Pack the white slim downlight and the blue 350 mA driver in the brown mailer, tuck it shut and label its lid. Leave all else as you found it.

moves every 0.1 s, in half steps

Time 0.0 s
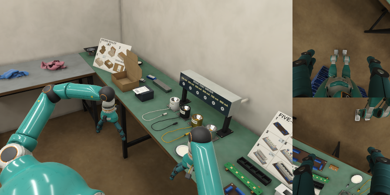C533 R541677380501600501410500544126t500425646i512574647m488574647e539654313 L453683454500600500590500456126t500575645i512426647m488426647e382637472

hold
R500494500 L500492500e503506504
R500478500e500482500 L500476500e506506505
R498460499503500499500e500468500 L499460497503500499500e509496504
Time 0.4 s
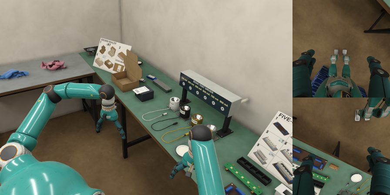C533 R541674380501600501410500544126t500425646i512574647m488574647e538652313 L453679454500600500590500456126t500575645i512426647m488426647e383637472

R498450499e498458499 L499448497e509484500
R499448497e497454501 L501446498e508480497
R501454498e499456502 L500454500e504478495
R501466503e502462501 L501468503e503478495
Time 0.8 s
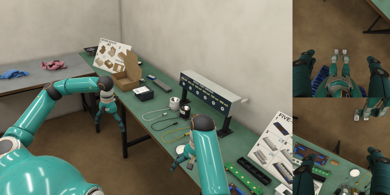C533 R541663380501600502410500544126t500425646i512574647m488574647e538643313 L453668453501600501590500456126t500575645i512426647m488426647e384633471

R500484504497500501500e500468500 L501486503497500501500e501490498
R501500503e500486500 L501502503e502506501
L501508503
hold
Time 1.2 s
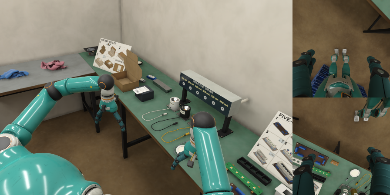C533 R541662380501600501410500544126t500425646i512574647m488574647e538639313 L453668454500600500590500456126t500575645i512426647m488426647e385633471

R500498500
hold
hold
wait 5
B502500499
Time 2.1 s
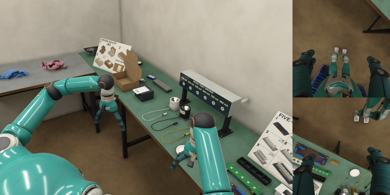C533 R541662380501600501410500545126t500425646i512574647m488574647e538639313 L453668454500600500590500456126t500575645i512426647m488426647e385633471

B510499494
B523498487
B536496480
B546495475
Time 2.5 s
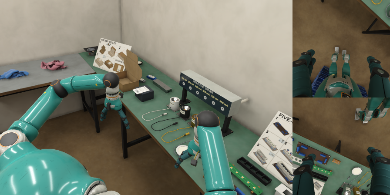C533 R546662382501600501412500548126t500425646i512574647m488574647e542639316 L461667459501600500588500453126t500575645i512426647m488426647e394633479

B553494470
B559493467
B562492465
B563492465
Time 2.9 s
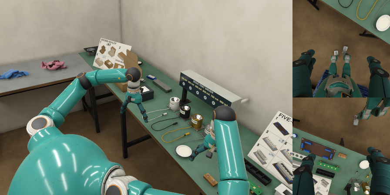C533 R563662390501600501417500556126t500425646i512574647m488574647e551639324 L485667474500600500583500445126t500575645i512426647m488426647e420633501

B560493466
B555494469
B547495473
B537496479
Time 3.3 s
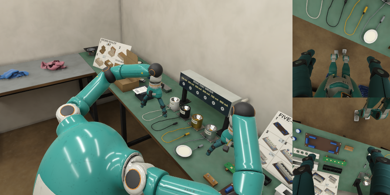C533 R580662395501600501423500564126t500425646i512574647m488574647e562639330 L511668487500600500578500437126t500575645i512426647m488426647e448633519

B526497485
B514498492
hold
hold
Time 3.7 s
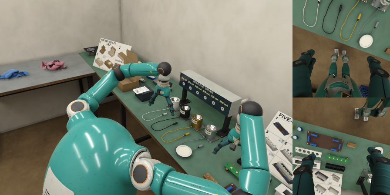C533 R585662396501600501425500566126t500425646i512574647m488574647e565639332 L519668490500600500576500435126t500575645i512426647m488426647e457633524

hold
hold
hold
L500500500
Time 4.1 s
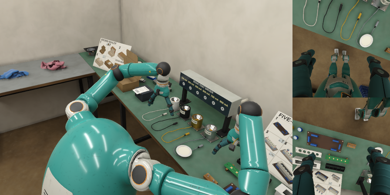C533 R585662396501600501425500566126t500425646i512574647m488574647e565639332 L518668490500600500576500435126t500575645i512426647m488426647e456633524

hold
hold
hold
L517522488500476500500t500496500i500504500m500504500e510486489
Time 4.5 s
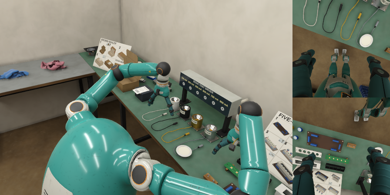C533 R585662396501600501425500566126t500425646i512574647m488574647e565639332 L518668489500600500576500435126t500575645i512426647m488426647e456633524

L533544474500452500500t500495500i500505500m500505500e517488484
L540552468500444500500t500495500i500505500m500505500
L539552470500442500500t500496500i500504500m500504500
L539554470500442500500t500496500i500504500m500504500
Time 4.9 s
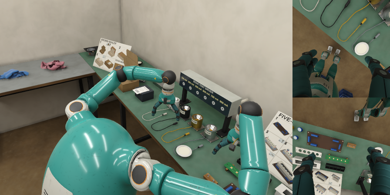C533 R585662396501600501425500566126t500425646i512574647m488574647e565639332 L526678484500600500595500469120t500569646i512432647m488432647e463632520

L537552469500444500500t500498501i500502501m500502501
L539552470501444498500t500488503i500509502m500509502
L539552470499444497500t500499500i500501500m500501500
L539552470498442499500t500490501i500508501m500508501
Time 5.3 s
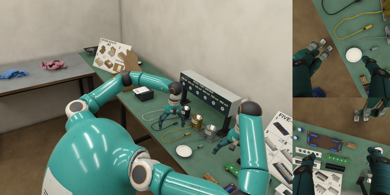C533 R585662396501600501425500566126t500425646i512574647m488574647e565639332 L535689477500600500599500512106t500561648i512438648m488438648e470637514

L538552472500442500500t500505498i500497499m500497499
L537550469501444498500i500497499m500497499
L537550469501444498500
L539550470500444500500
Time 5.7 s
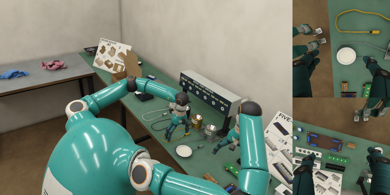C533 R585662396501600501425500566126t500425646i512574647m488574647e565639332 L543701471500600500585500552112t500566646i512436647m488436647e478642507

L539552470500442500500
L539552470500442500500
L536548473501448498500
L521530484501468498500
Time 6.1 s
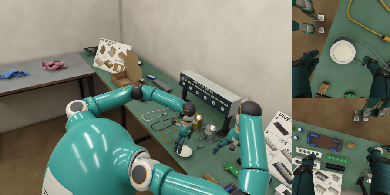C533 R585662396501600501425500566126t500425646i512574647m488574647e565639332 L552712464499600500556500583114t500566646i512436647m488436647e485648497

hold
hold
hold
L501516503
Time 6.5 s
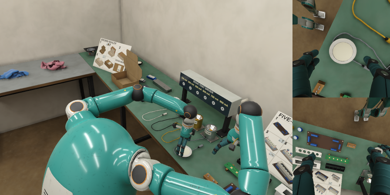C533 R585662396501600501425500566126t500425646i512574647m488574647e565639332 L552713464500600500552500586114t500566646i512436647m488436647e486648496

L502534505
L500538504
L501532503
L500528500
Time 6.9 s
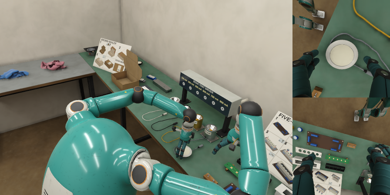C533 R585662396501600501425500566126t500425646i512574647m488574647e565639332 L553720465500600500552500585114t500566646i512436647m488436647e486652496

L500526500
L500516500
L500506500
hold
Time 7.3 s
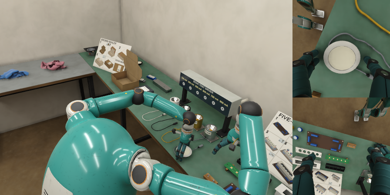C533 R585662396501600501425500566126t500425646i512574647m488574647e565639332 L553724465500600500552500585114t500566646i512436647m488436647e486654496

hold
Lt500495500i500503500m500503500
Lt500487500i500511500m500511500
hold
Lt500491500i500511500m500511500
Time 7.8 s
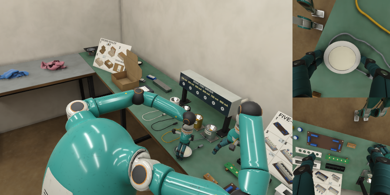C533 R585662396501600501425500566126t500425646i512574647m488574647e565639332 L553724465500600500552500585093t500555646i512445647m488445647e486654496

Lt500495500i500511500m500511500
Lt500501500i500511500m500511500
Lt500509500i500511500m500511500
Lt500505500i500499500m500499500
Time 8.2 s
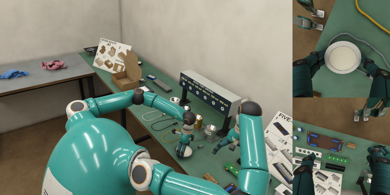C533 R585662396501600501425500566126t500425646i512574647m488574647e565639332 L553724465500600500552500585085t500559646i512457647m488456647e486654496

Lt500493501i500500499m500501500
Lt500483500i500505499m500506499
Lt500476499i500515499m500515499
Lt500481499i500515499
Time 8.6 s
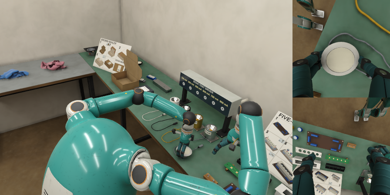C533 R585662396501600501425500566126t500425646i512574647m488574647e565639332 L553724465500600500552500585074t500549646i512459646m488457647e486654496

Lt500483498i500516498m500517498
Lm500517498
hold
Li500513499
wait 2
L500474500
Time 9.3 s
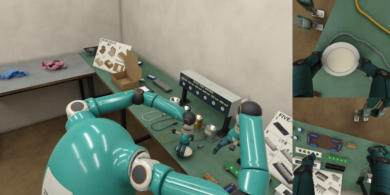C533 R585662396501600501425500566126t500425646i512574647m488574647e565639332 L553724465500600500552500585073t500549645i512460646m488458646e486654496

L498448499
L492436503500502500500
L479436506500508500500
L456432512500518500500
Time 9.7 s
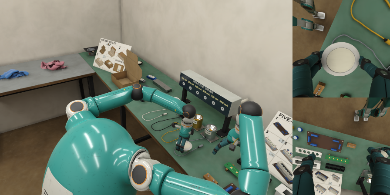C533 R585662396501600501425500566126t500425646i512574647m488574647e565639332 L551712465500600501554499584073t500549645i512460646m488458646e484647499

L437428516499526502500
L426426519499528502500
L429430518500528500500
L457458510500518500500
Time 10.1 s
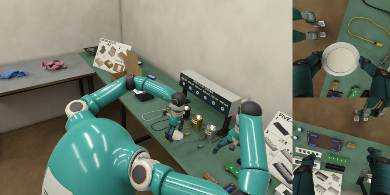C533 R585662396501600501425500566126t500425646i512574647m488574647e565639332 L536696469501600500570499571073t500549645i512460646m488458646e474638510

L485486504
hold
L503500499499500502500
hold
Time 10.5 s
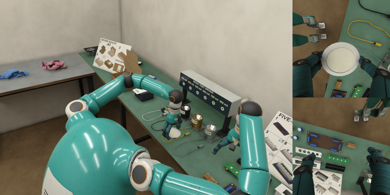C533 R585662396501600501425500566126t500425646i512574647m488574647e565639332 L534694469500600500572500569073t500549645i512460646m488458646e473637511

hold
hold
hold
R499502502500498500500
R498502504500496500500
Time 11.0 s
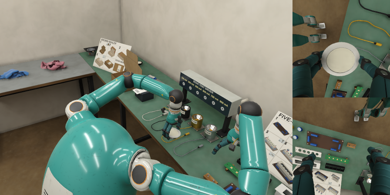C533 R585662396501600501424500565126t500425646i512574647m488574647e565639332 L534694469500600500572500569073t500549645i512460646m488458646e473637511

R500502504500494500500
R499504506498492499500
R498506508498492499500e505504507
R500506509498490499500e506504510 Le498494499
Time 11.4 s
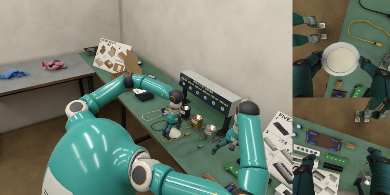C533 R584663398501600500420501561126t500425646i512574647m488574647e565639333 L534695469500600500572500569073t500549645i512460646m488458646e473637511

R499506511498488499500e506502510
R499506511498486499500e505496509
R498506513498484499500e506498510
R498508513498484499500
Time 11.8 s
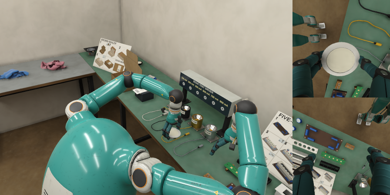C533 R584665400502600498414503551126t500425646i512574647m488574647e567638335 L534694469500600500572500569073t500549645i512460646m488458646e473636511

R497508514498482499500
R498508513496480498500
R498506513496480498500e505496512
R500506513496480498500e507498512
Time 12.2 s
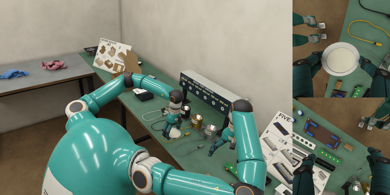C533 R584666403504600496408505538126t500425646i512574647m488574647e567637337 L534694469500600500572500569073t500549645i512460646m488458646e473636511

R500506513496480498500e505494509
R499506511496480498500e501490507
R500506509496478498500e501490507
R502504505496478498500e501490507
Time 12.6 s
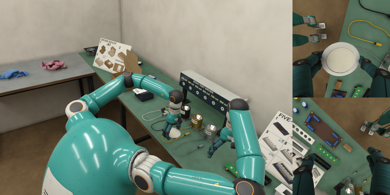C533 R584667405506600494403508523126t500425646i512574647m488574647e568635339 L534694469500600500572500569073t500549645i512460646m488458646e473636511

R502502505496478498500 L500498500
R503504504495480497500
R502504501495480497500
R504502497496480498500
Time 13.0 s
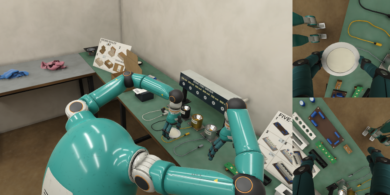C533 R585668405509599491401510507126t500425646i512574647m488574647e567632340 L534694469500600500572500569073t500549645i512460646m488458646e473636511

R504502495496480500500e502502501
R504502495496480500500e504506500
R505500494498482499500e521542503
R504500491498482499500e469452485
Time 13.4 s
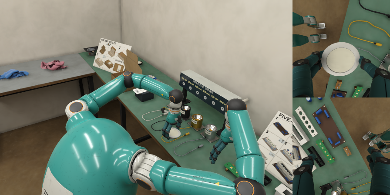C533 R586668404511599490401510492126t500425646i512574647m488574647e569636340 L534694469500600500572500569073t500549645i512460646m488458646e473636511

R504504491497482501500e464440482 L500500500
R505504480499484502500e469464476
R504506482500482504500e483490480
R503506484500484504500e487496485
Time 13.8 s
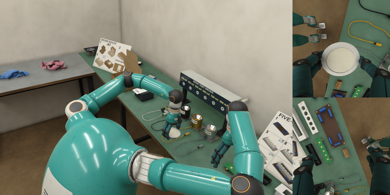C533 R587669401510599490402508480126t500425646i512574647m488574647e564628337 L534694469500600500572500569073t500549645i512460646m488458646e473636511

R503508486501486503500e491502487
R502506487501486503500e490502484
R499508488500486504500e492504485
R499512488502486505500e493506488
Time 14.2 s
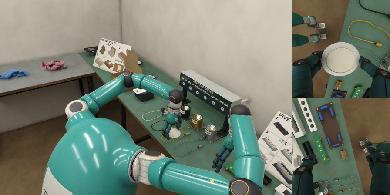C533 R587671398508599492405506470126t500425646i512574647m488574647e562629334 L534694469500600500572500569073t500549645i512460646m488458646e473636511

R498510490503486504500e492508485
R498510490503488504500e493508488
R497512492504488506500e495508488
R496512494504488506500e496510489
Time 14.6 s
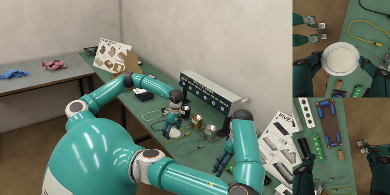C533 R586674396505600495408503460126t500425646i512574647m488574647e560630331 L534694469500600500572500569073t500549645i512460646m488458646e473636511

R495512496503488504500e496510489
R495512496503490504500e495510491
R495510496505492504500e495510491
R496510498503492504500e499510493
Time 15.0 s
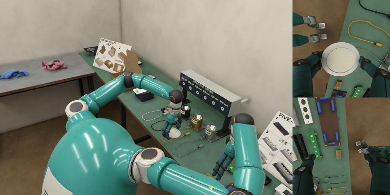C533 R585676396503600498411501454126t500425646i512574647m488574647e559633329 L534694469500600500572500569073t500549645i512460646m488458646e473636511

R496508498503492504500e500508496
R496508498503494504500e499506497
R498506499503494504500e497506496
R497504501
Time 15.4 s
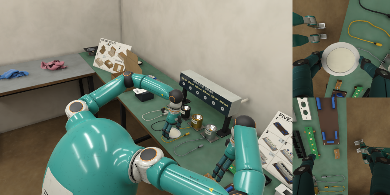C533 R585678395500600500414500449126t500425646i512574647m488574647e559634328 L534694469500600500572500569073t500549645i512460646m488458646e473636511

R498502499
R498500499500498500500
R500502500
hold
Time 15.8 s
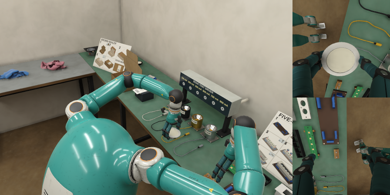C533 R584678395500600500414500448126t500425646i512574647m488574647e559634327 L534694469500600500572500569073t500549645i512460646m488458646e473636511

hold
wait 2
B501502500
B503504501
B504506502
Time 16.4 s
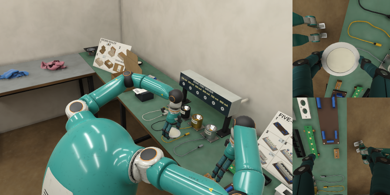C533 R584678396500600500414500448126t500425646i512574647m488574647e559634329 L534694470500600500572500569073t500549645i512460646m488458646e473636512

B505509502
B507511502
B509513503
B510514504
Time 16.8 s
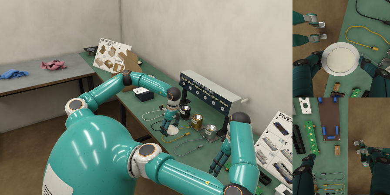C533 R583678403500600500415500448126t500425646i512574647m488574647e558634335 L532694476500600500571500570073t500549645i512460646m488458646e470636518

B510516504
B512519504
B513521504
B514522505
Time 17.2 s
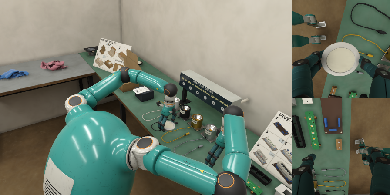C533 R580678413500600500415500447126t500425646i512574647m488574647e556634345 L528694486500600500571500571073t500549645i512460646m488458646e466636527

B516524506
B517526506
B518527506
B519529507
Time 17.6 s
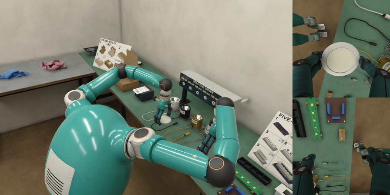C533 R576678429500600500416500445126t500425646i512574647m488574647e553634360 L523694500500600500569500572073t500549645i512460646m488458646e460636540

B519530507
B520532507
B521533507
B522534508
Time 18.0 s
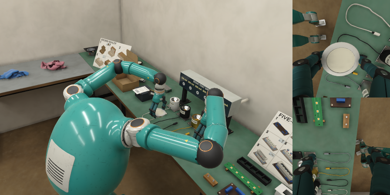C533 R571678447500600500418500443126t500425646i512574647m488574647e550634378 L516694518500600500568500574073t500549645i512460646m488458646e453636556

B523535508
B524536509
B524537509
B524538509
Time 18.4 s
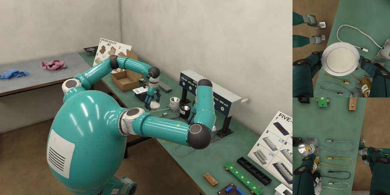C533 R565678469500600500419500441126t500425646i512574647m488574647e545634399 L508694538500600500566500575073t500549645i512460646m488458646e443636575

B525539508
B525539509
B526540509
B526540509
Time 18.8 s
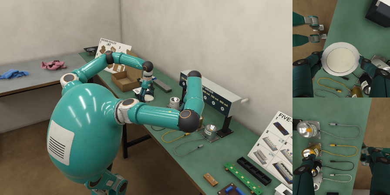C533 R558678489500600500421500439126t500425646i512574647m488574647e539634421 L500694556500600500564500577073t500549645i512460646m488458646e433636594

B526541509
B526541509
B526540509
B526540510
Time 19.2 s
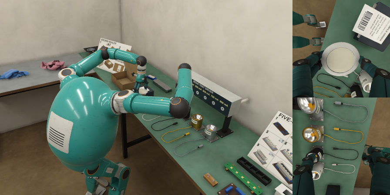C533 R549678515500600500422500437126t500425646i512574647m488574647e533634444 L488694581500600500561500579073t500549645i512460646m488458646e422636614

B526540510
B526540509
B525539509
B525539509
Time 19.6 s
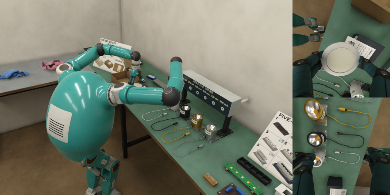C533 R540678538500600500424500435126t500425646i512574647m488574647e526634467 L477694602500600500559500581073t500549645i512460646m488458646e410636633

B524538508
B524537508
B523536508
B523535508
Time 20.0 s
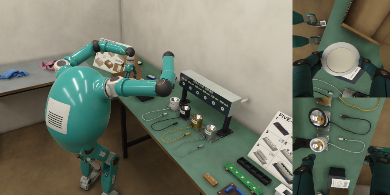C533 R531678559500600500426500433126t500425646i512574647m488574647e519634488 L467694621500600500557500582073t500549645i512460646m488458646e398636651

B522534508
B521533508
B520532508
B520531507
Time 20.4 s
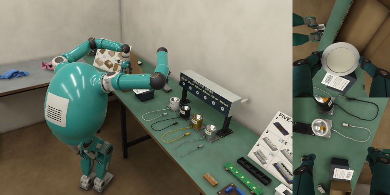C533 R522678578500600500428500431126t500425646i512574647m488574647e512634506 L457694639500600500555500583073t500549645i512460646m488458646e388636666

B519529506
B518527506
B517525506
B515524506
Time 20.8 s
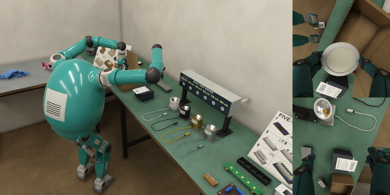C533 R515678593500600500429500430126t500425646i512574647m488574647e506634521 L448694653500600500553500584073t500549645i512460646m488458646e379636679

B514522505
B513520505
B512518504
B511517504
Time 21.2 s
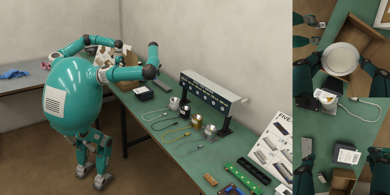C533 R509678605500600500430500429126t500425646i512574647m488574647e501634532 L441694663500600500552500585073t500549645i512460646m488458646e372636689

B510515503
B508513503
B507510502
B505508502
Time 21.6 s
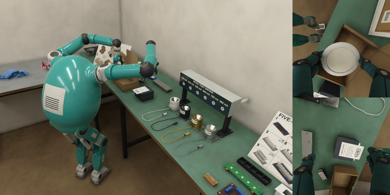C533 R505678612500600500431500428126t500425646i512574647m488574647e498634539 L437694670500600500551500586073t500549645i512460646m488458646e367636695

B504506501
B503504501
hold
hold
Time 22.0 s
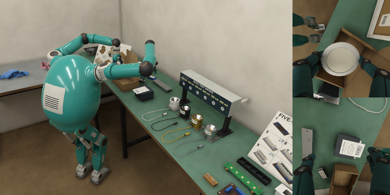C533 R504678614500600500431500428126t500425646i512574647m488574647e497634542 L436694672500600500551500586073t500549645i512460646m488458646e366636697

hold
hold
hold
R512516544t500501500i500499500m500499500 L516522508
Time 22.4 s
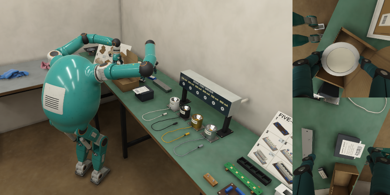C533 R504678614500600500431500428126t500425646i512574647m488574647e497634542 L436694672500600500551500586073t500549645i512460646m488458646e366636696

R527530587t500510500i500490500m500490500 L532546516
R531538604t500512500i500488500m500488500 L535558519
R528538605t500511500i500489500m500489500 L531558515
R521536602t500508499i500490499m500490499 L517560506
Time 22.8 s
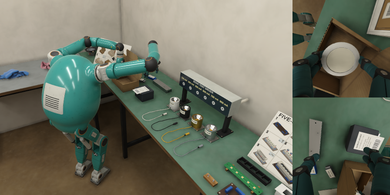C533 R510685632499600499431499428111t500435646i512563647m488563647e505634561 L442704675500600500551500586073t500549645i512460646m488458646e371643695

R519538601t500506500i500489500m500489500 L506562501
R516542604t500506500i500489500m500489500e511512599 L503558504
R513542605t500506500i500488500m500488500e504512600 L502552501
R507540604t500507500i500489500m500489500 L500540500
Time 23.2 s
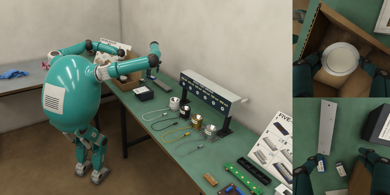C533 R514694657499600499431499428089t500444646i512549647m488549647e508637584 L444718676500600500551500586073t500549645i512460646m488458646e373650694

R502542599t500508500i500490500m500490500 L500530500
R500538591502500496500t500508500i500495500m500495500 L500514500
R498534586t500509500i500496500m500496500
R494532584t500509500
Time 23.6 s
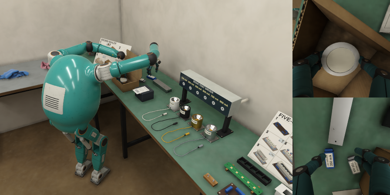C533 R514703678500600499431499428071t500453646i512541647m488541647e505643605 L444723675500600500551500586073t500549645i512460646m488458646e373652694

R493534583t500501500i500496500m500496500e469522585 L500500500
R490536584t500513498i500487498m500487498e461522588
R490532580t500503500i500497500m500497500e456522581
R494518548t500502500i500503500m500503500e471516550
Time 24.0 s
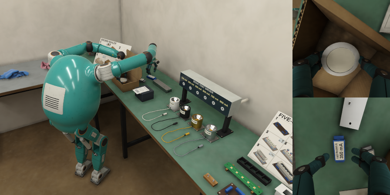C533 R512711696500600499431499428052t500463645i512532646m488532646e496648624 L444723676500600500551500586073t500549645i512460646m488458646e373653695

R499506515
hold
hold
Lt500487500i500510499m500512499
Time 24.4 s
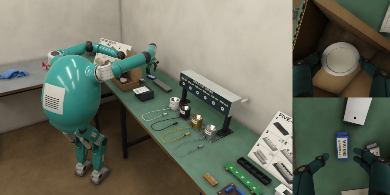C533 R512712698500600500431500428061t500461646i512538647m488538647e495649626 L444723675500600500551500586073t500549645i512460646m488458646e373653695

Lt500496500i500504500m500504500
Lt500501500i500499500m500499500
Lt500502500i500498500m500498500
Lt500502500i500496500m500496500
Lt500503500i500496500m500496500
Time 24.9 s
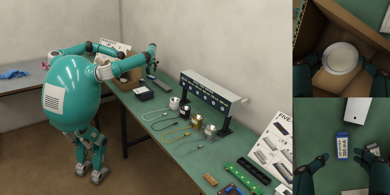C533 R512712698500600500431500428061t500460646i512539647m488539647e495649626 L444723675500600500551500586079t500552645i512457646m488456647e373653695

Lt500511500i500484500m500485500
Lt500508500i500487500m500488500
Lt500503500
hold
Lt500498500
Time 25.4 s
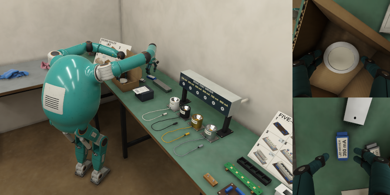C533 R512712698500600500431500428061t500460646i512539647m488539647e495649626 L444723675500600500551500586098t500558645i512443646m488443647e373652695

hold
R500502500 L500498500
R499518497500502500500 L500480500
R500534496 L500456500
R500538496 L500440500
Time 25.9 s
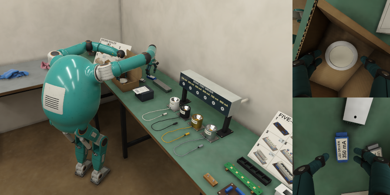C533 R512715697500600500430500428061t500460646i512539647m488539647e496651625 L444718675500600500551500586098t500558645i512443646m488443647e372650695

R499534497 L500432500
R498532499 L500430500
R500530500 L500434500
R500518500 L500460500
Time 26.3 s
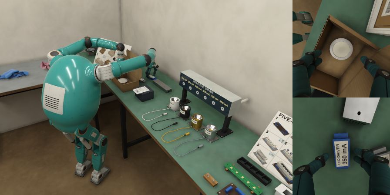C533 R512722697500600500430500429061t500460646i512539647m488539647e496654625 L444703675500600500551500586098t500558645i512443646m488443647e372642694

R500506500 L500486500
hold
hold
Rt500504500i500496500m500496500
Rt500512500i500488500m500488500
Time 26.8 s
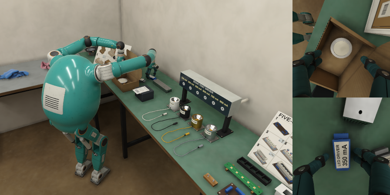C533 R512723697500600500430500429061t500461646i512538647m488538647e496655625 L444701675500600500551500586098t500558645i512443646m488443647e372641694

Rt500512500i500488500m500488500
Rt500512500i500488500m500488500
Rt500512500i500488500m500488500
Rt500502499i500499499m500499499
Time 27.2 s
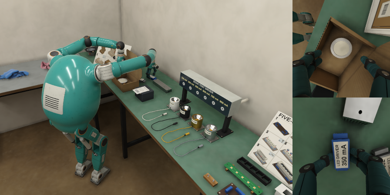C533 R512723697500600500430500428037t500473646i512527647m488527647e496655625 L444701675500600500551500586098t500558645i512443646m488443647e372641694

Rt500507497i500496498m500496498
Rt500513494i500491496m500491496
Rt500515495i500489497m500489497
R500500500t500516495i500487497m500487497
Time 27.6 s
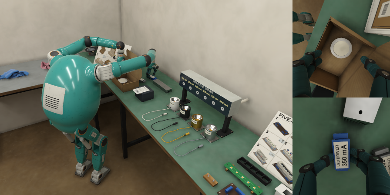C533 R512723697500600500430500429035t500475645i512526646m488526646e496655625 L444701675500600500551500586098t500558645i512443646m488443647e372641694

hold
hold
R500470500 L472486531500502500500t500491500i500509500m500508500
R502442496 L443470561500506500500t500488500i500513500m500512500
R503434481500504500500 L430464575500508500500t500489500i500513500m500512500
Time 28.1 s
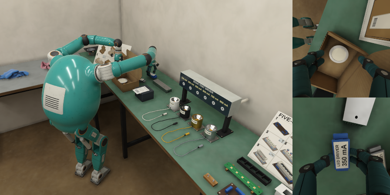C533 R512715696500600500430500429035t500474645i512526646m488526646e496652624 L436697684500600500554500584081t500550645i512452646m488451647e365640698

R505444458500506500500e525462454 L433464574500510500500t500493500i500513500m500512500
R516456423500510500500e539462421 L436464571500508500500t500496500i500512500m500512500
R520464396499514502500e542462396 L434466570499508502500t500496500i500512500m500512500
R522466384499516502500 L433464572499508502500t500494500i500512500m500512500
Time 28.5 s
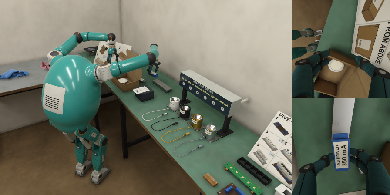C533 R516706678501600500424501435035t500474645i512526646m488526646e504644608 L421690700500600500559500581062t500544645i512466646m488464647e349637705

R518468386499516502500 L433464572500508500500t500492500i500512500m500512500
R515470387499518502500 L433464572502508501500t500488500i500506500m500511500
R510472389499518502500 L433466572501508503500t500488500i500505500m500505500
R503472390499518502500 L433464572500508500500t500488500i500503500m500504500
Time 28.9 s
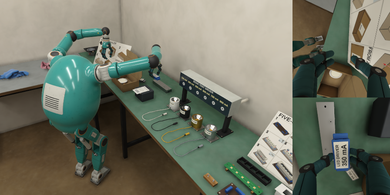C533 R518699654500600501416501446035t500474645i512526646m488526646e508639583 L406682716500600500564500577039t500531646i512475646m488475647e335635708

R491472391499522502500 L433464572500508500500t500499500e446482500
R472474393497528501500 L433466572500508500500t500495499i500507499m500507499e452484499
R458478395497532501500 L439468566502508501500t500498500i500501500m500501500
R444482406499534502500 L462482541t500491498i500504499m500504499
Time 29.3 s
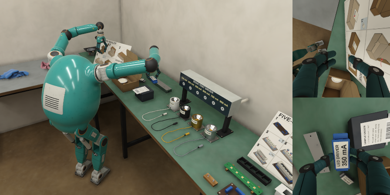C533 R511694630501600500406501465035t500474645i512526646m488526646e504635559 L392675730500600500568500573030t500526645i512479646m488479646e324632708

R431484419499536502500 L488492514t500498500i500498500m500498500
R418488444497536501500 Lt500499500
R407492468497538501500 Lt500501501
R397494492500538500500 Li500499501
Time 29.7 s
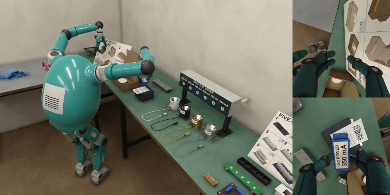C533 R493692620501600500400501492035t500474645i512526646m488526646e499633546 L392674731500600500568500573030t500524645i512478646m488478646e323632707

R392498511500538500500
R397502532499536502500
R405504549499534502500
R419506560499528502500
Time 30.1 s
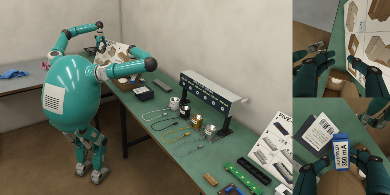C533 R473692626501600500401501516035t500474645i512526646m488526646e504633558 L392674730500600500568500573030t500524645i512477647m488477646e323632707

R432508569500520500500e521500620
R445508580500516500500e511496623
R452508588500514500500e501496621
R455512592500514500500
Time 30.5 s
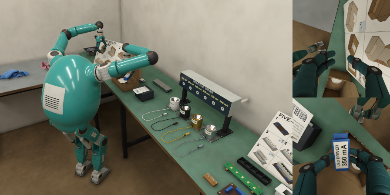C533 R459694645500600499405501530035t500474645i512526646m488526646e506633585 L392674730500600500568500573030t500524645i512477647m488477646e323632707

R459512587502514501500
R474506554502510501500
R491502518
hold
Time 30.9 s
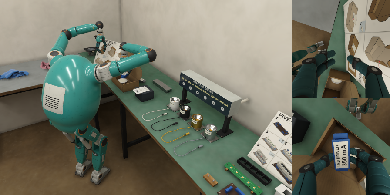C533 R454696655500600499407500536035t500474645i512526646m488526646e504634600 L392674731500600500568500573030t500524645i512477647m488477646e323632707

hold
hold
hold
R508530502
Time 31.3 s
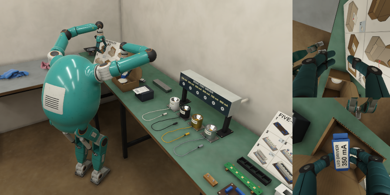C533 R454696655500600500407500536035t500475645i512526646m488526646e504634600 L392674731500600500568500573030t500524645i512477647m488477646e323632707

R513562504
R512574504500502500500 L500500500
R507572504
R502566501
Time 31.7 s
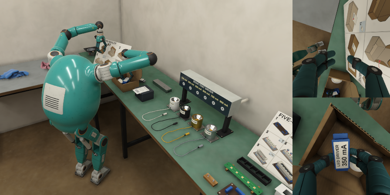C533 R457710656500600500407500537035t500474645i512526646m488526646e506641601 L392674731500600500568500573030t500524645i512477647m488477646e323632707

R500560500e503522508
R500548500e501514507
R502534501
R501518498
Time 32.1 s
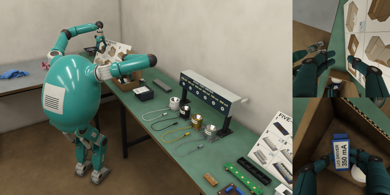C533 R457722656500600500407500537035t500474645i512526646m488526646e506645603 L392674731500600500568500573030t500524645i512477647m488477646e323632707

hold
R500498500
hold
Rt500511497i500490498m500490498
Rt500504499i500497499m500497499
Rt500499500i500501500m500501500
Rt500498500i500502500m500502500
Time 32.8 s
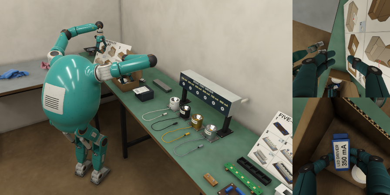C533 R457722656500600500407500537038t500473645i512528646m488528646e506646603 L392674730500600500568500573030t500524645i512477647m488477646e323632707

Rt500497500i500503500m500503500
Rt500496500i500504500m500504500
Rt500493500i500506500m500507500
Rm500505500
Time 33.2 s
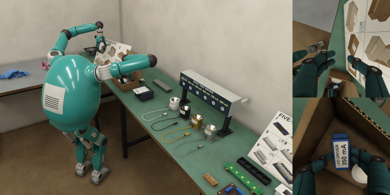C533 R457722656500600500407500537048t500467645i512532646m488533646e506646603 L392674730500600500568500573030t500524645i512477647m488477646e323632707

Rt500495500
Ri500502500
R500496500m500501500
R500472500
R500446500
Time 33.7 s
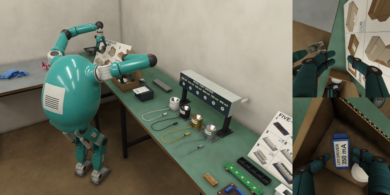C533 R457719656500600500407500537053t500464645i512534646m488534646e506645602 L392674731500600500568500573030t500524645i512477647m488477646e323632707

R500430500
R499424502500498500500
R496426503500492500500
R490430502498482499500
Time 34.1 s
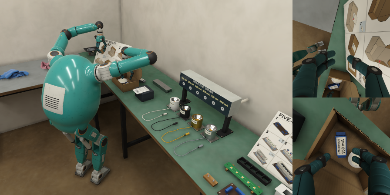C533 R457703656500600501406500534054t500464645i512535646m488535646e505638600 L392674730500600500568500573030t500524645i512477647m488477646e323632707

R485436504498468499500
R479440506499456502500e490476511
R477444506499450502500e488476516
R475444506500450500500e485478522
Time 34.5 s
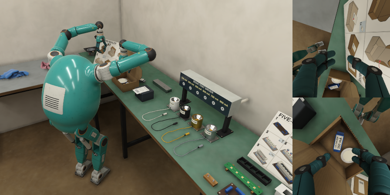C533 R452690657500600500400500504054t500464645i512535646m488535646e503633602 L392674730500600500568500573030t500524645i512477647m488477646e323632707

R475444506500450500500e486478520
R478448505500454500500
R486468502500472500500
hold
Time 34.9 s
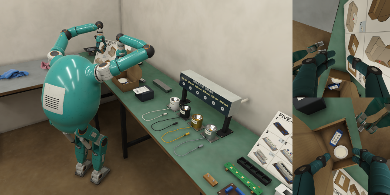C533 R448680658500600500403500474054t500464645i512535646m488535646e501629606 L392674731500600500568500573030t500524645i512477647m488477646e323632707

R500500500
hold
B499500499
B496497490
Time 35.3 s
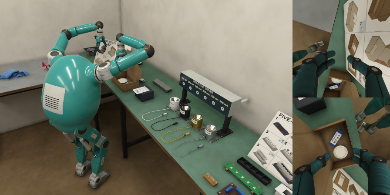C533 R448679657500600500404500473054t500464645i512535646m488535646e500629606 L393674730500600500569500573030t500524645i512477647m488477646e323632707

B489494473
R504500497500500500500 B482490455
B477487443
B475487440
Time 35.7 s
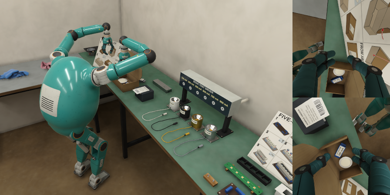C533 R458679636500600500401500487054t500464645i512535646m488535646e502629582 L413674716500600500578500562030t500524645i512477647m488477646e338632704

B476488444
B481490453
B488493470
B495497488
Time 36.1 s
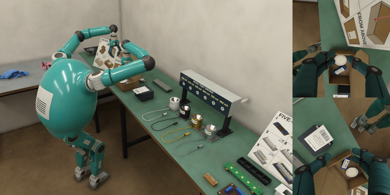C533 R463679616500600500400500499054t500464645i512535646m488535646e500629553 L428674701500600501585500552030t500524645i512477647m488477646e355632697

hold
hold
hold
hold
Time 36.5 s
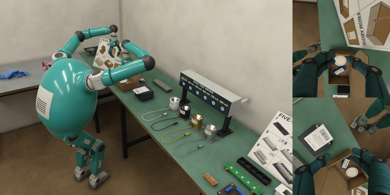C533 R463679617500600500400500499054t500464645i512535646m488535646e500629553 L428674702500600500585500553030t500524645i512477647m488477646e355632697

hold
hold
hold
R533480536500488500500t500505500i500495500m500495500 L536482509
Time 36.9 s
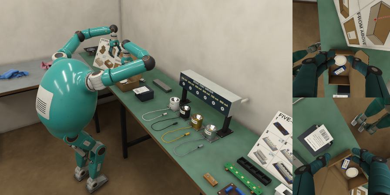C533 R463679618500600500400500498054t500464645i512535646m488535646e500629553 L428674702500600500585500553030t500524645i512477647m488477646e355632697

R566460570500474500500t500512500i500488500m500488500 L573464518
R577456578499462502500t500504500i500497500m500497500 L588472525500502500500
R574458572500454500500t500502500i500498500m500498500e489496550 L582488529
R571470577501448498500t500501500i500499500m500499500e484496559 L552496521
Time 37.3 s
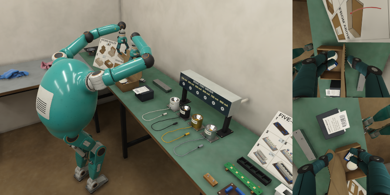C533 R480669634500600500405500469042t500470645i512529647m488529646e498630563 L446669707500600499586500552030t500524645i512477647m488477646e375630689

R570484584501446498500t500508498i500493499m500493499e483506567
R550496562500462500500t500505500i500495500m500495500e485506553
Rt500501500i500499500m500499500e494504522
R505500503503496499500t500506499i500495499m500495499 L500500500
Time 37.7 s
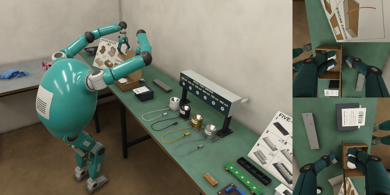C533 R488669644499600499414499449032t500475645i512524646m488524646e496631574 L447669708500600500586500552030t500524645i512477647m488477646e378630687

R501500498t500501500i500499500m500499500 L501498498
R500498500501500498500t500506499i500495499m500495499
R499502502t500498501i500501501m500501501 L500502500
R497512501 L500514500
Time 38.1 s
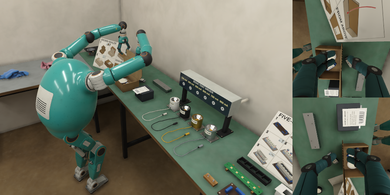C533 R488669644500600500414500448026t500479645i512521646m488522646e496631573 L447669708500600500586499552030t500524645i512477647m488477646e378630687

R497528501 L503528499499502502500
R498536499 L503536499
R500536500 L503538499
R500536500 L499536502
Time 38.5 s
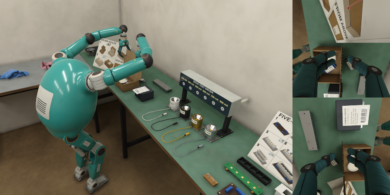C533 R488676644500600500414500448029t500477645i512523647m488523647e497634573 L447677708499600500586500551030t500524645i512477647m488477646e377634688

R500534500 L497534501
R500522500 L500522500
R500508500 L501508498
hold
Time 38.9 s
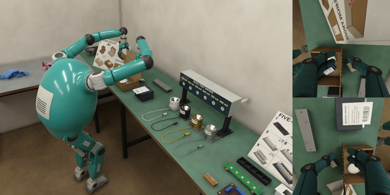C533 R488680644500600500414500448029t500477645i512523647m488523647e498636572 L447680707499600500586500551030t500524645i512477647m488477646e376636690

hold
Rt500502500i500497500m500497500 Lt500498500i500503500m500502500
Rt500504500i500495500m500495500 Lt500495500i500506500m500504500
Rt500504500i500495500m500495500
Rt500504500i500495500m500495500 Lt500495500i500506500m500504500
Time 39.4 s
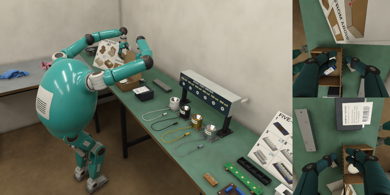C533 R488680644500600500414500448021t500480645i512518647m488518647e498636572 L447681708499600500586500551021t500520645i512482647m488481646e376636690

Rt500504500i500495500m500495500 Lt500495500i500506500m500504500
Rt500504500i500495500m500495500 Lt500495500i500506500m500504500
Rt500504500i500495500m500495500 Lt500495500i500506499m500504500
Rt500504500i500495500m500495500 Lt500495500i500506499m500504500
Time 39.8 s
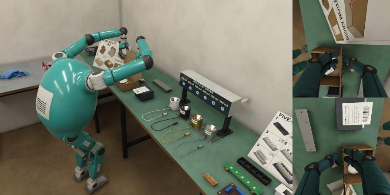C533 R488680644500600500414500448011t500485645i512513647m488513647e498636572 L447680708500600500586500551010t500514645i512489647m488485646e376636690

Rt500504500i500495500m500495500 Lt500495500i500505500m500504500
Rt500504501i500494500m500494500 Lt500495500i500504500m500504500
Rt500504501i500494500m500497500 Lt500500499i500504500m500504500
Rt500505500i500494499m500500499 Lt500501500i500504500m500504500
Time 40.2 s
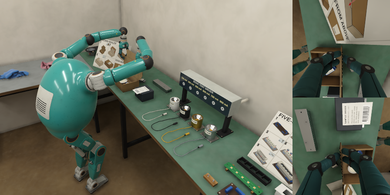C533 R488680644500600500414500448002t500489646i512508647m488509647e498636572 L447680708500600500586500551003t500512646i512493647m488489646e376636690

Rt500506499i500498499 Li500501500m500504500
Rt500504498i500497498m500496498 Li500499500m500504500
Rt500507497i500493497m500492498 Lm500504501
Rt500510495i500489495m500489497 Lt500497499i500503499m500501500
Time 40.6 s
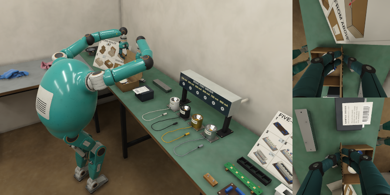C533 R488680644500600500414500448000t500491646i512507647m488508646e498636572 L447680708500600500586500551002t500513646i512493647m488494647e376636690

Rm500491497 Lt500493497i500507498m500502498
Lt500490495i500509496m500505496
Rt500510495i500491496 Lt500489495i500509496m500506497
L500500500m500505498
R500500500500502500500 L500500500501498498500
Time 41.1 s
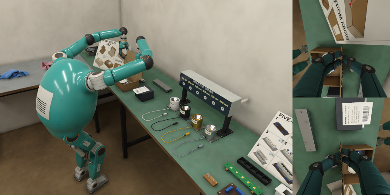C533 R488680644500600500414500448000t500491645i512506647m488507646e498636572 L447681708499600500586500551000t500510645i512495646m488495645e376636690

R495500497500520500500e499490493 L494500495501480498500
R486500493500542500500 L487500491500460500500
R479500492500552500500 L484500488500448500500
R478502494500554500500 L484500483500444500500
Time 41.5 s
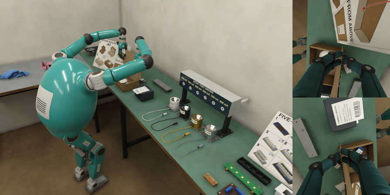C533 R485680643500600500404500472000t500491645i512505646m488508647e498635571 L445681706500600501570500571000t500510645i512496646m488494646e373635691

R479500497501556498500i500493497m500490496 L486498482498444499500
R478500500501556498500 L490500479498446499500
R477500502500556500500e496488505 L494500477500446500500i500505498m500507497
R478498505500556500500 L496498476500446500500
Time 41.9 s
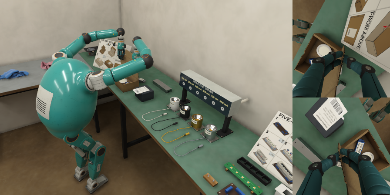C533 R481681642500600500401500514000t500490646i512504646m488507646e498633571 L442681702500600501535499594000t500511645i512497646m488493646e369635693

R476498508500554500500 L497498474498444499500
R477500511500554500500i500495498m500491496 L499498475498444499500
R479500512500556500500 L501500476500446500500
R480500513501556498500 L503500475500446500500
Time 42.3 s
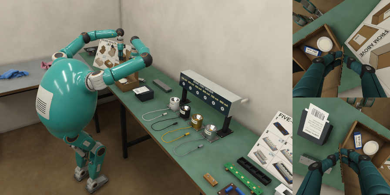C533 R477680644500600499415500553000t500490646i512505646m488506646e496632573 L441681698500600501494499600000t500511645i512496646m488494646e368633693

R481500515501554498500e491488513 L506498474498446499500
R482498518502554501500e490488515 L509498478498446499500
R486500520502554501500e489490517 L511500478500446500500i500507497m500505498e503494495
R488502521500554500500e488492519 L512502479500446500500e512494493
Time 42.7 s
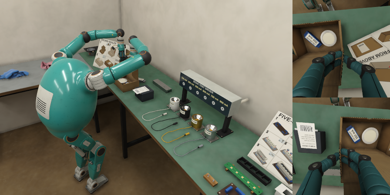C533 R473681647500600500444500583000t500490646i512505646m488506646e494630577 L443681693500600500454500589000t500511645i512496646m488495645e369632692

R488498521501556498500 L514498480500444500500e516490490
R491498522501554498500m500494497 L516498481500446500500e514488489
R495502515500536500500 L512500486500464500500
L505498494498486499500
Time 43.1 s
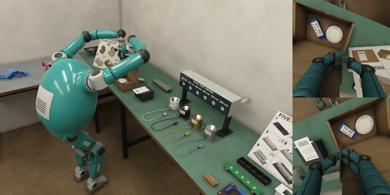C533 R472681651500600499477501597000t500490646i512506647m488505646e492629580 L445681690500600501425499566000t500511645i512496646m488495645e371630690

hold
hold
Rt500510496i500494498m500495498 Lt500491496i500506497m500503498
Rt500504498i500498499m500498499 Lt500496499i500503499m500501500
Rt500499500i500501500m500501500 Lt500501500i500499500m500499500
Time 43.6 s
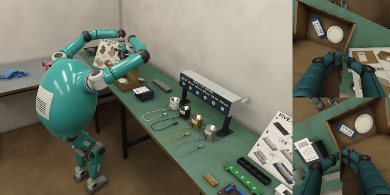C533 R471680651500600500478500598000t500489646i512506647m488506646e492629580 L445681690500600500424500565000t500512645i512495647m488494646e371630691

Rt500498500i500502500m500502500 Lt500502500i500498500m500498500
Rt500497500i500503500m500503500 Lt500503500i500497500m500497500
R499500502t500497499i500505500m500505500 L503500499t500503499i500495500m500495500
Rt500491499i500512500m500511500 Lt500510499i500486500m500488501
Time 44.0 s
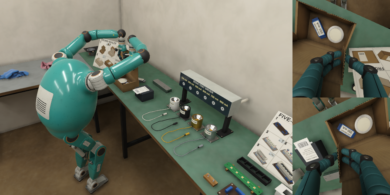C533 R471680651500600500477500597008t500484646i512509647m488509646e492629580 L445681689500600500425500566009t500517646i512492646m488491645e371630690

Rt500486499i500516500m500515501 Lt500514499i500483500m500485501
Rt500486499i500513500 Lt500514499
Rt500490499m500510501 Lt500510499m500492500
Rt500495499m500507500 L500500500500502500500m500496500
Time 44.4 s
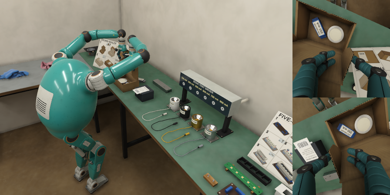C533 R471680651500600500477500597038t500468645i512523647m488523647e492629580 L446681689500600500425500566039t500533645i512477647m488477646e372630690

R502492496500488500500t500496499i500499500m500502500 L496494505500514500500t500501500
R503484490500472500500t500505499i500496499m500495499 L491486509500528500500t500499500
R504480487500462500500t500511499i500493498m500490498 L489478513500538500500t500497500
R508478484499458502500t500514498i500492498m500489497 L491474513500544500500t500496500
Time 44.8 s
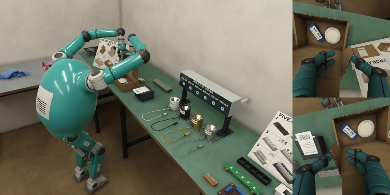C533 R472677649500600500456500590029t500473644i512519645m488519646e493628579 L444677692500600500442500581040t500533645i512476647m488476646e370630691

R510472485499456502500 L493472514500546500500t500495500
R511470487500454500500t500500501i500506501m500507501 L493470514502546501500t500496501
R504468488500452500500i500508502e499486488 L495466511503548499500t500495501
R495470488503452499500t500496502m500509502 L496464503502550496500
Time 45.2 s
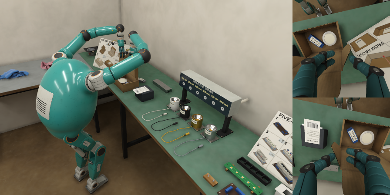C533 R473670646500600501428500569029t500476645i512522646m488522646e493627576 L443670694501600500474500597034t500527646i512476647m488476646e370628690

R471476495505450498500 L505458485504552493500t500497500
R446486500510448498500 L511452468506552487500
R439508497513448497500 L512454466505552485500
R445534489514448498500 L511458472505552485500
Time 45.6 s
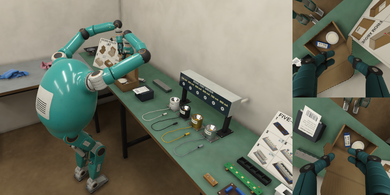C533 R462670645501600509407498536032t500475645i512524647m488524646e493626575 L445660688511599502514496599033t500526646i512476647m488476646e368624690

R454558484514448498500e520528478 L513462478505552485500
R461574479514448498500e520532477 L512460479505552485500
R461578479513448497500e522536477 L513462482505554485500
R464570482514448498500 L515466483505554485500
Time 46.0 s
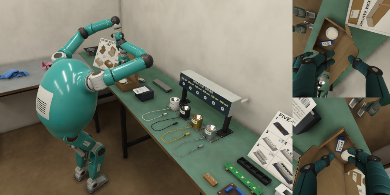C533 R454685642498598520400499497032t500475645i512524647m488524646e498633571 L448652684523597500551488585032t500526646i512476647m488476646e366623690

R468566489513448497500 L522476486505552485500
R470556494514448498500 L533476487505552485500
R469554496513446500500 L544490488507552486500
R471552495512448499500 L552502490507552486500
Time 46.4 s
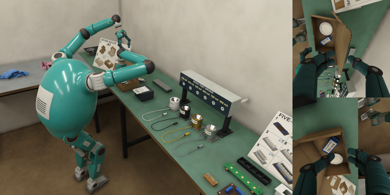C533 R447698640491596527409503458032t500475645i512524647m488524646e501642568 L456648681532594493578478558032t500525646i512476647m488476646e369624689

R481534497508466497500 L538506496504534488500
L514502498
R497502501502498501500 L500498500501502498500
hold
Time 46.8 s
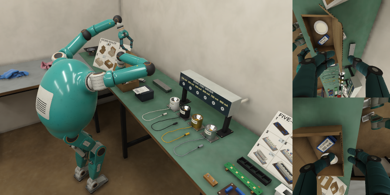C533 R445701640488595529415506448032t500475645i512524647m488524646e501646568 L460648681535593491583474550032t500525646i512476647m488476646e372626688

hold
hold
hold
R499514502500498500500 L504520497500498500500
R500530504500496500500 L507540495500496500500
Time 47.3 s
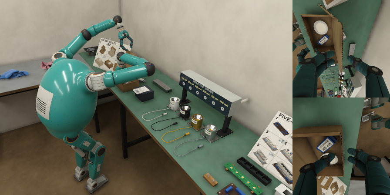C533 R445702640488595529415506448032t500475645i512524647m488524646e501646568 L460650680535593491583474550032t500525646i512476647m488476646e372627689

R498536508e497514510 L512548495
R497534510 L513540497
R496534509 L508524497
R494534508
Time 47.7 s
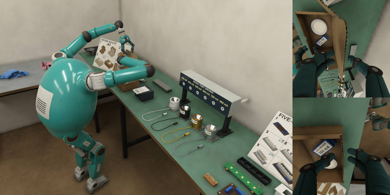C533 R444710642488595529415505447032t500475645i512524647m488524646e501650570 L462659679535593491582474551032t500525646i512476647m488476646e372630690

R497518505
hold
L500500500
hold
Rt500504500i500496500m500497500 Lt500496500i500504500m500504500
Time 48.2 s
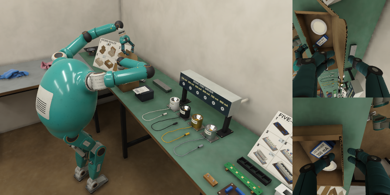C533 R444712643488595529415505447032t500475645i512524647m488524646e501652571 L462658679535593491582474551032t500525646i512476647m488476646e372630690

Ri500495500m500496500 Lt500495500i500505500
Rt500504500i500495500 Lt500495500i500505500m500504500
Rt500504500i500495500m500496500 Lt500495500i500505500m500504500
Rt500504500i500495500m500496500 Lt500495500i500505500m500504500
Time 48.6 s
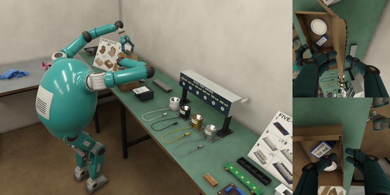C533 R444712643488595529415505447021t500480645i512518647m488519646e501652571 L462659679535593491582474551021t500519646i512482647m488481646e372630690

Rt500504500i500495500m500496500 Lt500495500i500505500m500504500
Rt500504500i500495500m500496500 Lt500495500i500505500m500504500
Rt500504500i500495500m500496500 Lt500495500i500505500m500504500
Rt500504500i500495500m500496500 Lt500495500i500505500m500504500
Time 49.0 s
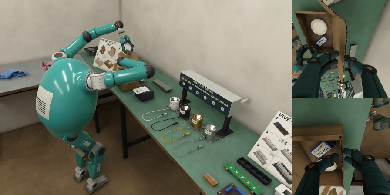C533 R444712643488595529415505447012t500485645i512512647m488515646e501652571 L462659679535593491582474551010t500513646i512487647m488486646e372630690

Rt500504500i500495500m500496500 Lt500495500i500505500m500504500
Rt500504500i500499499m500496500 Lt500495500i500505500m500504500
Rt500504500i500500499m500496500 Lt500495500i500505500m500504500
Rt500504500m500496500 Lt500500499i500501500m500505500
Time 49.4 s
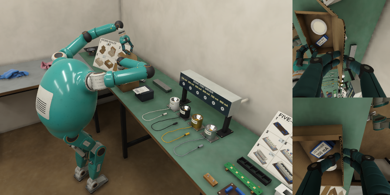C533 R444712643488595529415505447005t500490645i512512647m488511646e501652571 L462658679535593491582474551002t500510646i512491647m488490646e372630690

Rt500504500m500496500 Lt500501499m500505500
Rt500504500m500501500 Li500500499m500505500
Rt500501499i500498499m500498499 Lt500496499i500504499m500501500
Rt500505497i500494498m500494497 Lt500489496i500508497m500504498
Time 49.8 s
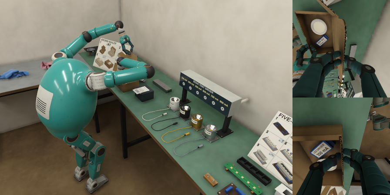C533 R444712643488595529415505447002t500493645i512511646m488511647e501652571 L462659679535593491582474551001t500511646i512491647m488493647e372630690

Rt500510494i500490496m500489495 Lt500484493i500512495m500507495
Rt500512494i500489496m500488495 Lt500484493i500513495m500510495
Li500513494
L498500499501500498500t500486493
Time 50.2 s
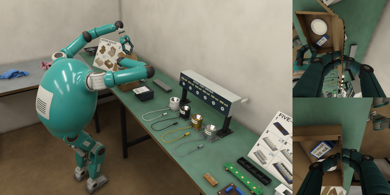C533 R444712643488595529415505447000t500494644i512509646m488509646e501652571 L462659679535593491582474551000t500508645i512492647m488494646e373630690

L491502496508500488500
Rm500490496 L484504492514498476500
L479506488517500470500
L478510487519500471500
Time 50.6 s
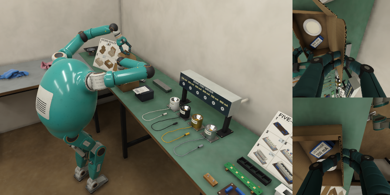C533 R444712643488595529415505447000t500494644i512509646m488509646e501652571 L459659677551586502575455548000t500509645i512492647m488494646e363631695

L478514487519500471500
L478518489518500469500e439508519
L480522490517502470500m500507497e445512517
L482526491517502475500
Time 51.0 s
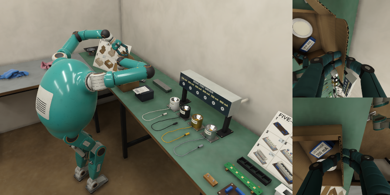C533 R444712643488595529415505447000t500493644i512509646m488508646e501652571 L455661675569571513562433540000t500511646i512493646m488496645e350633699

L484532492516500477500
L489534495512500479500t500483492i500510496m500505498
L499536502510500485500
L510538507508500488500i500507498m500502499
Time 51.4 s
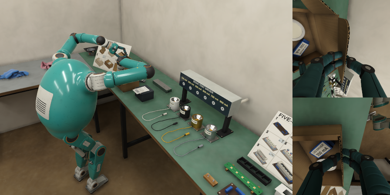C533 R444712643488595529415506447000t500493644i512509646m488508646e501652571 L453664673579558519551420532000t500511646i512496645m488497644e344637701

L516540512507500490500
L520536514507500490500
L527530518506500492500m500507497
L531526519505500494500
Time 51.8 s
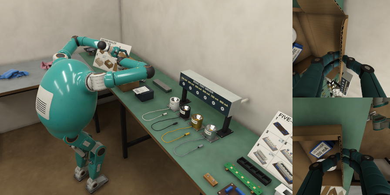C533 R444712643488595529415505447000t500493644i512509646m488508646e501652571 L458669676584550522544415527000t500509645i512495646m488493646e345644702

L529526519504498493500
L523528516504498491500
L521530512506500492500
L517530511506500492500e506526501
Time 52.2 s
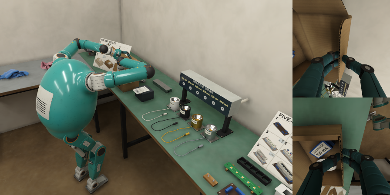C533 R444712643488595529415505447000t500493644i512509646m488508646e501652571 L462673679587543524538410523000t500509645i512494646m488492646e347650703

L519530512504498493500i500509496m500511495
L522528513503498495500
L521526512
L513516509500500500500
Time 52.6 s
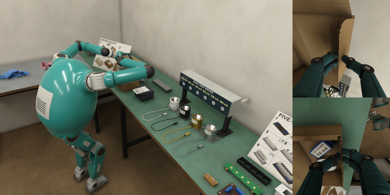C533 R444712643488595529415505447000t500493644i512509646m488508646e501652571 L465677681589539525534408521000t500509645i512494646m488492647e348654703

L495498497498500504500
L477484484496500509500
L468474480494498513500
L466476479492498512500e486458497
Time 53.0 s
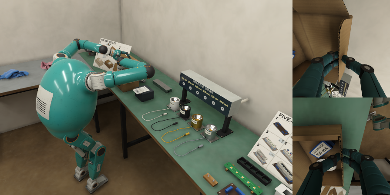C533 R444712643488595529415505447000t500493644i512509646m488508646e501652571 L460672678587544524538411524000t500508645i512494646m488492646e346650703

L466480479492500512500
L464484478495500511500
L462486477495500511500
L463484480496500509500
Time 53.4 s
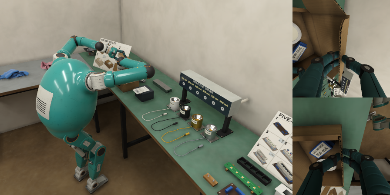C533 R444712643488595529415505447000t500493644i512509646m488509646e501652571 L452669672583551522545415528000t500508645i512494646m488492646e342643702

L477490489497500505500
L493496496
hold
hold
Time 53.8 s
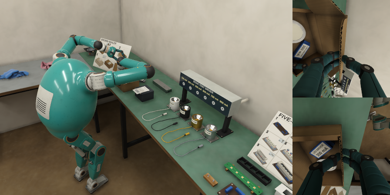C533 R444712643488595529415505447000t500493644i512509646m488509646e501652571 L450668671582552521546416529000t500508645i512494646m488493646e341642702

Rt500510495i500492496m500492497 Lt500488495i500508497m500509496
Rt500504498i500497499m500497499 Lt500495498i500503499m500504499
Rt500499500i500501500m500501500 Lt500501500i500499500m500499500
Rt500498500i500502500m500502500 Lt500502500i500498500m500498500
Rt500497500i500503500m500503500 Lt500503500i500497500m500497500
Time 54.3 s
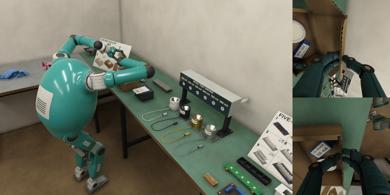C533 R444712643488595529415505447002t500492645i512510646m488510646e501652571 L450668671582552521546416529002t500511646i512492647m488492646e341642702

Rt500496500i500504500m500504500 Lt500503500i500496500m500496500
Rt500488500i500510500m500510500 Lt500511499i500489500m500490500
Rt500487500i500510500m500511500 Lt500515499i500487500m500488500
Rt500489501 Lt500511500i500489500m500490500
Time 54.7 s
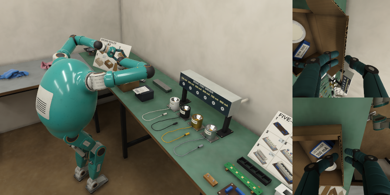C533 R444712643488595529415505447015t500484645i512516646m488516646e501652571 L450668672582552521546416529014t500517645i512486646m488486646e341642702

Ri500505501 Lt500505500
L498500499t500499500i500497500m500497500
R503482495 L484490497t500499500
R506460487 L468480493
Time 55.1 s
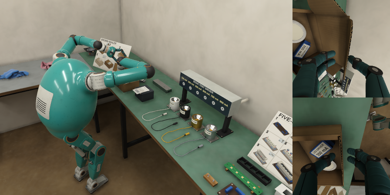C533 R444711643488595529415505447029t500476645i512523647m488523646e501651571 L448667671582552521546416529030t500525645i512478647m488478646e340641702

R512448481500498500500 L459472498498504504500
R521448475 L460472509497508510500e445468493
R541454467500494500500 L468476538497518519500
R561460458501490498500 L476480566493528528500
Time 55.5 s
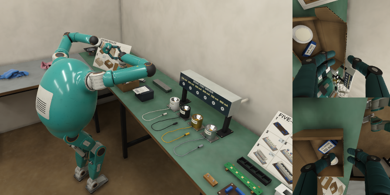C533 R449699637487595529417506445029t500476646i512523647m488523646e503644561 L440661674580559515554420526030t500524645i512477647m488477646e328635700

R571464455501490498500 L486486582490534533500
R571460459503490499500 L493488583490536533500
R570452467506480496500 L500500582490538533500
R569440478510468494500 L507512581492538534500
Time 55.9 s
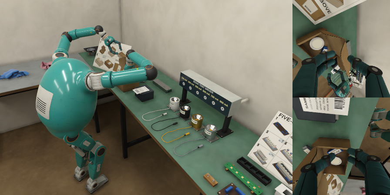C533 R465690628486594531423510437029t500476646i512523647m488523646e503641543 L437660692563577491577438515030t500524645i512477647m488477646e329635701

R565438494510462494500 L517524575492538534500
R560442509511460492500 L524534565493534532500
R551454518511464492500 L527540553493530528500
R540470524507470495500e499496515 L527536540496524522500
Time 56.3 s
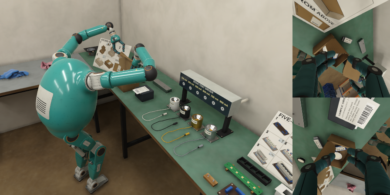C533 R478678629483592534444519419029t500476646i512523647m488523646e503639538 L441667705539587471591458496030t500524645i512477647m488477646e351638700

R533484528506476496500 L527534531497520519500
R532486529507478495500 L528534529498518517500
R540488542508474493500 L522526520500514513500
R553490560510468494500 L509512509501506507500
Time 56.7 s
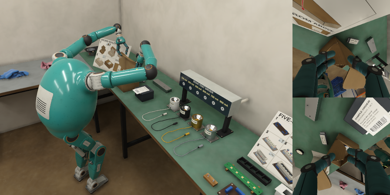C533 R486674636480591535462525411029t500476646i512523647m488523646e503640544 L446673711523590464594469483030t500524645i512477647m488477646e371639693

R544494555510472494500
R520498528504486495500
hold
hold
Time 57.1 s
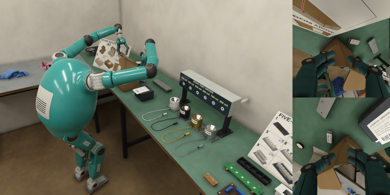C533 R492673643477591535474530408029t500476646i512523647m488523646e504642551 L446674711522591464594470483030t500524645i512477647m488477646e372639693

hold
R490512511500498500500 L504512488
R478522523e499502515 L503524475500498500500
R472526526 L504528469
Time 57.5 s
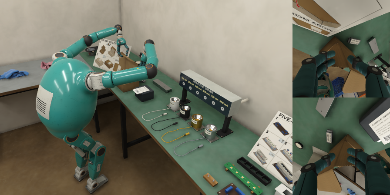C533 R489676645477591535475530408029t500476646i512523647m488523646e503642553 L447676708522591465594470484030t500524645i512477647m488477646e370641694

R471520523 L505522467
R471512523 L509512464
R471506523 L509506464
R471502519 L505502467
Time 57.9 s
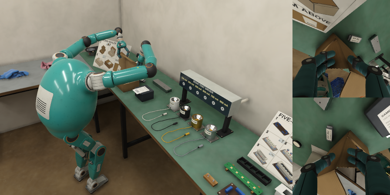C533 R483679650477591535475530408030t500476646i512523647m488524646e503643558 L448679701523591465594470484031t500524645i512477647m488476646e367643696

R471502513501500498500 L497502470501500498500
R471506499504500495500 L487504476502500496500
R472508489505500494500m500498500 L478506480504500493500m500502500
R474510485505500494500 L476510481504500491500e447500516
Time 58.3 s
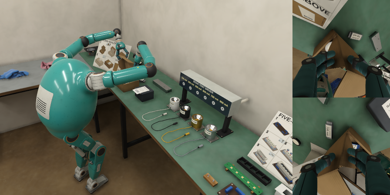C533 R477680651480591537476532408030t500476646i512523647m488524646e503644558 L446680696525591467593468483031t500524645i512477647m488476647e360643699

R476510486505500494500 L477512484504500493500
R476512486505500494500e502496483 L478512485504500493500m500502500
R478514487506500492500e500490482 L478514485504500493500
R477518484504500491500m500498501e501496485 L474518485504500491500m500502500
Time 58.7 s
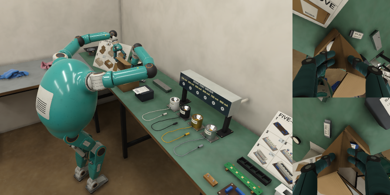C533 R472682648485590541478537410030t500476646i512523647m488524646e503643554 L441683692530590470591463482031t500525645i512477647m488477647e351644701

R475520483504500491500 L475520483505500489500t500499500
R477526484507500490500 L475528483504500491500
R478524487507500490500m500498500 L478524485505500489500
R479526488506500492500m500498499 L479526488504500491500t500498500
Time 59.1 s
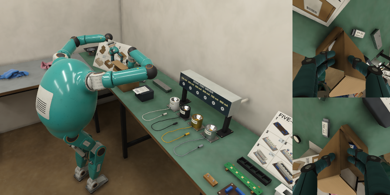C533 R467687644492589545481543412030t500476646i512523647m488523647e504643552 L436688689538589474588457480031t500525645i512477647m488477647e340646703

R483524489506500492500 L481526488504500491500
R485526490506500492500 L485526490506500492500
R487524491504500491500 L487524491505500494500
R493514496 L492516494502500496500t500498500m500503499
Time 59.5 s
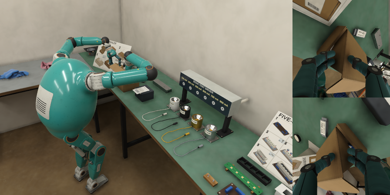C533 R464693642498587549485548414031t500476646i512523647m488524647e504645550 L433693687543587478585452478031t500525646i512477647m488476647e333648703

L498506499t500498500
Rm500497499 L502502501500500500500
R500500500 Lt500497500
L499496502t500502500i500496500m500499499
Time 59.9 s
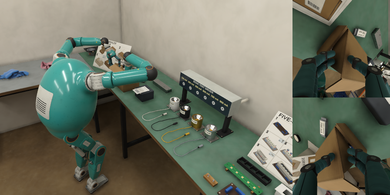C533 R464693642498587549485548414031t500476646i512523647m488524647e504645551 L432694687544587478585452478031t500525646i512477647m488476647e333648703

Rm500496499 L493476510t500511500i500488500m500489499
R501500498 L488452519t500513499m500487499
R502500496 L490438515
R502502496 L496436503499498502500t500504500m500496501
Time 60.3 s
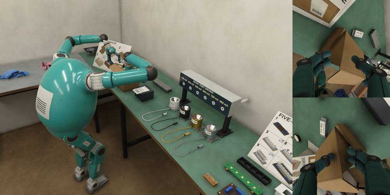C533 R464693642498587549485548414032t500474646i512523647m488523647e504645550 L430685689544587478585452478053t500536645i512467647m488466646e331645703

R502502496t500502499m500497499 L503444481496484507500m500499501
R502502496t500503499 L506454461492472516500t500499500
L509466449491464522500m500501500
Rt500504499 L512476444490460524500
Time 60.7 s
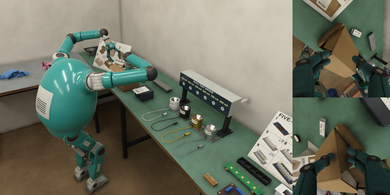C533 R464693641498587549485548414032t500474646i512523647m488522646e504645549 L431675682538590481592460497054t500536645i512465647m488464647e337638701

L511492445489458523500
Rt500505499 L512504448489458523500e547474490
L515514447489458523500e550476489
Rt500505499m500498500 L516518445489458523500
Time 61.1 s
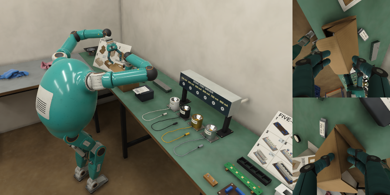C533 R464693641498587549485548414031t500474646i512523647m488522646e504645549 L434675671527595484593478529054t500536645i512465647m488465647e347632699

Rt500505499 L513522446488458525500
L511522450489460523500
Rt500506499 L507514468494474513500
hold
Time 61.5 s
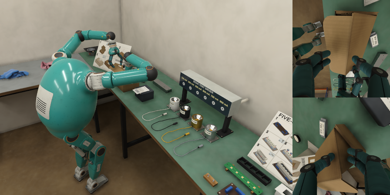C533 R464693641498587549485548414031t500475646i512523647m488523647e504645549 L436679661517597483584494553054t500536645i512465647m488465647e357631696

hold
Rm500498499
Rt500505498 L502502501
L504514497499500502500
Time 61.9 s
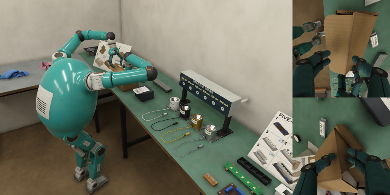C533 R464693641498587549485548414030t500476646i512523647m488523647e504645549 L437679660518597483584495555054t500536645i512465647m488465647e357631696

L504526493498500504500
L504532493501500498500
R501500498t500504499 L503530495506500487500
R502498496 L497528496512500479500
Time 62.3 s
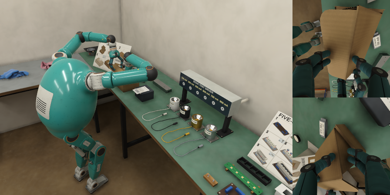C533 R465693641498587549485548414029t500477645i512523647m488523646e504645549 L437685659520597484583492555054t500536645i512465647m488465647e357633697

R504494493 L495526496517500475500
R512484481t500502500 L498520499515500478500
R521472470t500498501m500499500 L504514502510500485500
R528468460t500496501m500501501 L505510503505500489500
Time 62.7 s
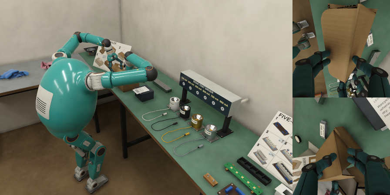C533 R467690637498587549485548414026t500480645i512523647m488521646e504643544 L437690659535594494581473553054t500536645i512465646m488465647e352634699

R532468453 L507510504504502491500
R535468446 L509514504504500491500e497500501
R535468446e481476421 L509518504506500492500
R523480467 L509520504
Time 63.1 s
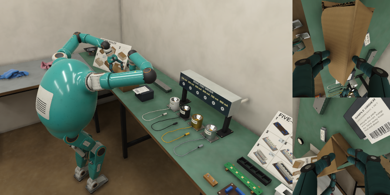C533 R474683626498587549485548414029t500476645i512523647m488523647e501639528 L439692660540591498579466551055t500536645i512464646m488465647e351635699

L510518507502500496500
R502504501499500502500 L509522509
L509518509500500500500
L506512505499500502500t500500501
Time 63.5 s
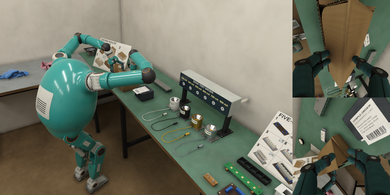C533 R475682624498587549485548414030t500476645i512523647m488523647e500637526 L441696661542591498579465551055t500536645i512463646m488465647e352637699

L504506502i500503501
hold
Lt500499500i500504500
hold
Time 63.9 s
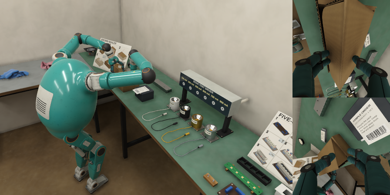C533 R475682624498587549485548414030t500476645i512523647m488523647e500637526 L441696661541591498579466551056t500537646i512463647m488465647e353637699

hold
L500512500504500493500i500505500
L498520499508500488500
L496522498i500505500
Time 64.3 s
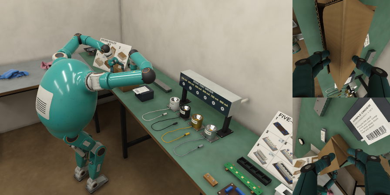C533 R475682624498587549485548414030t500476645i512523647m488523647e500637526 L441698661545589501577461550055t500536646i512464647m488465647e352638700

L498518499500500500500
L500516500494500508500t500499499i500505499
L502514501489500517500
L500514500486500524500
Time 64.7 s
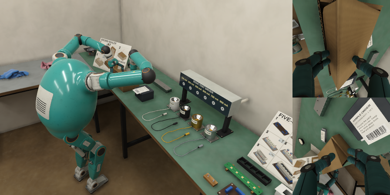C533 R475682624498587549485548414030t500476645i512523647m488523647e500637526 L440701661541591498579466551055t500536645i512464647m488465647e353639700

L498514499483500525500i500506499
L489514495489500517500
L481516488t500500501
L479520488500500500500i500501500
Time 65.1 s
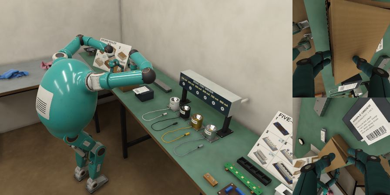C533 R475682624498587549485548414030t500476645i512523647m488523647e500638526 L438703660530595491582479553054t500538645i512469646m488465647e355640700

L483520489502500496500i500497501
L487520491t500495500
L492518494500500500500i500497500
L495516496t500495500
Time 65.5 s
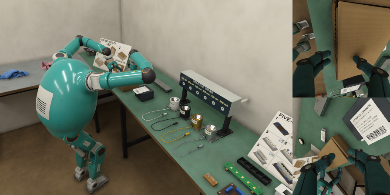C533 R475682624498587549485548414030t500476645i512523647m488523647e500637526 L436707658532594492581476553055t500538646i512466647m488465647e354642700

L498512499498500504500t500495500
L498510499497500505500
L500510500
L500506500498502504500
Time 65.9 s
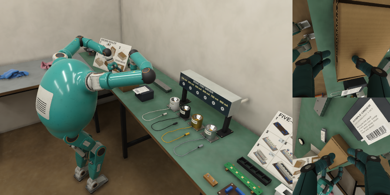C533 R475682624498587549485548414030t500476645i512523647m488523647e500637526 L436709658531595492582478553053t500535646i512465646m488465647e354643700

hold
Lt500498499
hold
L498500499
L498474499e497478496
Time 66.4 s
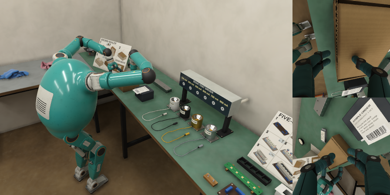C533 R475682624498587549485548414030t500476645i512523647m488523647e500638526 L435709658530595491582480553052t500534645i512465646m488465647e354643700

L500442500
L502414501t500501500
L500410500t500502501
L500442500
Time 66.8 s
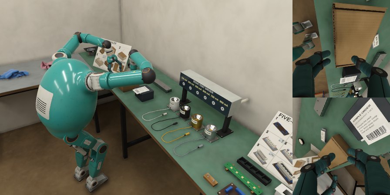C533 R475682624498587549485548414030t500476645i512523647m488523647e500637526 L435691658530595491582479553053t500535645i512465646m488465647e353635699

hold
L500498500t500501500
hold
B500500499
B495503492
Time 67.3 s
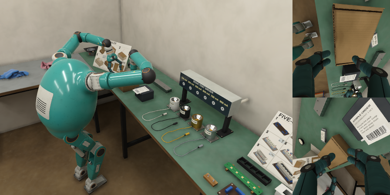C533 R475682624498587549485548414030t500476645i512523647m488523647e500637525 L435690658530595490582480553054t500536646i512465646m488465647e353633698

B487509479
L496500498 B478516463
B470522450
B464527439
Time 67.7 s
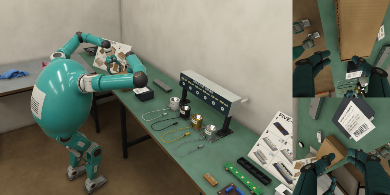C533 R470682611503587549476548416030t500476645i512523647m488523647e485637510 L434690648528595487587480544054t500536646i512465646m488465647e356634697

B461530433
B460531430
B460531431
B463529435
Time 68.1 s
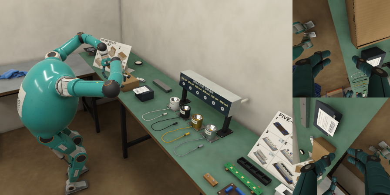C533 R454682585513587548459548423030t500476645i512523647m488523647e448637483 L427690629525595482595480525054t500536646i512465646m488465647e361634693

B467525442
B474520454
B481514467
B490507483
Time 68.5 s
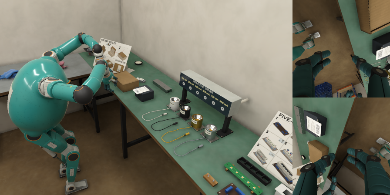C533 R440682570520587545448549429030t500476645i512523647m488523647e419637470 L419690617523595479597479511054t500536646i512465646m488465647e364634690

hold
hold
hold
hold
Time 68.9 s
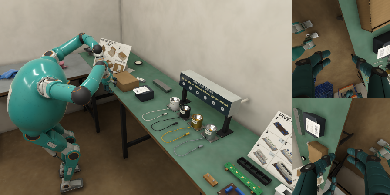C533 R441682569520587545448548430030t500476645i512523647m488523647e418637469 L420691616522595478597480510054t500536646i512465646m488465647e364634690

hold
hold
hold
R526526528510512485500i500499500m500499500 L510496547502514496500t500496500i500504500m500504500
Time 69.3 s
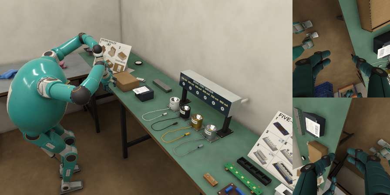C533 R440682569520587545448548430030t500476645i512523647m488523647e418637469 L420690616522595478597480510054t500536646i512465646m488465647e364634690

R552552557519526469500t500503499i500497499m500496499 L519494594504528493500t500495500i500505500m500505500
R559560571524530465500t500502500i500498500m500498500 L522494613504534491500t500495500m500505500
R559558571526530466500t500504499i500497499m500496499 L521492611506534492500t500495500i500505500m500505500
R559560569527530464500t500499501i500501500m500501500 L522492609507534490500t500495500i500505500m500505500
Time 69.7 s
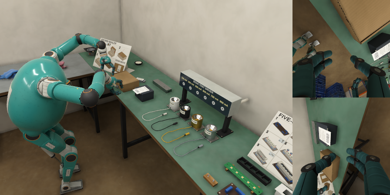C533 R453694582548572550449570450025t500479645i512521646m488520647e427648479 L424689638522595476596474487044t500531646i512470646m488470647e353637699

R559558569527530464500t500499501i500501500m500501500 L522492609505536489500t500495500i500505500m500505500
R560558572527530464500 L521492611506536492500t500494500i500505500m500505500
R556554568526528466500 L521492611506534492500t500495500i500505500m500505500
R534534544518518478500 L522494609506534492500t500495500i500505500m500505500e486502506
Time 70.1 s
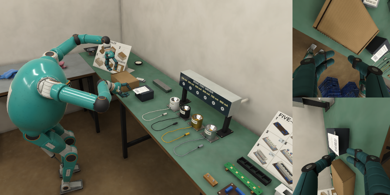C533 R466705597574547548461588474027t500478646i512521646m488521646e435670496 L428687663522594474587469462032t500525646i512476646m488476647e346641703

R511512514507508490500 L522492609507534490500t500495500i500505500m500505500
L523490607505534489500t500495500i500505500m500505500
L520496608506534492500t500495500i500505500m500505500
L522494609506534492500t500495500i500505500m500505500
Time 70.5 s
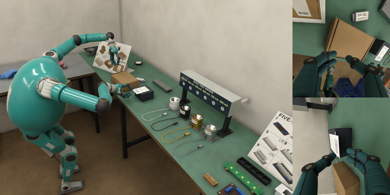C533 R468707598578542547464591478027t500478646i512521646m488521646e435673499 L433685687521594472572466440020t500519646i512482646m488481647e347642703

L521492602506532492500t500495500i500505500m500505500
L514496563505520494500t500495500i500505500m500506500
R500500500 L506498521t500495500i500505500m500506500
Lt500495500i500505500m500506500
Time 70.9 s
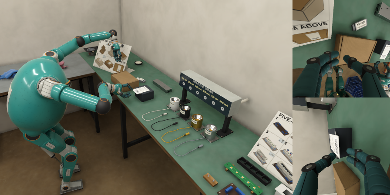C533 R468707599578542547464591478027t500478646i512521646m488521646e435673499 L435685701521593471561464429009t500513646i512487647m488488647e352644700

Lt500495500i500505500m500506500
R504502500 L500500500500500500500t500495500i500505500m500506500
R517506502 Lt500495500i500505500m500505500
R531510504 Lt500499500i500501500m500501500
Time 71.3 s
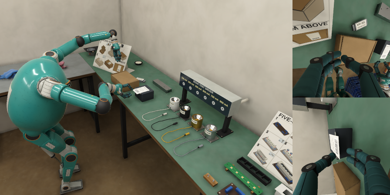C533 R470707599578542547464591478027t500478646i512521646m488521646e435673499 L435684701521593471561465429000t500507646i512493647m488494647e352643701

R535508511 Lt500495498i500504499m500504498
R531504513 Lt500490495i500507497m500509496
R528500516 Lt500485493i500511495m500512495
R525498517 Lt500489495i500508496m500509496
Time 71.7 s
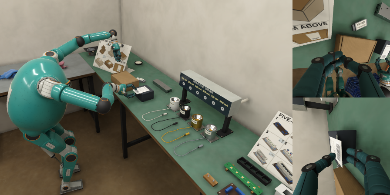C533 R477708601578542547464591478027t500478646i512521646m488521646e436674501 L435685701521593471561465429000t500503644i512496646m488497646e352643701

R515500510 Lt500497499i500502499m500504499
Lt500501500i500500501m500501500
hold
Lm500501499
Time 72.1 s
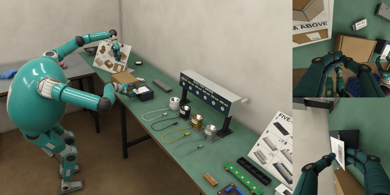C533 R479708603578542547464591478027t500478646i512521646m488521646e436674502 L435685701521593471561465429000t500504645i512495646m488496647e352643701

Li500501499
Rt500503500i500498500m500498500 Lt500498499m500502499
Rt500506500i500496500m500495500 Li500501499
Ri500496500 Lt500497499
Rt500506500i500496500m500495500
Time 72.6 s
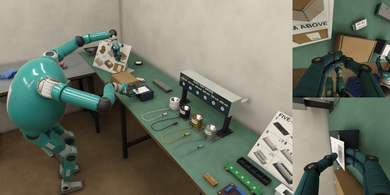C533 R479708603578542547464591478018t500483646i512518646m488517646e436674502 L435685701521593471561465429000t500504645i512495646m488496646e352643701

Rt500506500i500496500m500495500
Rt500506500i500496500m500495500
Rt500506500i500496500m500495500
Rt500506500i500496500m500495500
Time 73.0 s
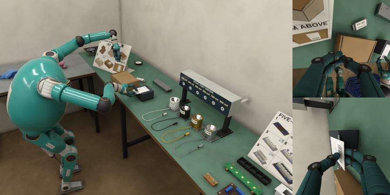C533 R479708603578542547464591478006t500490646i512514646m488511647e436674502 L435685701521593471561465429000t500504645i512495646m488496646e352643701

Rt500506500i500495500m500495500
Ri500495500m500495500
Rt500501499i500495500m500495500
Rt500500499i500495500m500500499
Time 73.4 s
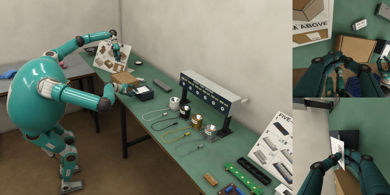C533 R479708603578542547464591478000t500492646i512509647m488508647e436674502 L435685701521593471561465429000t500504645i512495646m488496646e352643701

Rt500504499i500499500m500498499
Rt500509497i500498499m500496498
Rt500513495i500495497m500492497
Rt500513494i500492496m500490496
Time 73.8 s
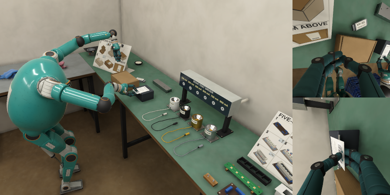C533 R479708603578542547464591478000t500494646i512509647m488508647e436674502 L435685701521593471561465429000t500504645i512495646m488496646e352643701

Rm500490496
hold
hold
R496496498
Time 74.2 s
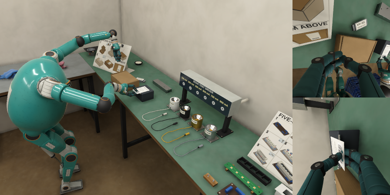C533 R479708603578542547464591478000t500494646i512508646m488508647e436674502 L435685701521593471561465429000t500504645i512495646m488496646e352643701

R493488496
R488472492
R481456488
R482446491
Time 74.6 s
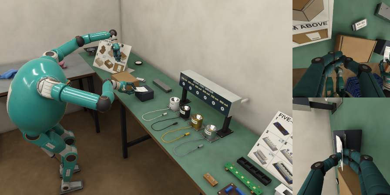C533 R476701601578542547464591479000t500495646i512508646m488507647e436670500 L435684701521593471561465429000t500504645i512495646m488496646e352643701

R485450495
R480458513
R474468534
R466478559500498500500
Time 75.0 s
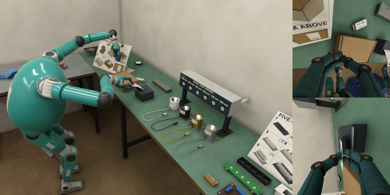C533 R472693604578542547464591478000t500495646i512508646m488507647e438666503 L435684701521593471561465429000t500504645i512495646m488496646e352643701

R462488577
R461494583
R459494587498498499500
R459494587
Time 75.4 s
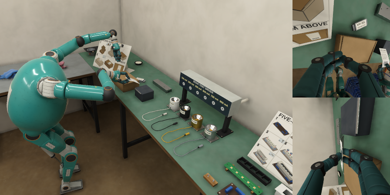C533 R462691624577543548464590477000t500495646i512508646m488507647e439668523 L435685701521594471561465429000t500504645i512495646m488496646e352643700

R460492585501498498500e492496594
R459492587
R458494586500498500500
R459494584
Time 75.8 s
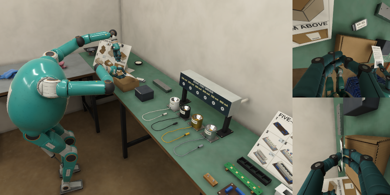C533 R453690643576543549464591477000t500495646i512508646m488507647e436667543 L435684701521594471561465429000t500504645i512495646m488496646e352644701

R460494585500498500500
R460494585
R459494583501498498500
R473496556
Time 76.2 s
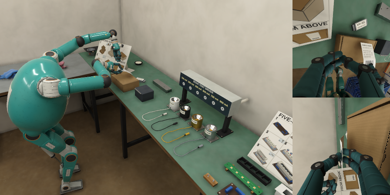C533 R445689661576542549465591477000t500495646i512508646m488507647e428667562 L435685701521594471561465429000t500504645i512495646m488496646e352644701

hold
R499500502
hold
hold
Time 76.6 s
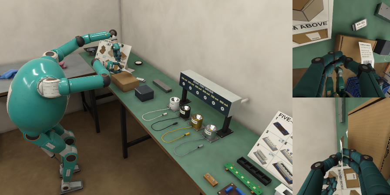C533 R444689662576542550465591477000t500495646i512508646m488507647e427666565 L435684701521593471561465429000t500504645i512495646m488496646e352644701

hold
R501500498
hold
hold
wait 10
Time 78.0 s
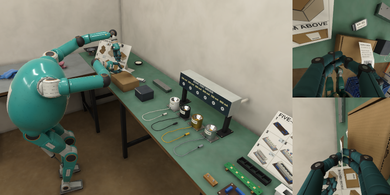C533 R444689662576542550465591477000t500495646i512508646m488507647e427666564 L435685701521593471561465429000t500504645i512495646m488496646e352644701

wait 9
Rt500510495i500492496m500492497
hold
hold
hold
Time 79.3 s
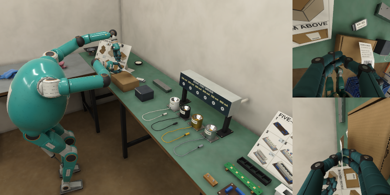C533 R444689662576542550465591477000t500495646i512508646m488507647e427666564 L435685701521593471561465429000t500504645i512495646m488496646e352644701

hold
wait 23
R502514496498500504500 L517506475
R504528493496498507500 L535512451
R506532492494498508500 L543516441
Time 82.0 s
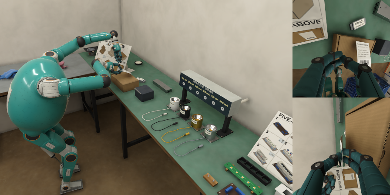C533 R445692662575545549463590476000t500495646i512508646m488507647e427668563 L439686696521593471561465429000t500504645i512495646m488496646e355644699

R503530495494500508500 L543516441
R499526497492500512500 L540516442
R496522498491500513500 L539514443
R497520496490500515500 L539514443
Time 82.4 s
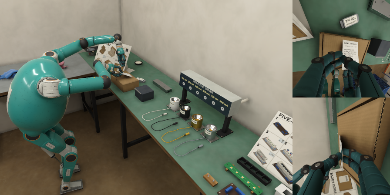C533 R445698661571553547456585470000t500495646i512508646m488507647e427669563 L448689683521594471561465429000t500504645i512495646m488496646e363646694

R497520496489500517500 L540516442
R496518498489500517500 L532520449
R496514498489500517500 L522524460
R496508498493500510500 L509532473e506508496
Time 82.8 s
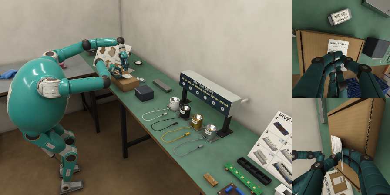C533 R444702660564564543447577465000t500495646i512508646m488507647e427669564 L455693673521594471561465429000t500504645i512495646m488496646e369648689

R498504499496500503500 L498538481
L493538488
L492532494
L494528499
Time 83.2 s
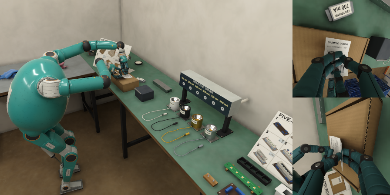C533 R444702660562567541444574463000t500495646i512508646m488507647e427669564 L454702669521594472561465429000t500504645i512495646m488496646e368651691

L496520498
L496518498
L496518498
L498512499
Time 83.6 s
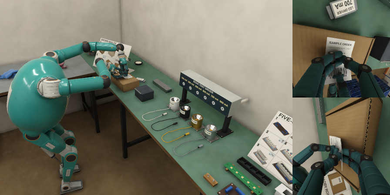C533 R444703660562567541444574463000t500495646i512508646m488507647e427669564 L453706668521594471561465429000t500504645i512495646m488497646e367653692

hold
hold
hold
L501508498
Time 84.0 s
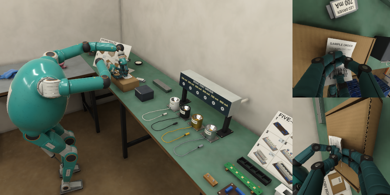C533 R444703660562567541444574463000t500495646i512508646m488507647e427669564 L453706668521593471561465429000t500504645i512495646m488497646e367653692

L501510498
L498510499
L498512499t500498499
hold
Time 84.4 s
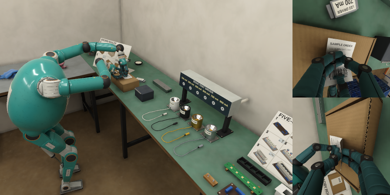C533 R444703660562567541444574463000t500495646i512508646m488507647e427669564 L453707668521593471561464429000t500505645i512496645m488498645e367653692

Lt500498499m500499500
Lt500498499
Lm500499501
Rt500507497i500494498m500494497
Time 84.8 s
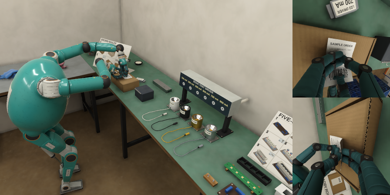C533 R444703660562567541444574463000t500495646i512508646m488507647e427669564 L453707668521593471561464429000t500505645i512496645m488498645e367653692

R498498499t500502499i500498499m500498499 L500512500
R496498498t500499500i500501500m500501500 L501514498t500498499
R496498498t500498500i500502500m500502500
R495498497t500496500i500503500m500503500 L501514498t500498499m500498501
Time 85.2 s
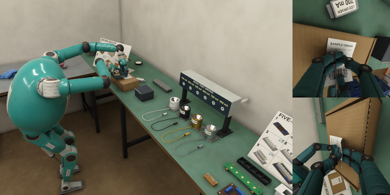C533 R443703660562567541444575463000t500494646i512511647m488510647e427669564 L453707668521593471561464429000t500505645i512497645m488498645e367653692

R495498496t500494500i500504499m500503499
R495498496t500491500i500507499m500506499 Lt500499499
R495498496i500507499 L501514498
R494498495i500506499m500503499
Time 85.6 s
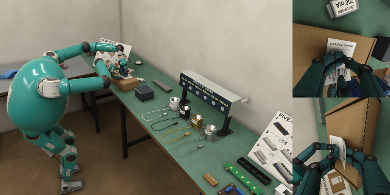C533 R443703659562567541445575463015t500485646i512518647m488516647e427670564 L453707668521593471561464429000t500506645i512498644m488499645e367653692

Ri500504499 L501514498
Ri500500499m500500498
Ri500498500m500499498 L500514500
Rm500498498
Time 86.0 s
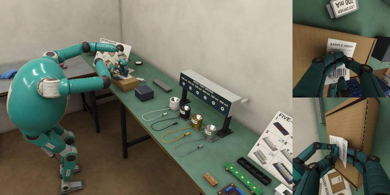C533 R443702659562566541445575463019t500484646i512520646m488518647e427669564 L453707668521593471561464429000t500506645i512498644m488499645e367653692

L501516498m500497501
Rm500497498
R496500498
hold
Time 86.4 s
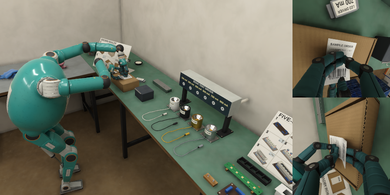C533 R442702659562566541445575463017t500484646i512519646m488517646e427669564 L453707668522593471561464429000t500506645i512499644m488499644e367653692

Rm500497499
Ri500498500m500497499
Ri500496500m500497499
hold
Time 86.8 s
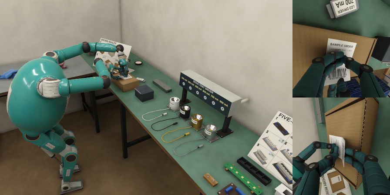C533 R442702659562567541445575463016t500484646i512517646m488515646e427669564 L453707668522593471561464429000t500506644i512499644m488499644e367653692

Ri500498500m500499500
R502500496m500500501 L504514502t500499499
R493498492m500501501 L513514509
R484496488 L526514515
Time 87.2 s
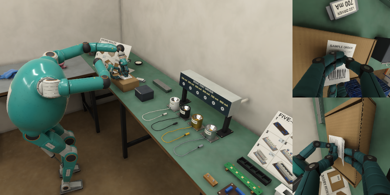C533 R440702657562567541445575463014t500484646i512515646m488515646e427669564 L455707669521593471560464429000t500507644i512499644m488498644e368654691

R478490485 L531512519
R479490483 L526512520
R488494492 L516512512i500496502
hold
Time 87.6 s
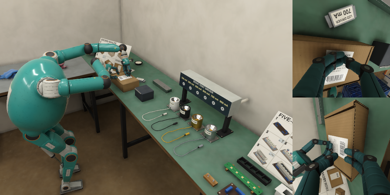C533 R437700655562567541445575463014t500484646i512515646m488515646e428669562 L459707672521593471560464429000t500507644i512500644m488498644e372655687

hold
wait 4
R503502504 Lt500499499
hold
hold
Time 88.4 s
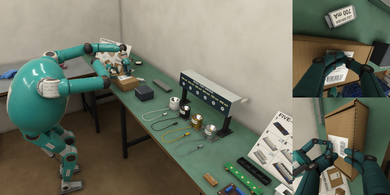C533 R437700655562567541445575463014t500484646i512515646m488515646e428669563 L459707672521593471560464429000t500507644i512500643m488499644e372654687

R502502501 Lt500499500
Rt500499499i500501500m500502500 L501512503
R491490491t500490499i500510500m500510500 L491512496i500495503
R478472476t500482499i500518500m500518500 L478512487m500498502
R489462459t500484500 L467512481
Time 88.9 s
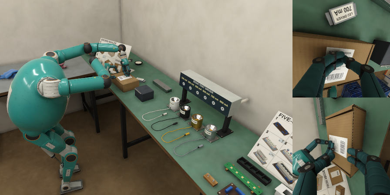C533 R434696652562567541444575463037t500472645i512526647m488526646e429668562 L457707670522593472560464429000t500508644i512500644m488499644e370654689

R517464444 L464512478
R537468434 L462512477i500495502
R547470432499500502500 L464514478
R547470432 L464512478
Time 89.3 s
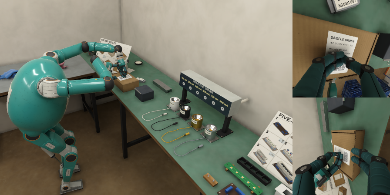C533 R442688637562567542444574463050t500466645i512533646m488533646e435664549 L449708666522593472560464429000t500508644i512500643m488500644e364653694

R547470432 L462512477
R548470430 L462512477
R548472430 L464512478
R547472432 L473512482
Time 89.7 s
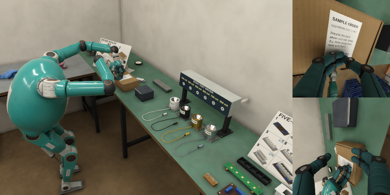C533 R452682622562567542444575463050t500466645i512533646m488533646e439661532 L442708661522593472560464429000t500508644i512499643m488500644e359652698

R548470434
R534480454
R514492480
Li500496502
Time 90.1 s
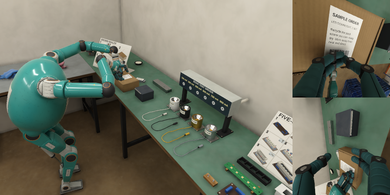C533 R457678613562567542445575463050t500466645i512533646m488533646e440659521 L442708660522593472560464429000t500508644i512499643m488499645e358652698

hold
L497510501
L497488501t500503500i500492503m500493502
L494460504t500513501i500483504m500483503
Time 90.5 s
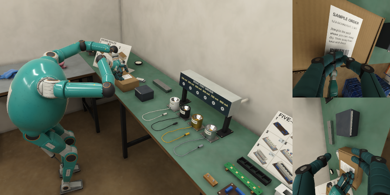C533 R457678614562567541444574463050t500466645i512533646m488533646e440659521 L441706660521594471561465429000t500509644i512495645m488496646e358652698

L485442522t500523501i500477502m500478501
L470446548t500521501i500479501m500477501
R500502500 L458456566m500485500e448472524
L454462571t500505500
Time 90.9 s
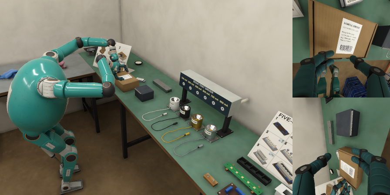C533 R457678614562567541445575463050t500466645i512533646m488533646e440659521 L434695671521593472561465429041t500531645i512473647m488473647e351646702

L453462573t500501500
L451464572t500499500
L452464575
L452462575
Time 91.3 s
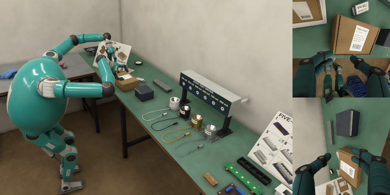C533 R457678614562567541445574463050t500466645i512533646m488533646e440659521 L424686687521593471561464429042t500531645i512471647m488471647e339643706

L453462573t500499500
L454464571
L466474550t500499500i500501500m500501500
L488492521t500499500
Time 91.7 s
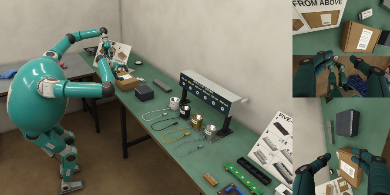C533 R457678614562567541445575463050t500466645i512533646m488533646e440659521 L415680700521593471561464429041t500530645i512472647m488472647e331640708

L498500504
hold
hold
hold
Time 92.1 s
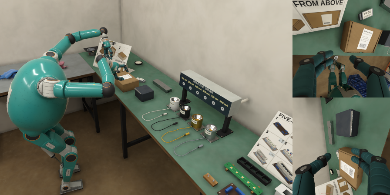C533 R457678614562567541444574463050t500466645i512533646m488533646e440659521 L415680700521593471561465429040t500529645i512472647m488472647e331640708

hold
hold
hold
hold
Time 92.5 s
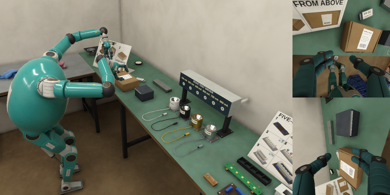C533 R457678614562567541444574463050t500466645i512533646m488533646e440659521 L415680700521593471561465429040t500529645i512472647m488472647e331640708

done
